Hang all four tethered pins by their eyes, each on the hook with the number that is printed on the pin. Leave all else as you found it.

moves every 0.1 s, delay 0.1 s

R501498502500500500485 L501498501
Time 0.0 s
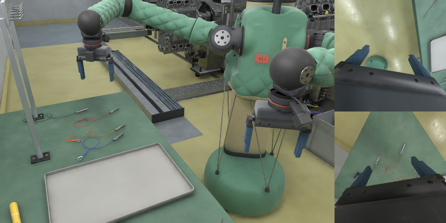C529 R431599497500600500599500484110e445545624 L566601383500600500401500516110e678560443

R501498499500501500500
R500499496500503500471
R499500489500508500500
R498501481500512500484
R497503479500513501500e486536470 L502499501
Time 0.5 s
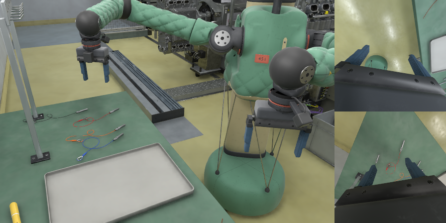C529 R431600493500600500597500476069e443547621 L566600383500600500401500516110e678560443

R497505482500512501500e488536474
R497504486500511500500e492524478
R498503487499511500500e497502479
R498502486499511500485e502479479
R498503482500512501500e507459475 L501498501
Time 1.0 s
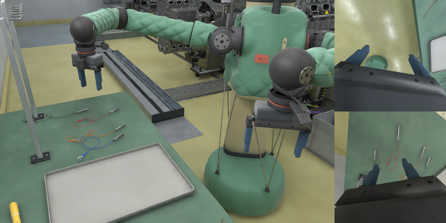C529 R428603483500600500590500456053e439558610 L566601383500600500401500516110e678560443

R497506477500514501500e512446467
R496507475499516500500e514446461 L501499501
R496507474499517500500e512461459
R495509472499519500484e511469454
R494514467499523500500e513473446
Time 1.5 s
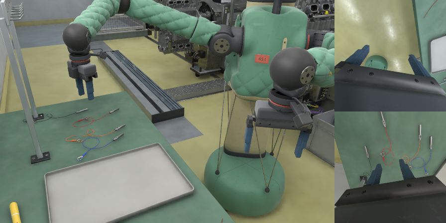C529 R426607470500600501574500433038e444536597 L567601383500600500401500516110e678560443

R493515462499527501500
R493518460500529501484
R492520460499530501500 L502498501
R493522463499529501500
R495519470499525500500
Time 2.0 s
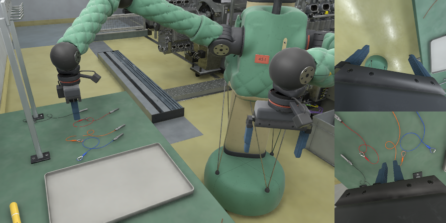C529 R422618449500600501532501405017e451526571 L566601383500600500401500516110e678560443

R496515478499520500500
R498511486499515501500
R500507493499510501497
R500504498499505501497
R500501500499502500500
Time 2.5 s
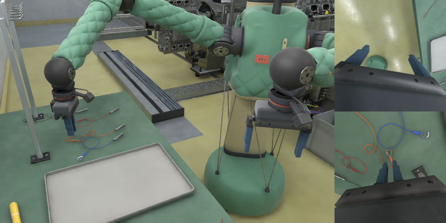C529 R420626440500600500503500400014e454526556 L567601383500600500401500516110e679560443

R501499501
hold
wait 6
R502496502
R502495503
hold
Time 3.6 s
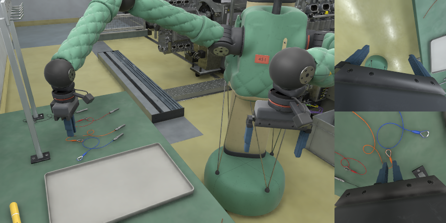C529 R420626440500600500502500400014e454527556 L566601383500600500401500516110e678560443

hold
hold
hold
R502500500500498500500
R502502500500497500500
R502504499500496501500
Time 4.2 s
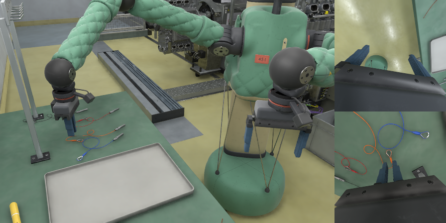C529 R420626440500600500504500400014e454527557 L566601383500600500401500516110e678560443

R502503499500497501500
R502503500500498500500
R502503501
R502504501
R501503501
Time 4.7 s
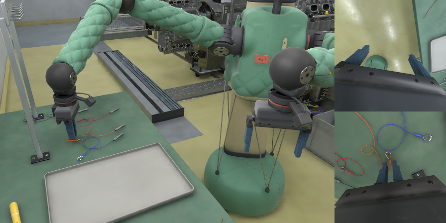C529 R421629439500600500508500400014e454528555 L566601383500600500401500516110e678560443

R501503501
R501503501
R501503501
R501503502e503505485
R501503502e503505485
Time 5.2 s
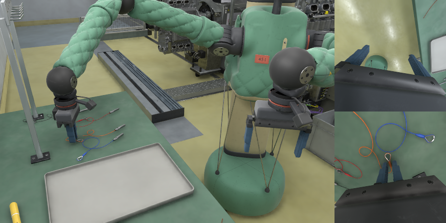C529 R420632439500600500508500400014e454529555 L566601383500600500401500516110e678560443

R502503501e501508486
R501503501
R501498501
L501499501
R501498501
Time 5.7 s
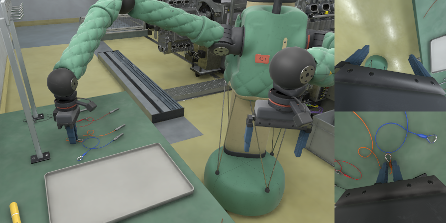C529 R420633439500600500508500400014e454529554 L567601383500600500401500516110e678560443

hold
hold
hold
R501498501500500500486
hold
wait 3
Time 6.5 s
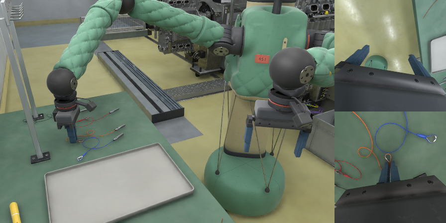C529 R420633439500600500508500400005e454529554 L566601383500600500401500516110e678560443

R502495502
R503491502
R505484503500499501500
R508477505500498501500
R511469507499494502500
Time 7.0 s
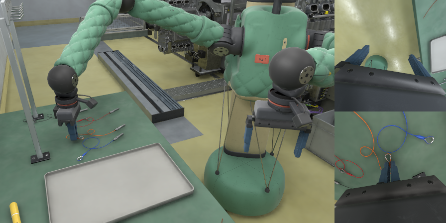C529 R422630440500600500509500400005e454528555 L566601383500600500401500516110e679560443

R515463509499490503500
R517456511498485505500e505484512
R519452512498480507500
R521449513499474509500
R521450513500470511500
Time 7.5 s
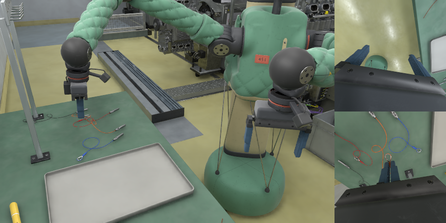C529 R430609445491599495534499406005e455518567 L567601383500600500401500516110e679560443

R522449513501464514500
R521449514502461516500e507482520
R521448514504460518500
R522449513506461519500
R522449512508461520500
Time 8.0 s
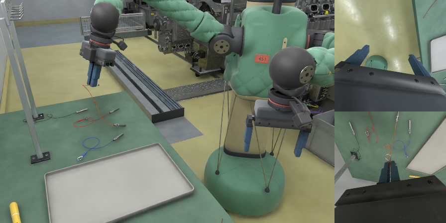C529 R440583451470594485584519449005e458508584 L566600383500600500401500516110e678560443

R521449512510461521500
R518450511512463522500e515480511
R515448509513464523500e517478509
R510447507515465524500e517479506
R504449505517466524500e515482504
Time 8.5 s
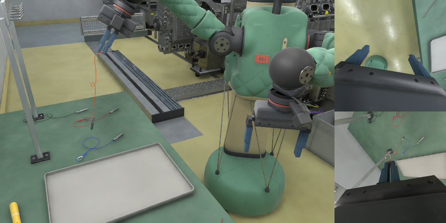C529 R449557456448582475580557518005e466498596 L566601383500600500401500516110e678560443

R496453501518468525500e515484500
R489456498519469526500e514484498
R484462497521471527500e510489495
R481468496523473526500e495504493
R480476495525474525500e493508491
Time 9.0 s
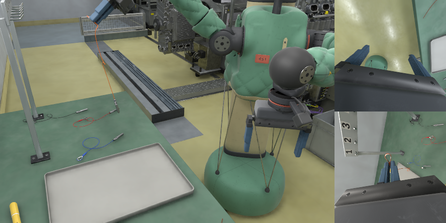C529 R444535456431564466524564573005e473490601 L566601383500600500401500516110e678560443

R479483495526476524500
R481488496524478522500
R481492496524480519500
R481496496521484515500e496503487
R481498496518487512500e486514486
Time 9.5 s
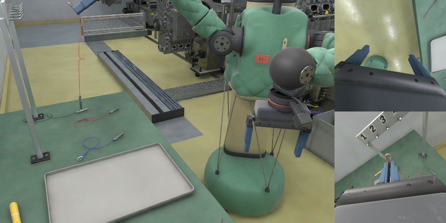C529 R433529453423552462471524593005e474489601 L567601383500600500401500516110e678560443

R484499497514490509500e486514487
R487499498511493506500
R493497499506496504500
R498496500503498502500
hold
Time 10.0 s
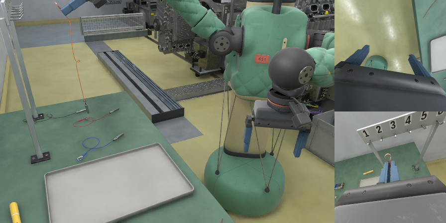C529 R425529451422550462457501590005e470493600 L566601383500600500401500516110e678560443

R501498501
hold
hold
R501498501
hold
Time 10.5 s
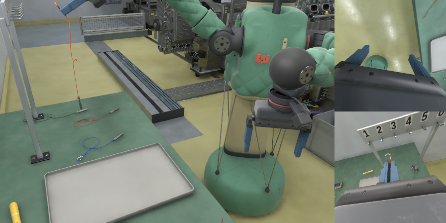C529 R425529451422550462456500590005e470493599 L566601383500600500401500516110e678560443

hold
R502498501
R502498501
hold
hold
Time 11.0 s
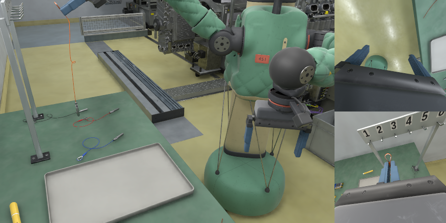C529 R425529450422550462456500590005e470493599 L566601383500600500401500516110e678560443

hold
hold
hold
hold
hold
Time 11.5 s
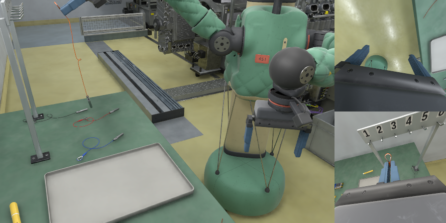C529 R425529450422550462456500590005e470493599 L566601383500600500401500516110e678560443

hold
hold
hold
hold
hold
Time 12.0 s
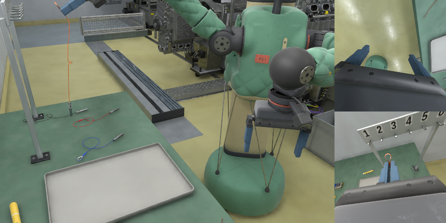C529 R425529450422550462456500590005e470493599 L566601383500600500401500516110e678560443

hold
hold
hold
hold
hold
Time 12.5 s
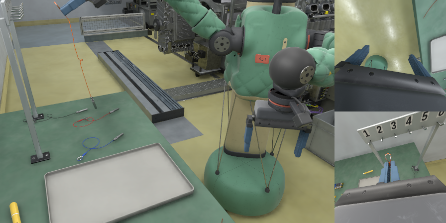C529 R425529450422550462456500590005e470493599 L566601383500600500401500516110e678560443

hold
hold
hold
hold
hold
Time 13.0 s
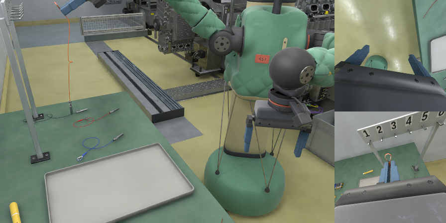C529 R425529450422550462456500590005e470493599 L566601383500600500401500516110e678560443

hold
hold
hold
hold
hold
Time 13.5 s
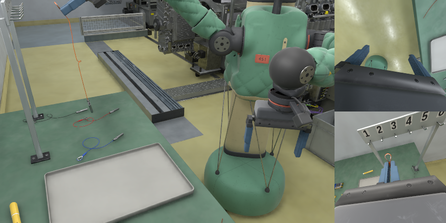C529 R425529450422550462456500590005e470493599 L566601383500600500401500516110e678560443

hold
hold
hold
hold
hold
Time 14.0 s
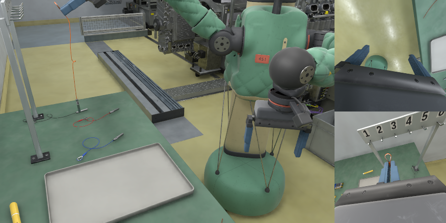C529 R425529450422550462456500590005e470493599 L566601383500600500401500516110e678560443

hold
hold
hold
hold
hold
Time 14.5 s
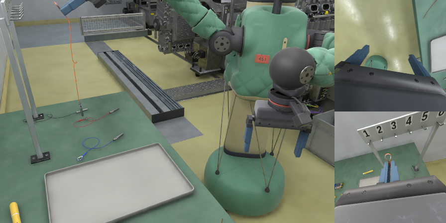C529 R425529450422550462456500590005e470493599 L566601383500600500401500516110e678560443

hold
hold
hold
hold
hold
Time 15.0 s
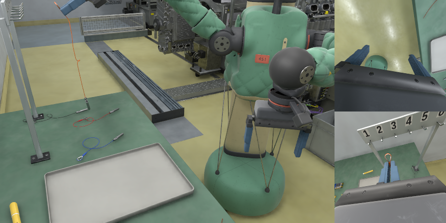C529 R425529450422550462456500590005e470493599 L566601383500600500401500516110e678560443

hold
hold
hold
hold
hold
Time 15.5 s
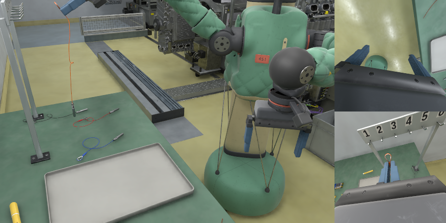C529 R425529450422550462456500590005e470493599 L566601383500600500401500516110e678560443

hold
hold
hold
hold
hold
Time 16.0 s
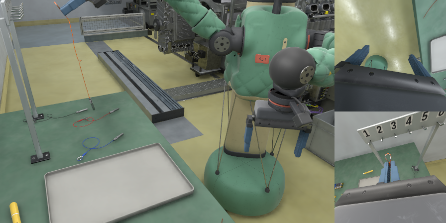C529 R425529450422550462456500590005e470493599 L566601383500600500401500516110e678560443

hold
hold
hold
hold
R500498502
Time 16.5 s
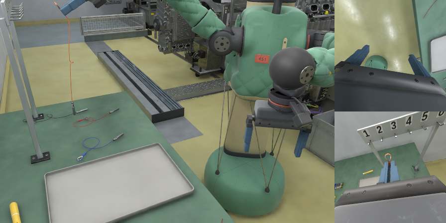C529 R425529450422550462456500590005e470493599 L566601383500600500401500516110e678560443

R497498503
R493497505
R489497507
R485497509
R483497510
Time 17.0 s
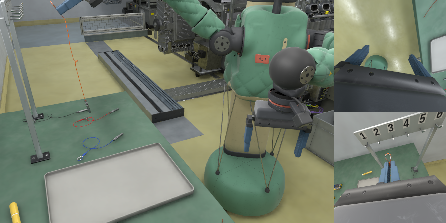C529 R421529452422550462456500590005e469494601 L566601383500600500401500516110e678560443

R482497510
R481497510
R481496510
R482496510
R482497509
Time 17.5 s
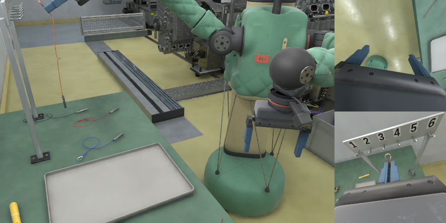C529 R410528457422550462456500590005e466499605 L566601383500600500401500516110e678560443

R482497509
R484497509
R487497508
R491497506
R496497504
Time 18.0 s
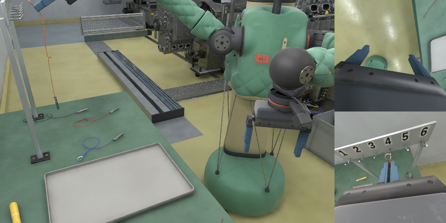C529 R401528461422550462456500590005e463502608 L566601383500600500401500516110e678560443

R499497503
hold
hold
hold
hold
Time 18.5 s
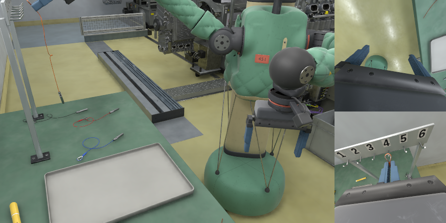C529 R400528461422550462456500590005e463503609 L566601383500600500401500516110e678560443

hold
hold
hold
hold
hold
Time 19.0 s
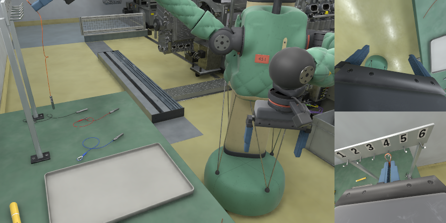C529 R400528461422550462456500590005e463503609 L566601383500600500401500516110e678560443

hold
hold
hold
hold
hold
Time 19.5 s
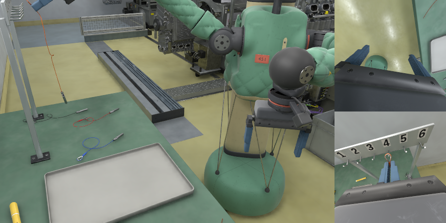C529 R400528461422550462456500590005e463503609 L566601383500600500401500516110e678560443

hold
hold
R501499500
R500500500
R498502499
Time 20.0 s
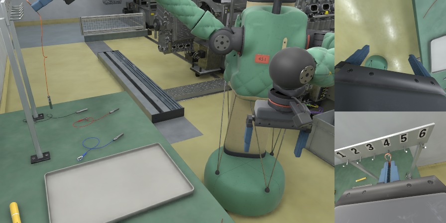C529 R400528461422550462456500590005e463503609 L566601383500600500401500516110e678560443

R496504499
R494506498
R493507497
R493507497
R494505498
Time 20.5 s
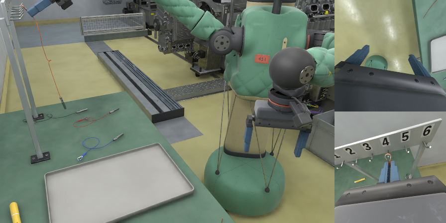C529 R396532459422550462456500590005e461504607 L566601383500600500401500516110e678560443

R494503498
R495502498
R497501499
R499499500500500501510
hold
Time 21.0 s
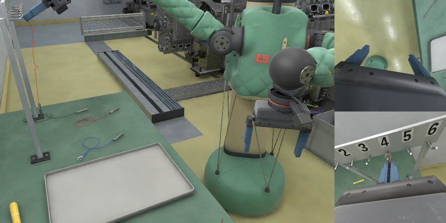C529 R393535458422550462456500590005e460506605 L566601383500600500401500516110e678560443

R502497501500500500500
hold
hold
hold
hold
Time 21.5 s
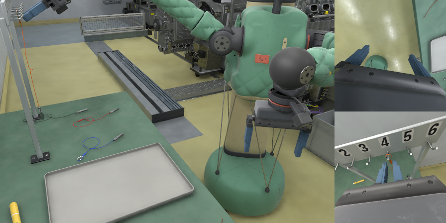C529 R393535458422550462456500590015e460506604 L566601383500600500401500516110e678560443

hold
hold
hold
hold
hold
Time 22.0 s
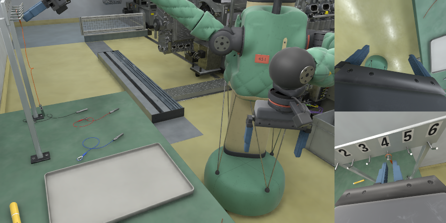C529 R393535458422550462456500590015e460506604 L566601383500600500401500516110e678560443

hold
hold
hold
hold
hold
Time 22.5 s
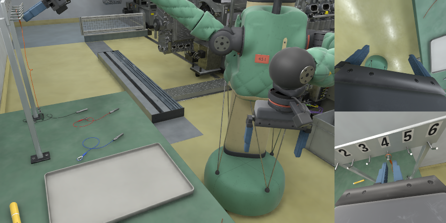C529 R393535458422550462456500590015e460506604 L566601383500600500401500516110e678560443

hold
hold
hold
hold
hold
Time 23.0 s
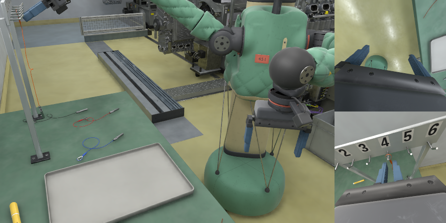C529 R393535458422550462456500590015e460506604 L566601383500600500401500516110e678560443

hold
hold
hold
hold
hold
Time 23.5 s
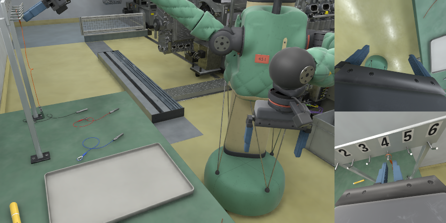C529 R393535458422550462456500590015e460506604 L566601383500600500401500516110e678560443

hold
hold
R503498502
R505498503
R509499505
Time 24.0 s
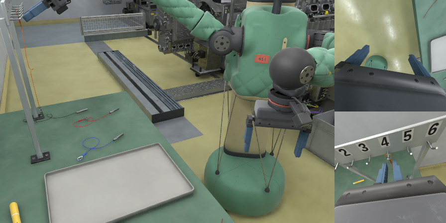C529 R393535458422550462456500590015e460506604 L566601383500600500401500516110e678560443

R513502507
R516506509498501498500
R519511510496503495500
R520515512493506492500
R521520512491509489500
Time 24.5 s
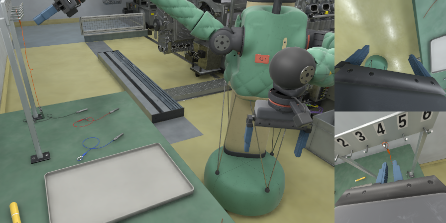C529 R401539462423552462459506591015e460507609 L567601383500600500401500516110e678560443

R521524512488512486500
R522529512486514483500
R521534512484518480500
R521538512482523476500
R517539511481526475500
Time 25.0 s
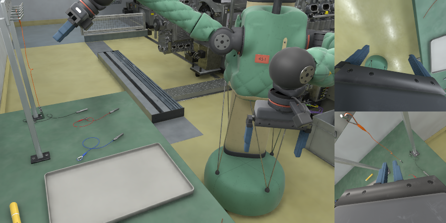C529 R411555467432565467490537592015e454517613 L566601383500600500401500516110e678560443

R514541510482528475500
R510540509483530476500
R507541507484532476500e487527486
R504541505486534476500
R501541504488535477500
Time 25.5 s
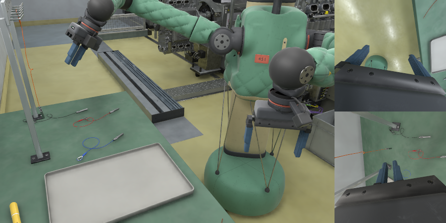C529 R417577471449583475556553563015e447533613 L566601383500600500401500516110e678560443

R501541504489535478500
R500541504490536479500
R500540504493537480500
R501539504495537481500
R501539504496538483500
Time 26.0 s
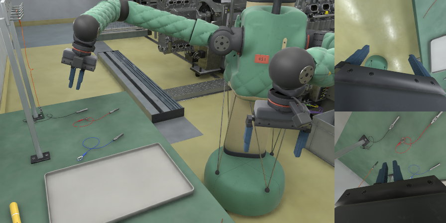C529 R416600472472595487596528502015e441547607 L566601383500600500401500516110e678560443

R501538504498537484500
R501534504500534486500
R501531504501530488500
R501525503501525491500
R501522503502521493500
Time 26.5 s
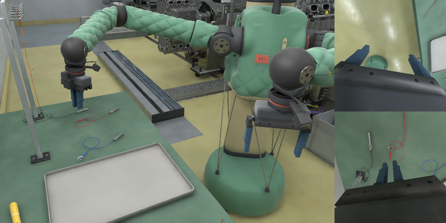C529 R416619473493600496583504444015e440552601 L566601383500600500401500516110e678560443

R501517503502516495500
R501512502501511496500
R501507502500506498500
R501504502500503499500
hold
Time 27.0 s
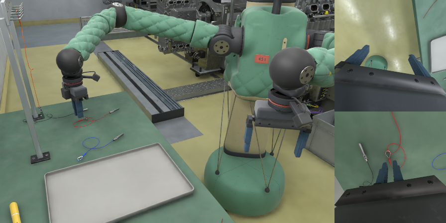C529 R416628473500600500569500427015e439552598 L566601383500600500401500516110e678560443

hold
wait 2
R501498503
R501498504
hold
hold
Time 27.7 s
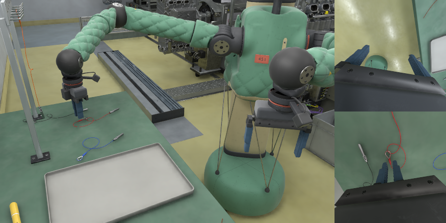C529 R416628473500600500568500427015e439553598 L566601383500600500401500516110e678560443

R501497502
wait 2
R501499503
R501501503
R501504502
R501505502
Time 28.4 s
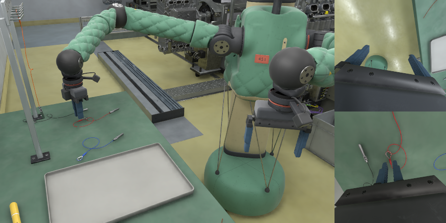C529 R416629474500600500568500427015e439553598 L566601383500600500401500516110e678560443

R501507502
R501507503
R501505503
R501502502
hold
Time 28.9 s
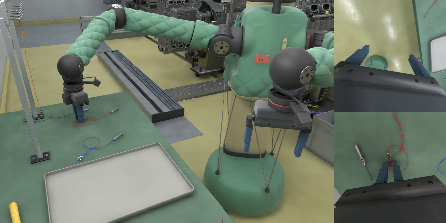C529 R416633474500600500568500427015e439555597 L566601383500600500401500516110e678560443

hold
hold
R501499502500500500485
hold
hold
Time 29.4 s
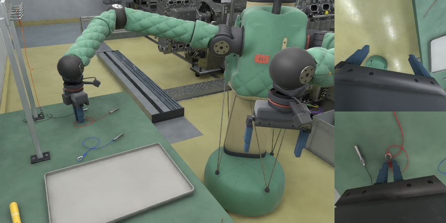C529 R416633473500600500568500427009e439554597 L566601383500600500401500516110e678560443

hold
R501497503
R502493503
R504486504
R507477506e502490496
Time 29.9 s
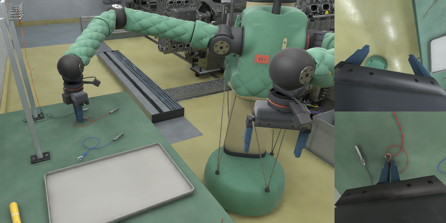C529 R416632474500600500568500427005e439554597 L566601383500600500401500516110e678560443

R510468508499498501500e502490502
R514459511499494503500
R516455513498491505500e500503512
R517454514498490506500e500506514
R517456514499489506500e501500510
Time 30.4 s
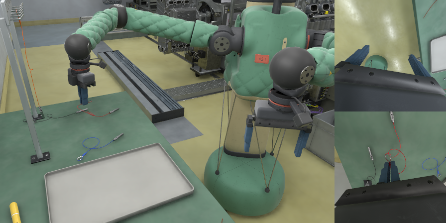C529 R422614478495600497575502434005e439555605 L567601383500600500401500516110e679560443

R518453514499486508500e507474510
R519451514498482510500e511460514
R520445516498479512500e512462516
R522440517499474515500
R521438516501470519500
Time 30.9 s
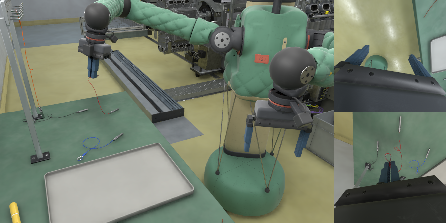C529 R431588484479597490590515460005e443544616 L567600383500600500401500516110e679560443

R518437512503469522500
R514436507504469523500 L501499500
R509436500506469524500e515468503 L502499500
R504436493508470525500
R499440485510472526500
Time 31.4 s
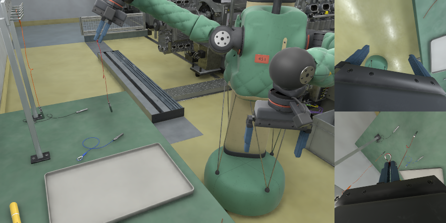C529 R438556488451584476583553515005e451528626 L566601383500600500401500516110e678560443

R494446478511473527500 L501498501
R490454472513475527500
R488463468515477526500
R487471463517477525500
R485480459519479523500
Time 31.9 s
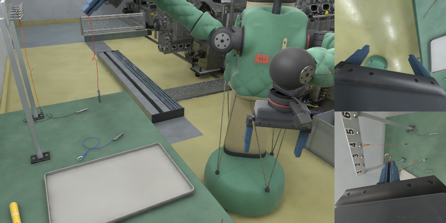C529 R434532473429562467535572560005e460509619 L566601383500600500401500516110e678560443

R483488454521480521500
R483494453522481519500
R482497453523481518500
R483498456524482516500
R485499462523484513500
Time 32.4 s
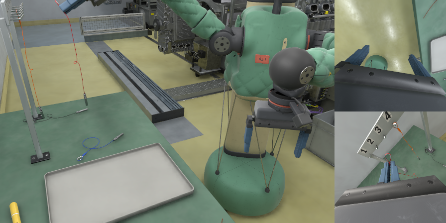C529 R424528448422551463486544589005e468495599 L566601383500600500401500516110e678560443

R488498467521486511500
R490498473517488509500e502501460
R491498476514490507500e498506464
R492499482511492506500e493512470
R495498487508494505500e491515475
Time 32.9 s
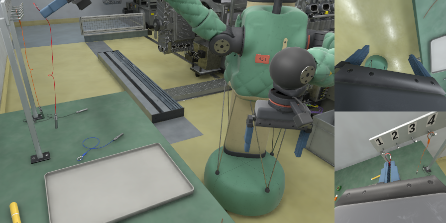C529 R418528432422550462460508591005e472492581 L567601383500600500401500516110e678560443

R497498492505497503500e494512480
R499498496502499501500e499505483
R501496499
hold
hold
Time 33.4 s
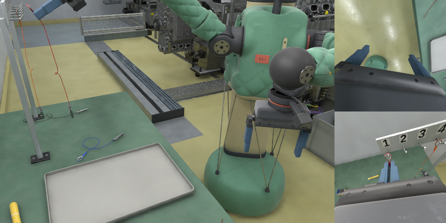C529 R417528428422550462456500590005e470495577 L567601383500600500401500516110e678560443

hold
hold
hold
R502498501
hold
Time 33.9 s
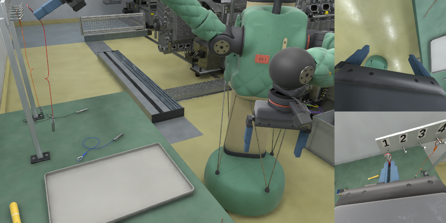C529 R417528428422550462456500590005e470495577 L566601383500600500401500516110e678560443

hold
hold
hold
hold
hold
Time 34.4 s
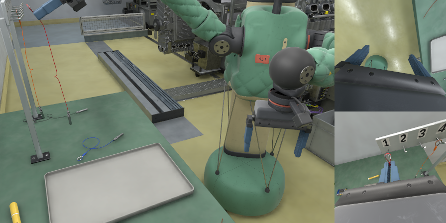C529 R417528428422550462456500590005e470495577 L566601383500600500401500516110e678560443

hold
hold
hold
hold
hold
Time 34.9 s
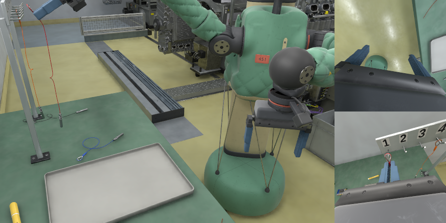C529 R417528428422550462456500590005e470495577 L566601383500600500401500516110e678560443

hold
hold
hold
hold
hold
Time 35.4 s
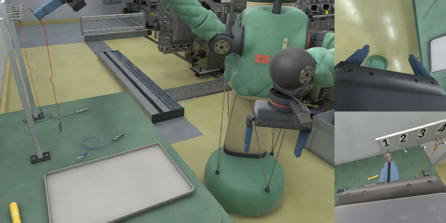C529 R417528428422550462456500590005e470495577 L566601383500600500401500516110e678560443

hold
hold
R501499500
R500500500
R498502499
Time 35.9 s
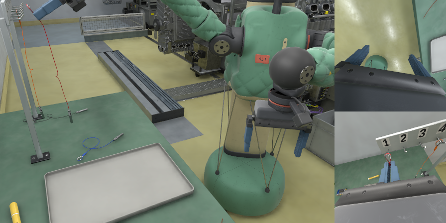C529 R416528427422550462456500590005e470495576 L566601383500600500401500516110e678560443

R496504498
R494506498
R493506498
R493506497
R493505497
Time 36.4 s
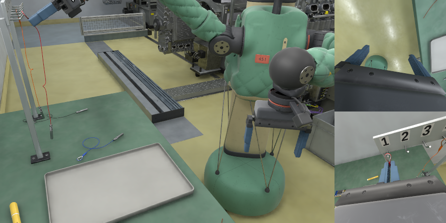C529 R413532426422550462456500590005e469497575 L566601383500600500401500516110e678560443

R494504498
R495503498
R497500499
R499499500500500500510
hold
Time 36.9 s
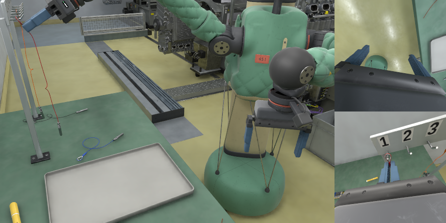C529 R410535424422550462456500590005e468498572 L566601383500600500401500516110e678560443

hold
hold
R501497501
hold
hold
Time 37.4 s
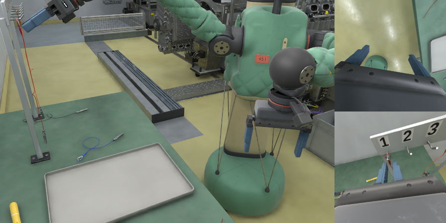C529 R409535424422550462456500590015e468498572 L566601383500600500401500516110e678560443

hold
hold
hold
hold
hold
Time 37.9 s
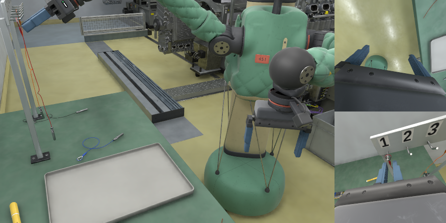C529 R409535424422550462456500590015e468498572 L566601383500600500401500516110e678560443

hold
hold
hold
hold
hold
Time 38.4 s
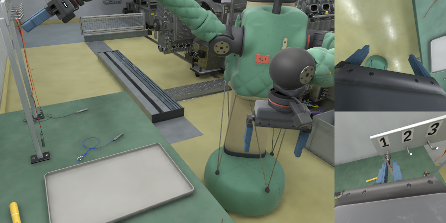C529 R409535424422550462456500590015e468498572 L566601383500600500401500516110e678560443

hold
hold
hold
hold
hold
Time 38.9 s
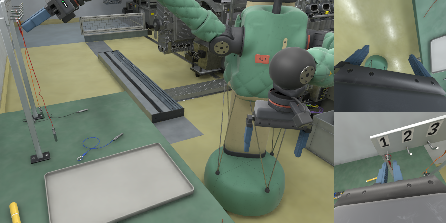C529 R409535424422550462456500590015e468498572 L566601383500600500401500516110e678560443

hold
hold
hold
hold
hold
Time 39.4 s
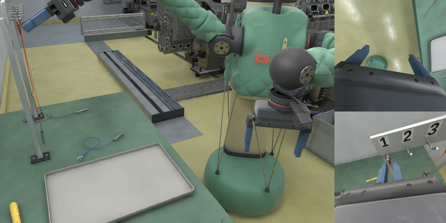C529 R409535424422550462456500590015e468498572 L566601383500600500401500516110e678560443

hold
hold
hold
hold
hold
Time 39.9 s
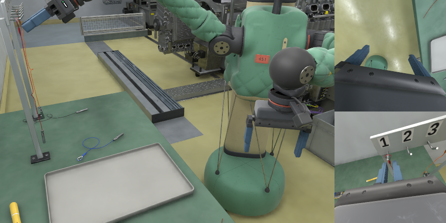C529 R409535424422550462456500590015e468498572 L566601383500600500401500516110e678560443

hold
hold
hold
hold
hold
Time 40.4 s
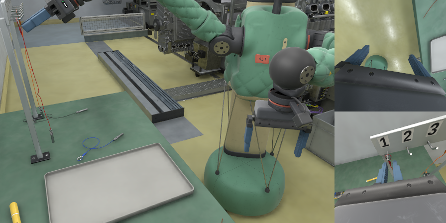C529 R409535424422550462456500590015e468498572 L566601383500600500401500516110e678560443

hold
R503498502
R506498503
R509501505
R513504507
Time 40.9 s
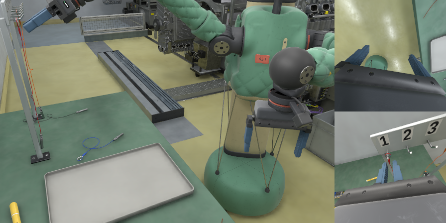C529 R411535424422550462456500590015e468498573 L566601383500600500401500516110e678560443

R517512508502499499500
R521518509504498497500
R523527508507497495500
R524534506509497493500
R524542504512495491500
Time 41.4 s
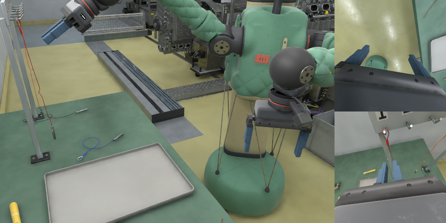C529 R420545428426556463453496588015e467498576 L567601383500600500401500516110e678560443

R524549502514493489500
R521556500516492486500
R518561497518490484500
R514564494518488483500
R511565492518487482500
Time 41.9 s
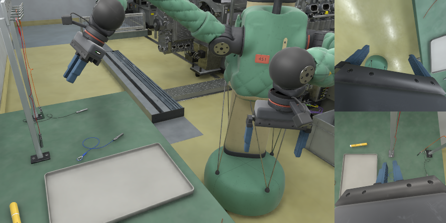C529 R431575427447581474439485577015e463505569 L566601383500600500401500516110e678560443

R508565491517487481500
R507562491515487481500
R506557493513487482500
R506552495511488483500
R505545496508490486500
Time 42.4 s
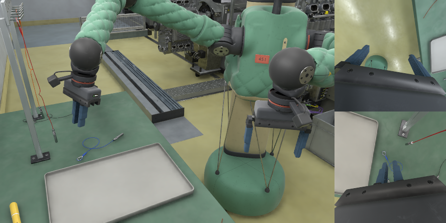C529 R434609422481598491418489556015e457523553 L566601383500600500401500516110e678560443

R504537497506492489500
R503529498504493491500
R502522500503495493500
R501514501
R501507501501499499500
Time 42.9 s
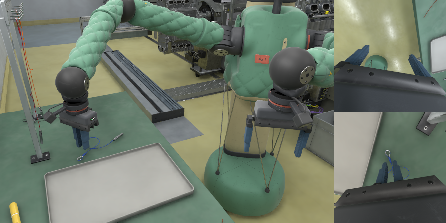C529 R435627421500600500411500545015e455536544 L566601383500600500401500516110e679560443

R502502501
hold
hold
hold
hold
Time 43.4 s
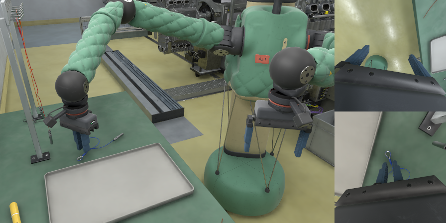C529 R435628420500600500410500544015e455537542 L567601383500600500401500516110e679560443

hold
hold
R501499501500502500500
R501501501500503500500
R501504501499504500500
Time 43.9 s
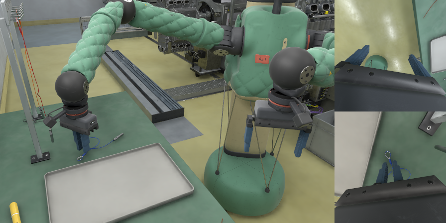C529 R435629420500600500411500546015e455537542 L566601383500600500401500516110e679560443

R501506501499504500500
R500507501
R501507501
R501505501
R501502501
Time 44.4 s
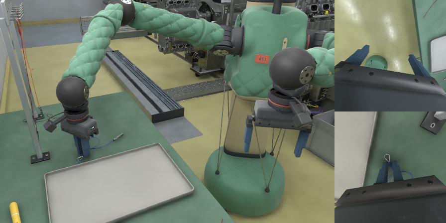C529 R435633420500600500413500549015e455539542 L566601383500600500401500516110e679560443

hold
hold
hold
hold
hold
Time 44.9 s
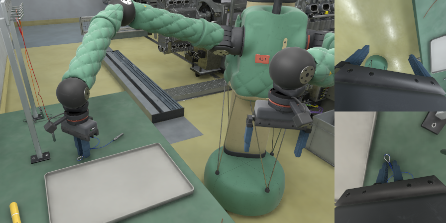C529 R435633420500600500413500549015e455539541 L566601383500600500401500516110e678560443

hold
R501499501500500500485
hold
hold
hold
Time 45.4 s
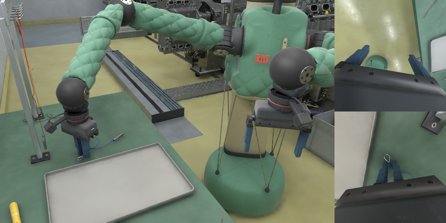C529 R435634420500600500413500549006e455539541 L566601383500600500401500516110e678560443

hold
hold
R502497501
R502493502
R504486503e505498491
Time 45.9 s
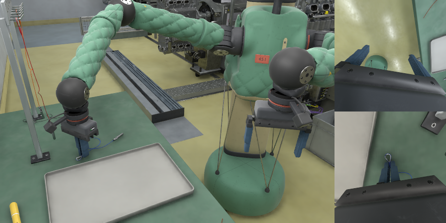C529 R435633420500600500413500549005e455539541 L566601383500600500401500516110e678560443

R506476505500500501500
R509467508499501502500
R511458512499502503500
R513451515498503505500
R516443517497503507500
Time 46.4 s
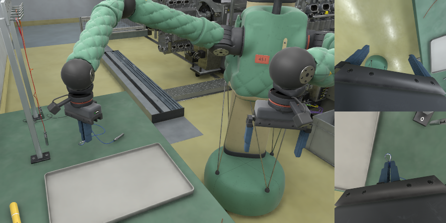C529 R439618424497600498414498551005e455532548 L566601383500600500401500516110e679560443

R518438520496504509500
R519435521494506511500e508469524
R519435521493507513500
R519433521491508514500
R516434519490508515500
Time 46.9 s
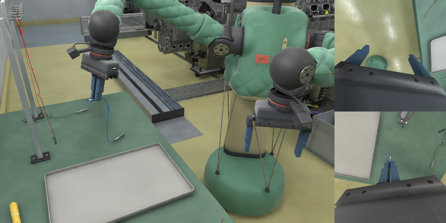C529 R448586434477597488421488560005e457517565 L567601383500600500401500516110e679560443

R511435516490508516500 L501499501
R505434512489508516500
R497434508488508516500
R488436505487508516500
R480442503487507516500e515480505
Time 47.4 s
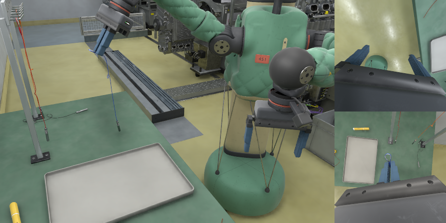C529 R449553440449582475435482574005e464502580 L566601383500600500401500516110e678560443

R475450501487506514500
R470457499486506513500
R468467499487506511500
R467476499488506510500
R467484500489505508500
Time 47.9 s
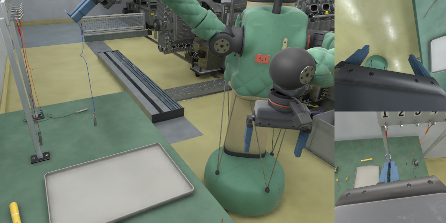C529 R434531440429561465448488584005e468495587 L566601383500600500401500516110e678560443

R467490500490504506500
R468495501492504503500
R471498500494503501500
R476498500495502501500
R481497500496502500500
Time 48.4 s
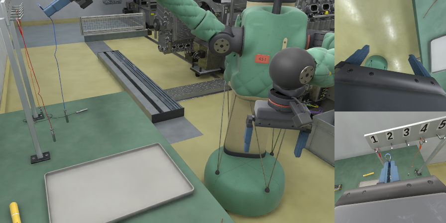C529 R417528439423551462455497589005e465499588 L566601383500600500401500516110e678560443

R487497501
R492497501
R497498502499500500500
hold
hold
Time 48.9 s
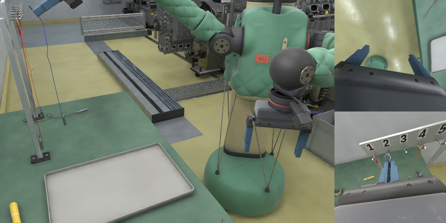C529 R411528439422550462456500590005e463501588 L567601383500600500401500516110e678560443

hold
hold
hold
hold
hold
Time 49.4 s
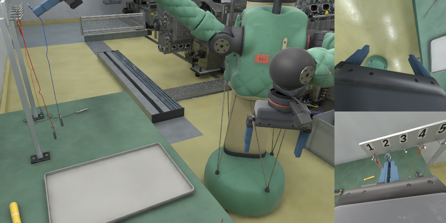C529 R411528439422550462456500590005e463502588 L566601383500600500401500516110e678560443

R502497501
hold
hold
hold
hold
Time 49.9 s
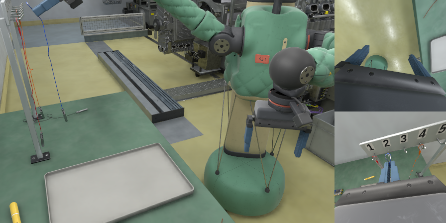C529 R411528439422550462456500590005e463501588 L567601383500600500401500516110e678560443

hold
hold
R502498501
hold
hold
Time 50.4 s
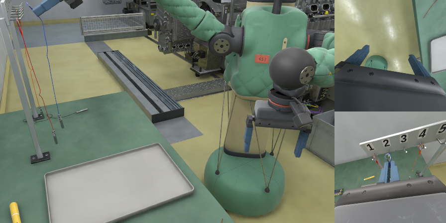C529 R411528439422550462456500590005e463501588 L566601383500600500401500516110e678560443

hold
hold
hold
hold
hold
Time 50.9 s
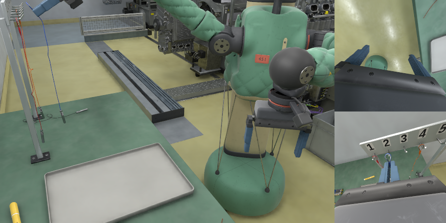C529 R411528439422550462456500590005e463501588 L566601383500600500401500516110e678560443

hold
hold
hold
hold
R500499501
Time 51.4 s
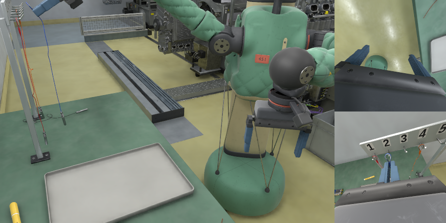C529 R411528439422550462456500590005e463501588 L566601383500600500401500516110e678560443

R499500500
R498502499
R496504499
R494506498
R493507498
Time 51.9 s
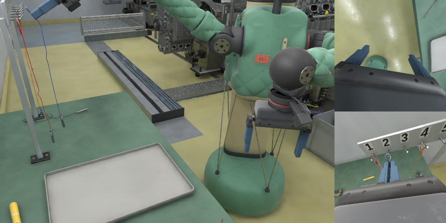C529 R409530438422550462456500590005e463502587 L567601383500600500401500516110e678560443

R493506498
R494505498
R495504497
R495503498
R497500499
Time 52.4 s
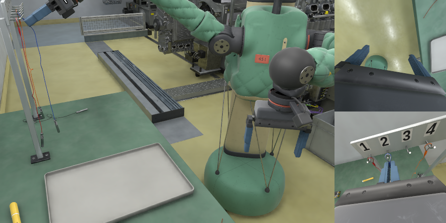C529 R405534436422550462456500590005e462504585 L566601383500600500401500516110e678560443

R498498500500500500510
hold
hold
hold
hold
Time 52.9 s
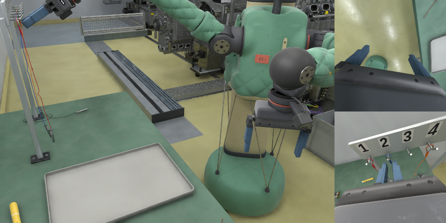C529 R404535435422550462456500590015e461504584 L567601383500600500401500516110e678560443

hold
hold
hold
hold
hold
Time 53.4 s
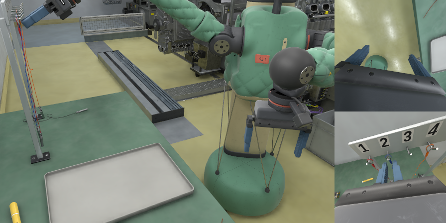C529 R404535435422550462456500590015e461504584 L566601383500600500401500516110e678560443

hold
hold
hold
hold
hold
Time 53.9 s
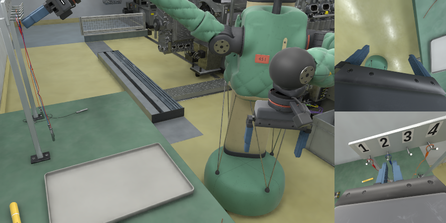C529 R404535435422550462456500590015e461504584 L567601383500600500401500516110e678560443

hold
hold
hold
hold
hold
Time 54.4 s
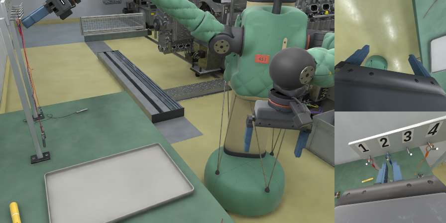C529 R404535435422550462456500590015e461504584 L567601383500600500401500516110e678560443

hold
hold
hold
hold
hold
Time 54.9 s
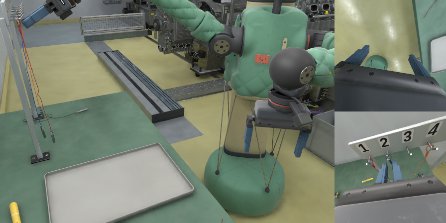C529 R404535435422550462456500590015e461504584 L567601383500600500401500516110e678560443

hold
hold
hold
hold
hold
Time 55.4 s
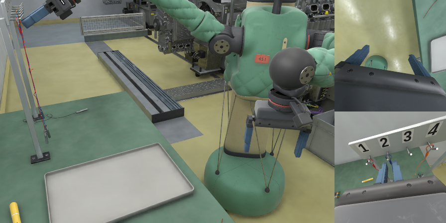C529 R404535435422550462456500590015e461504584 L567601383500600500401500516110e678560443

hold
hold
hold
hold
hold
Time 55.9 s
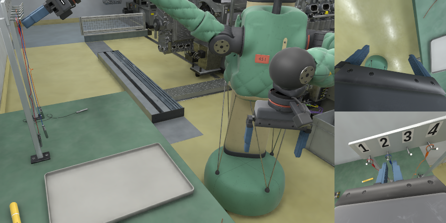C529 R404535435422550462456500590015e461504584 L567601383500600500401500516110e678560443

hold
hold
hold
hold
hold
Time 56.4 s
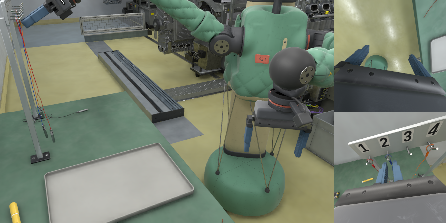C529 R404535435422550462456500590015e461504584 L567601383500600500401500516110e678560443

hold
hold
hold
hold
hold
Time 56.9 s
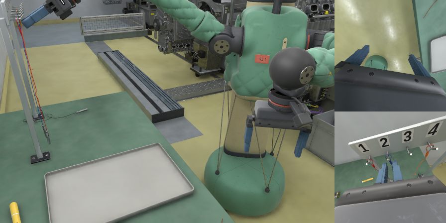C529 R404535435422550462456500590015e461504584 L567601383500600500401500516110e678560443

hold
hold
hold
hold
hold
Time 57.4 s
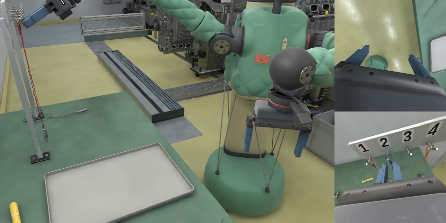C529 R404535435422550462456500590015e461504584 L567601383500600500401500516110e678560443

hold
hold
hold
hold
hold
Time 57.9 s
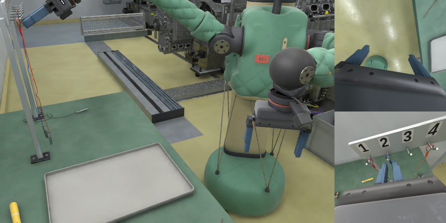C529 R404535435422550462456500590015e461504584 L567601383500600500401500516110e678560443

hold
hold
hold
hold
hold
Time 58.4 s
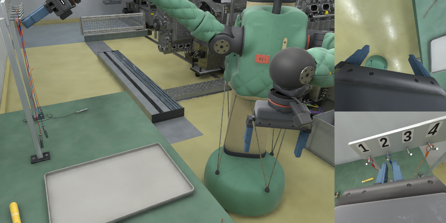C529 R404535435422550462456500590015e461504584 L567601383500600500401500516110e678560443

hold
hold
hold
hold
hold
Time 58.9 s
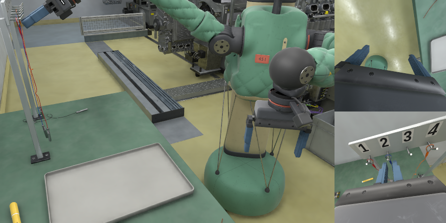C529 R404535435422550462456500590015e461504584 L567601383500600500401500516110e678560443

hold
hold
hold
hold
hold
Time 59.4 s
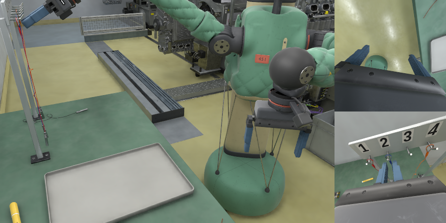C529 R404535435422550462456500590015e461504584 L567601383500600500401500516110e678560443

hold
hold
R504498502
R506499503500500500504
R509500505
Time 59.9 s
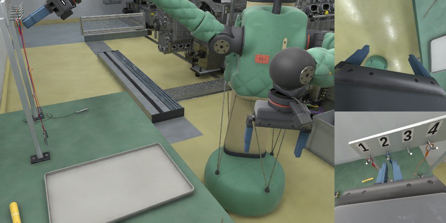C529 R405535435422550462456500590015e461504584 L566601383500600500401500516110e678560443

R512503508
R516509512501500499500
R517515515502500497503
R517522519504500495500
R516529524505499493500
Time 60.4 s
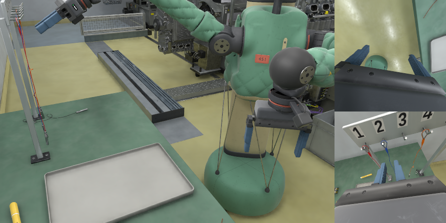C529 R411540441424553463456500590022e460505588 L567601383500600500401500516110e678560443

R515535528507498491500
R513541531508498488504
R511546535510498486500
R509552539511498484500
R507555542512497483500
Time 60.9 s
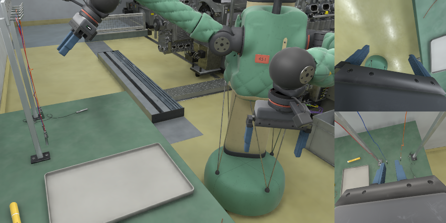C529 R418562456437572469452496588026e454515600 L566601383500600500401500516110e678560443

R505555543512497482500
R503557544512496481500
R499557543512496481500
R496556538512496482500
R494554532511496482500
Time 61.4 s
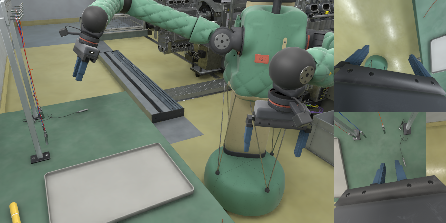C529 R418593478466593483444495583026e445538613 L566601383500600500401500516110e678560443

R493549526510497484500
R493543522508497486500
R494536518507497488500e493522492
R496531515506497490500
R498524510504498493500
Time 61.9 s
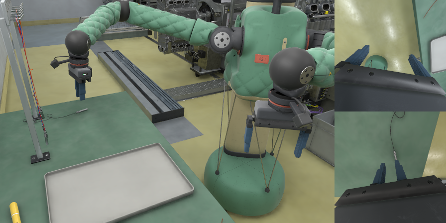C529 R414617489493600496438498579026e442549616 L566601383500600500401500516110e678560443

R499518506502499495500
R500512503501499497500
R501507502
R501501501500500500500
hold
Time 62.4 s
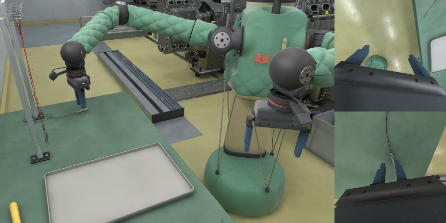C529 R414626491500600500437500578026e441553615 L566601383500600500401500516110e678560443

hold
R502497501500500500500
hold
R501498502
R500499503
R500501504
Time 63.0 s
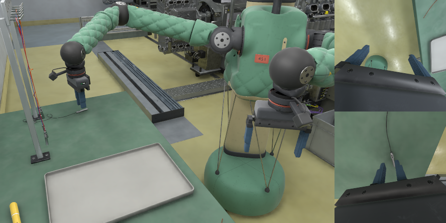C529 R414626491500600500437500578026e441553615 L566601383500600500401500516110e678560443

R500505505
R500509506
R501511505
R501511502
R501509501
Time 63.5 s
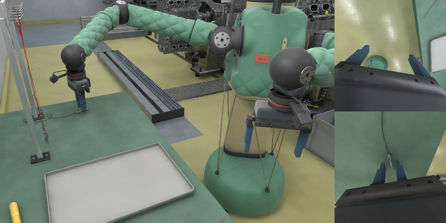C529 R413630493500600500437500578026e441552615 L567601383500600500401500516110e678560443

R501505501
hold
R502498502
hold
hold
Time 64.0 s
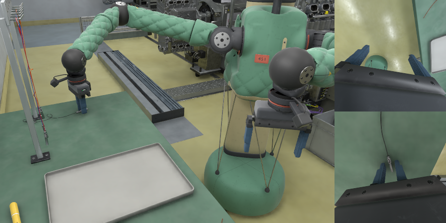C529 R413633493500600500437500578026e441553615 L566601383500600500401500516110e678560443

R501498501500500500497
hold
hold
R501498501500500500497
hold
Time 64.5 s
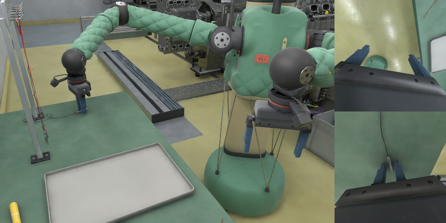C529 R413633493500600500437500578020e441553615 L566601383500600500401500516110e678560443

R501498501500500501497
hold
R502497501500500500497
hold
R501498502500500500497
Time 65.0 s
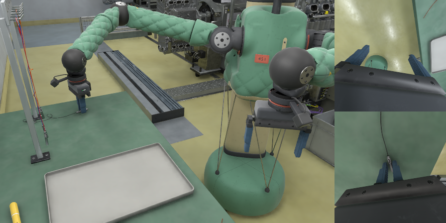C529 R413633493500600500437500578014e441554615 L567601383500600500401500516110e678560443

hold
R501498501500499500497
hold
hold
R501497501
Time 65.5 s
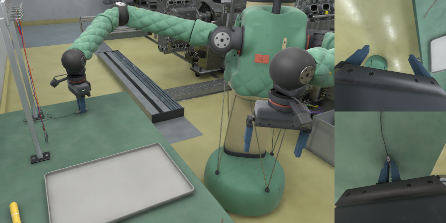C529 R413633493500600500437500577007e440554615 L566601383500600500401500516110e678560443

R501493502
R502488502
R502479501
R502470501e499503496
R501459501
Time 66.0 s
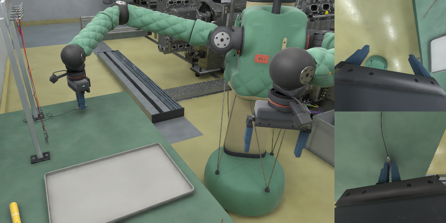C529 R413628493500600500437500577007e441553615 L566601383500600500401500516110e678560443

R501450501
R501441501e500497496
R502437502e501492494
R503436502e501491491
R503435501e503485489
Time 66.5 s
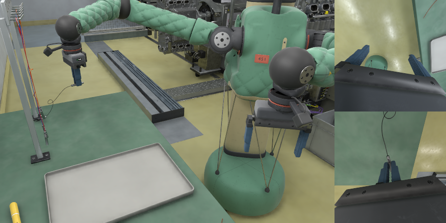C529 R413600493500600500437500578007e443546617 L566601383500600500401500516110e678560443

R506435499e505478486
R511437497e508471485
R517441495
R522448493
R527457491
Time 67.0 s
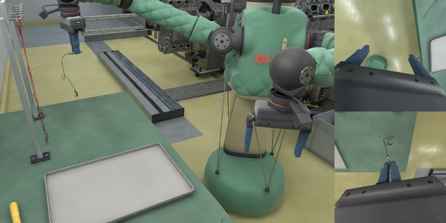C529 R418568491500600500437500577007e447533614 L567601383500600500401500516110e678560443

R529468490e510474484
R528478491e508479485
R524486492e506485487
R517495495e503492488
R512500497
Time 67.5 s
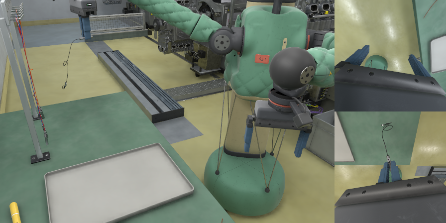C529 R431556485500600500437500577007e451522610 L567601383500600500401500516110e678560443

R507507499
R505513500
R505521499
R508527497
R513535492e494509488
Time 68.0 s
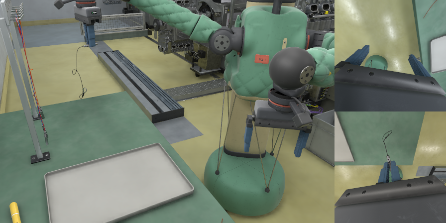C529 R434564484500600500437500577007e450524609 L566601383500600500401500516110e678560443

R518541488e494508484
R523545484e495507479
R529549480e496505474
R533548476e498500467
R538549472499500500500e500496460
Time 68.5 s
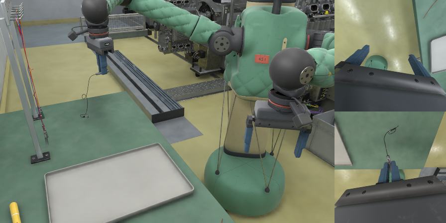C529 R445588475500600501437500577007e448528604 L566601383500600500401500516110e678560443

R539548471e503494455
R540549471e505493450
R540549471e507493447
R538546472
R535542474
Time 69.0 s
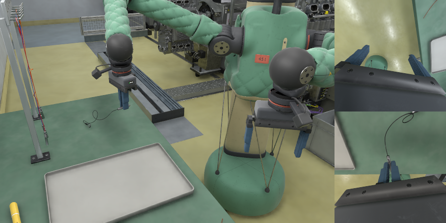C529 R465615460500600501437499577007e450524584 L567601383500600500401500516110e678560443

R530536478
R525528483
R519521487
R513513492
R509507495499500500518
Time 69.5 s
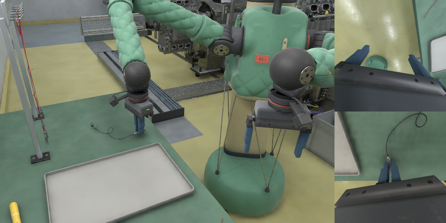C529 R478632449500600500437500577007e454523564 L567601383500600500401500516110e678560443

R504501498
R502499500
hold
hold
R500494501
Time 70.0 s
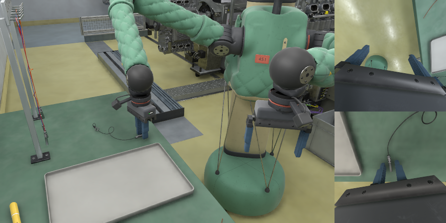C529 R479633448500600500437500577025e454523561 L567601383500600500401500516110e678560443

R500490501
R501483501
R501478501e505494495
R501480501
R502486501
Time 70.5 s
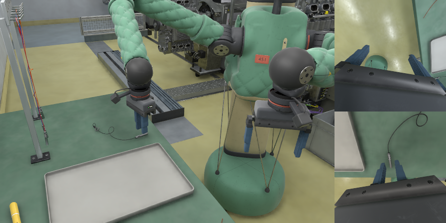C529 R479626448500600499437500577025e455521563 L566601383500600500401500516110e678560443

R501493501
hold
hold
hold
R501497501500503500500
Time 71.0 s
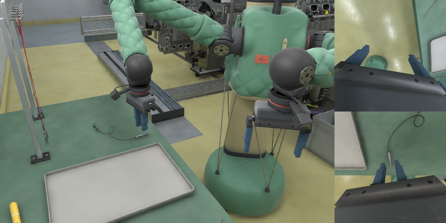C529 R479625448500600500437500577025e455520564 L566601383500600500401500516110e678560443

R500497502500506501497
R498497502501510501500
R496496503501515501496
R494496503501520501500
R492495504501526502500
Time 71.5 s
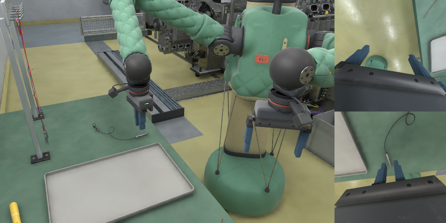C529 R477624449499600501452499588020e456518564 L567601383500600500401500516110e678560443

R490495504501532503500e512487485
R489494504501537503496e514483484
R488494505501540504500e515483483
R486495506501542504500e516484483
R485495506501544505500e516486482
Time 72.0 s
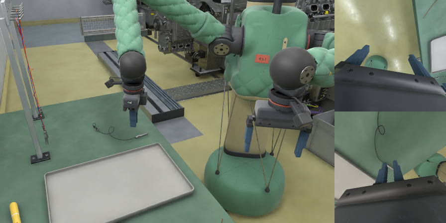C529 R471622451496600505514496599016e462510562 L567601383500600500401500516110e678560443

R484494506501544506500e506497488
R485494506500543506500e504500489
R484495507499544506500e502503490
R485495506499544507500e502502489
R485496507499544507500e498506490
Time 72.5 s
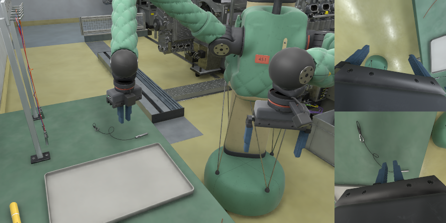C529 R462621453492599510581501558016e466505561 L566601383500600500401500516110e678560443

R485496506498543508500e499505489
R485497506498543508500e498508490
R486497506498542508500e499507488
R485498506497543509500e503503486
R485498506497543510500e500506487
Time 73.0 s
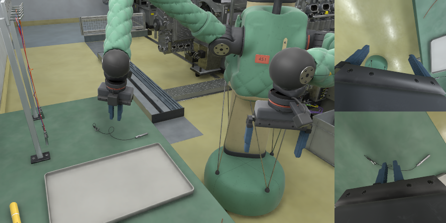C529 R454620456487598515597515483016e466505561 L566601383500600500401500516110e678560443

R485499506497543510500e499508487
R485500506496542510500e495511489
R485500506495543511500e501505486
R485501506495543511500e498509488
R485501506495543512500e499508486
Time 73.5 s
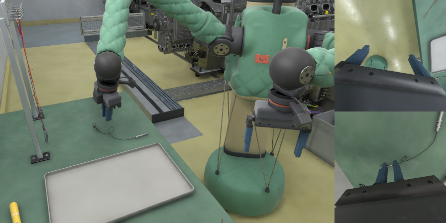C529 R445621459483597520552526419016e465506560 L566601383500600500401500516110e678560443

R485503507495541512500e499508486
R486502506494541512500e498509486
R487504505494541512500e501508484
R488504505494539513500e497512486
R490504504494536512500e497511485
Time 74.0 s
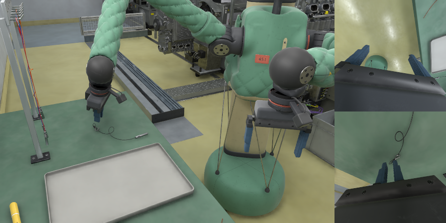C529 R437624461479595525476520405016e465507558 L566601383500600500401500516110e678560443

R491504504494532511500e502505482
R494502503495528510500e503505482
R496502503496523508500e495514489
R497502503497517506500e493515491
R498502502498511505500
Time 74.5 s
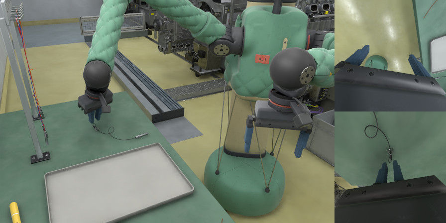C529 R433626463477593528429504429016e465509556 L567601383500600500401500516110e678560443

R500500501498506503500
R501498501499503501500
hold
R501498501
hold
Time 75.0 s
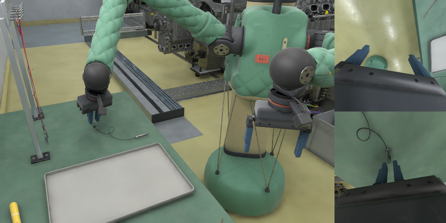C529 R433627463476593529424500435016e464509556 L567601383500600500401500516110e678560443

R501498501
hold
R501499501500502501500
R501501500500503501500
R501504500500503500500
R501506500500503500500
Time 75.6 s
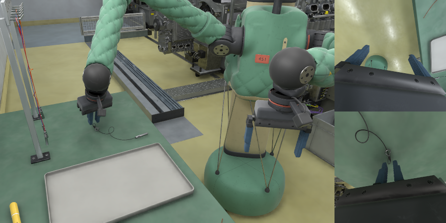C529 R432628463476593529422500437016e464510555 L567601383500600500401500516110e678560443

R500508501
R501507501500501500500
R501505501
R501502501
hold
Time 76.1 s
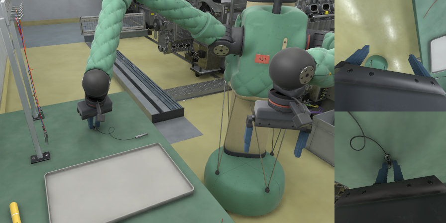C529 R432633462477593530420500440016e464512553 L566601383500600500401500516110e678560443

R501499501
hold
hold
R501499501500500500483
hold
hold
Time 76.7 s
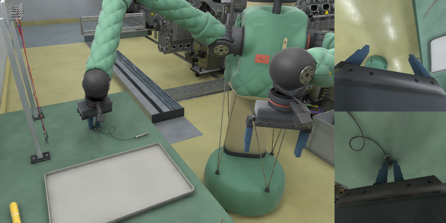C529 R432633462477593530420500440016e464512553 L567601383500600500401500516110e678560443

hold
hold
R502497502
R502494502
R504487501
R507480500499499500500
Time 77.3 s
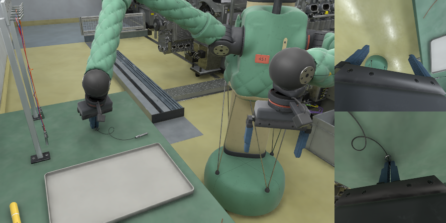C529 R432632462477593530420500440005e464512553 L566601383500600500401500516110e678560443

R512473499500495500500
R515468498500491499500
R519461496501487498500
R522456496501482498500
R526454494502476498500e503493509
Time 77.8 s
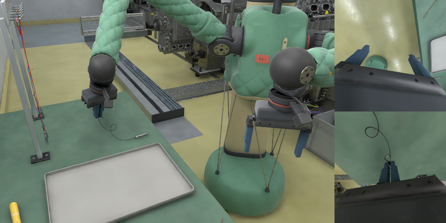C529 R438618461475593527428501430005e466506559 L567601383500600500401500516110e679560443

R527452492503471497500e495503512
R526452492504466498500e495503511 L501498501
R526452492505462499500
R527453491506460500500
R528451491507458501500
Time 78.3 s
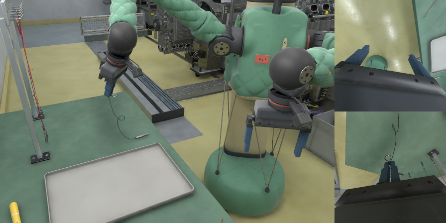C529 R451594457466593516476508403005e466502570 L566601383500600500401500516110e678560443

R528451491508458503500
R527453492509459504500
R525453493510460506500
R523452494511460507500
R519452495512460509500
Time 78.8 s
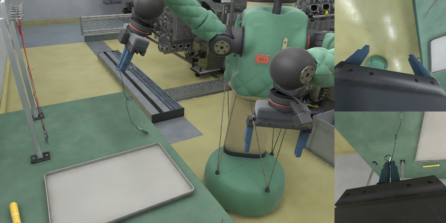C529 R465570452455589500548524415005e470495576 L567601383500600500401500516110e678560443

R514452496513461510500
R506453498514462511500
R498454499515463512500
R489456500516463514500
R481462501516464515500
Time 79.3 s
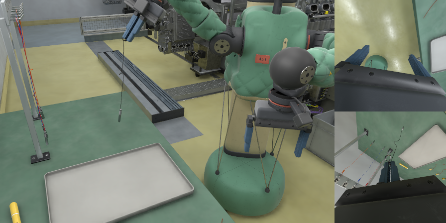C529 R470546450445582485582551474005e473491583 L567601383500600500401500516110e678560443

R473468501517464516500
R468474502519465517500
R463481502521467517500
R459487501522468517500
R454493501523469516500
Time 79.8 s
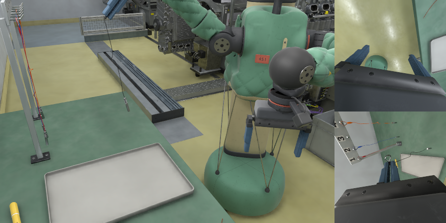C529 R455531450437573472559568544005e469494591 L566601383500600500401500516110e678560443

R449496502524470516500
R449497502526470515500
R450497502527470515500
R455498502526472514500
R461498502524475513500
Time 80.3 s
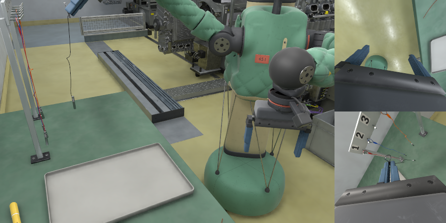C529 R428529450435569468503545589005e463502595 L566601383500600500401500516110e678560443

R466497501521478511500
R471497502517481509500
R477498502513485507500
R482498502511489506500
R488497501507493504500
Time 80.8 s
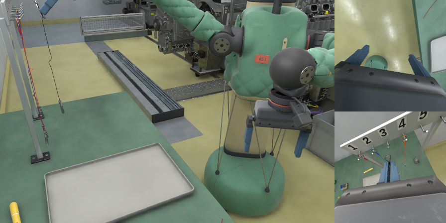C529 R410529450435569468463508592005e460505594 L566601383500600500401500516110e678560443

R494497501503496502500
R498498501501498501500
hold
hold
hold
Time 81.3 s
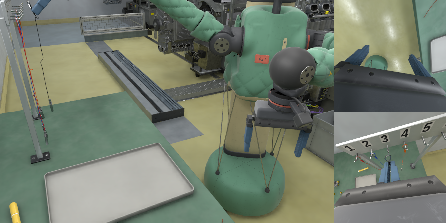C529 R406529450435569468456500590005e460506594 L567601383500600500401500516110e678560443

hold
hold
hold
hold
hold
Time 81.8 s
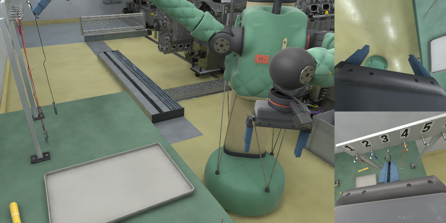C529 R406529450435569468456500590005e460506594 L567601383500600500401500516110e678560443

hold
hold
hold
hold
hold
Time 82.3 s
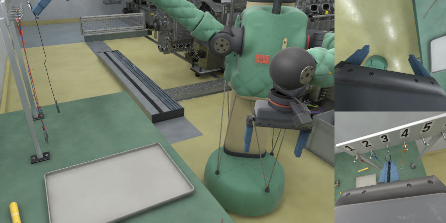C529 R406529450435569468456500590005e460506594 L567601383500600500401500516110e678560443

hold
hold
hold
hold
hold
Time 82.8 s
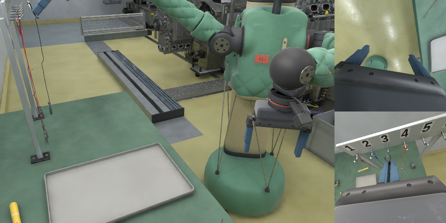C529 R406529450435569468456500590005e460506594 L567601383500600500401500516110e678560443

hold
hold
hold
hold
hold
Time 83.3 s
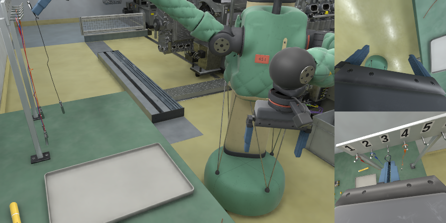C529 R406529450435569468456500590005e460506594 L567601383500600500401500516110e678560443

hold
hold
hold
hold
hold
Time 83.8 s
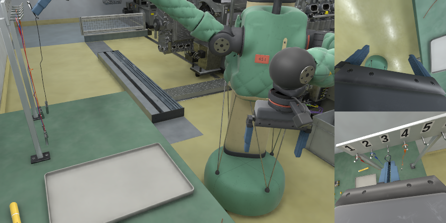C529 R406529450435569468456500590005e460506594 L567601383500600500401500516110e678560443

hold
hold
hold
hold
hold
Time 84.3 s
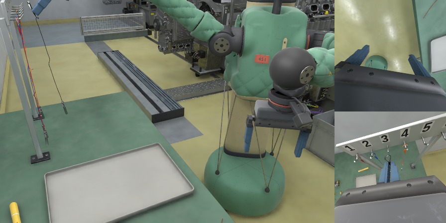C529 R406529450435569468456500590005e460506594 L567601383500600500401500516110e678560443

hold
hold
hold
hold
hold
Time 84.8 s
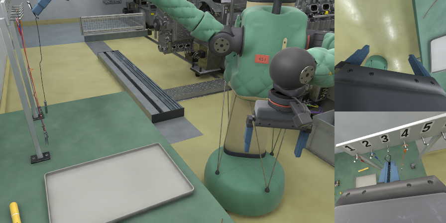C529 R406529450435569468456500590005e460506594 L567601383500600500401500516110e678560443

hold
hold
hold
hold
hold
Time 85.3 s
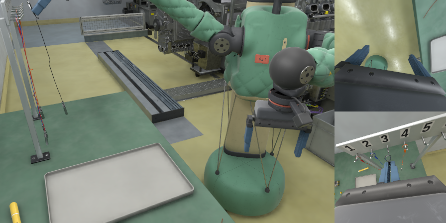C529 R406529450435569468456500590005e460506594 L567601383500600500401500516110e678560443

hold
hold
hold
hold
hold
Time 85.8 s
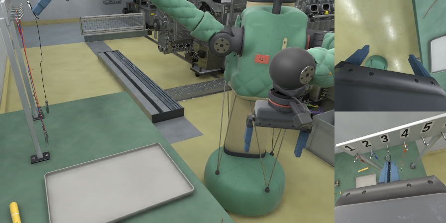C529 R406529450435569468456500590005e460506594 L567601383500600500401500516110e678560443

hold
hold
hold
hold
hold
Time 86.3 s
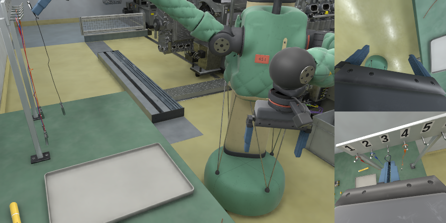C529 R406529450435569468456500590005e460506594 L567601383500600500401500516110e678560443

R500498501
R499499501
R497500500
R495502499
R493505498
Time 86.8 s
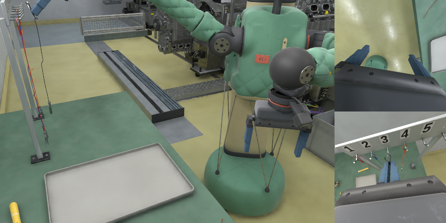C529 R405530450435569468456500590005e460506593 L566601383500600500401500516110e678560443

R493507497
R494506497
R494505497
R494504498
R495502499
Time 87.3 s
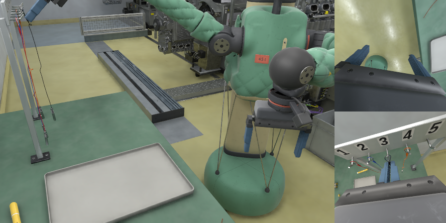C529 R400534447435569468456500590005e459507591 L566601383500600500401500516110e678560443

R497500500
R499499500500500500510
hold
hold
hold
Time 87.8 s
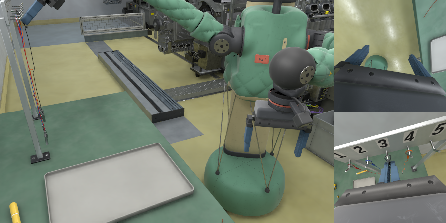C529 R398535447435569468456500590010e458508590 L566601383500600500401500516110e678560443

hold
hold
hold
hold
hold
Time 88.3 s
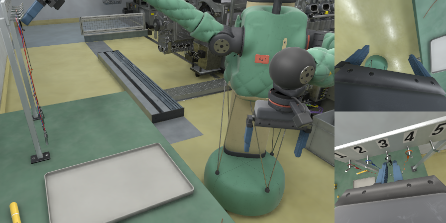C529 R398535447435569468456500590015e458508590 L566601383500600500401500516110e678560443

hold
hold
hold
hold
hold
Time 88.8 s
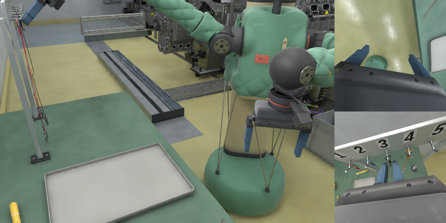C529 R398535447435569468456500590015e458508590 L566601383500600500401500516110e678560443

hold
hold
hold
hold
hold
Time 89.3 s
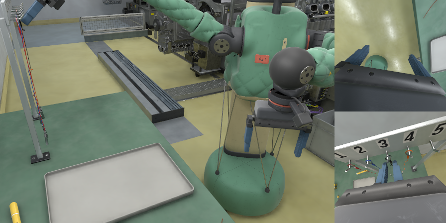C529 R398535447435569468456500590015e458508590 L566601383500600500401500516110e678560443

hold
hold
hold
hold
hold
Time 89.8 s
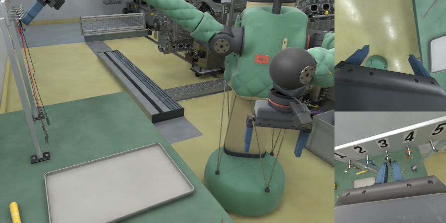C529 R398535447435569468456500590015e458508590 L566601383500600500401500516110e678560443

hold
hold
hold
hold
hold
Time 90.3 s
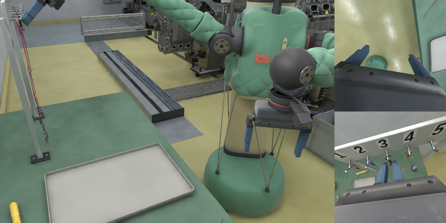C529 R398535447435569468456500590015e458508590 L566601383500600500401500516110e678560443

hold
hold
hold
hold
hold
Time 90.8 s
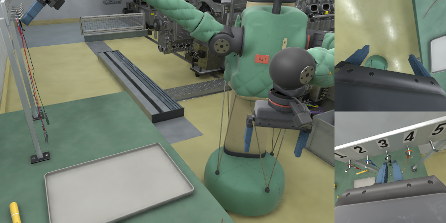C529 R398535447435569468456500590015e458508590 L566601383500600500401500516110e678560443

R503498502
R506498504
R510497506
R515497508
R520498510
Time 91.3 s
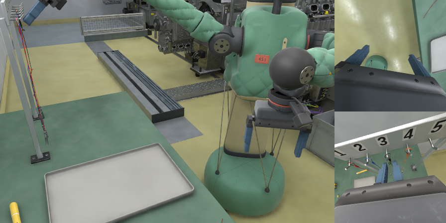C529 R400535447435569468456500590015e458508591 L566601383500600500401500516110e678560443

R524500512500500501515
R528500514e502496505
R530500515500500500530
R529501515
R526502514500500499515
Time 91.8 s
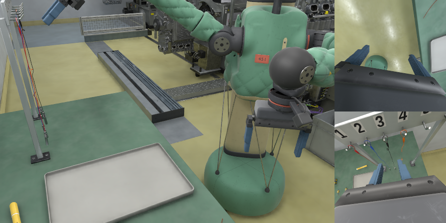C529 R412536453434568467456500590045e459507599 L566601383500600500401500516110e678560443

R521502511
R517501508501500500515
R512500506
R508499504
R504499503
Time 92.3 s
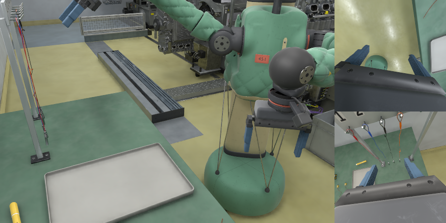C529 R422538458434568468456500590075e459507604 L566601383500600500401500516110e678560443

R502498502
hold
hold
hold
hold
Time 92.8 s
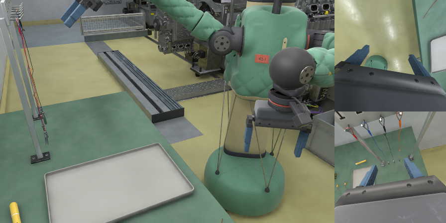C529 R423538459435568468456500590075e459507604 L566601383500600500401500516110e678560443

hold
hold
hold
hold
hold
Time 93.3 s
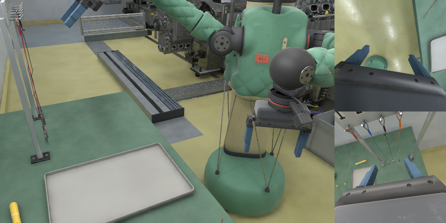C529 R423538459434568468456500590075e459507604 L567601383500600500401500516110e678560443

hold
hold
hold
hold
hold
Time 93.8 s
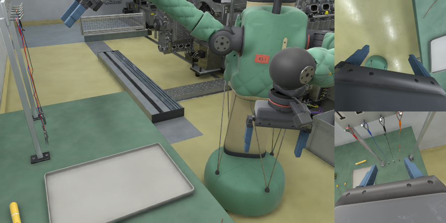C529 R423538459434568468456500590075e459507604 L567601383500600500401500516110e678560443

hold
hold
hold
hold
hold
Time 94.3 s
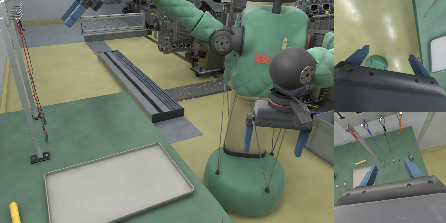C529 R423538459435568468456500590075e459507604 L566601383500600500401500516110e678560443

hold
hold
hold
hold
hold
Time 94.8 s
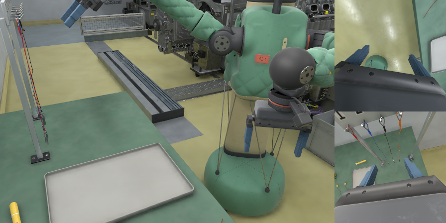C529 R423538459435568468456500590075e459507604 L566601383500600500401500516110e678560443

hold
hold
hold
hold
hold
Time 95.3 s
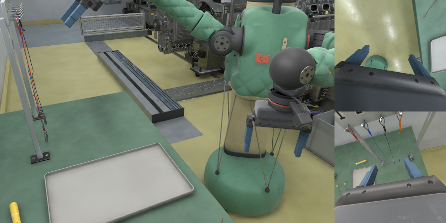C529 R423538459435568468456500590075e459507604 L566601383500600500401500516110e678560443

done
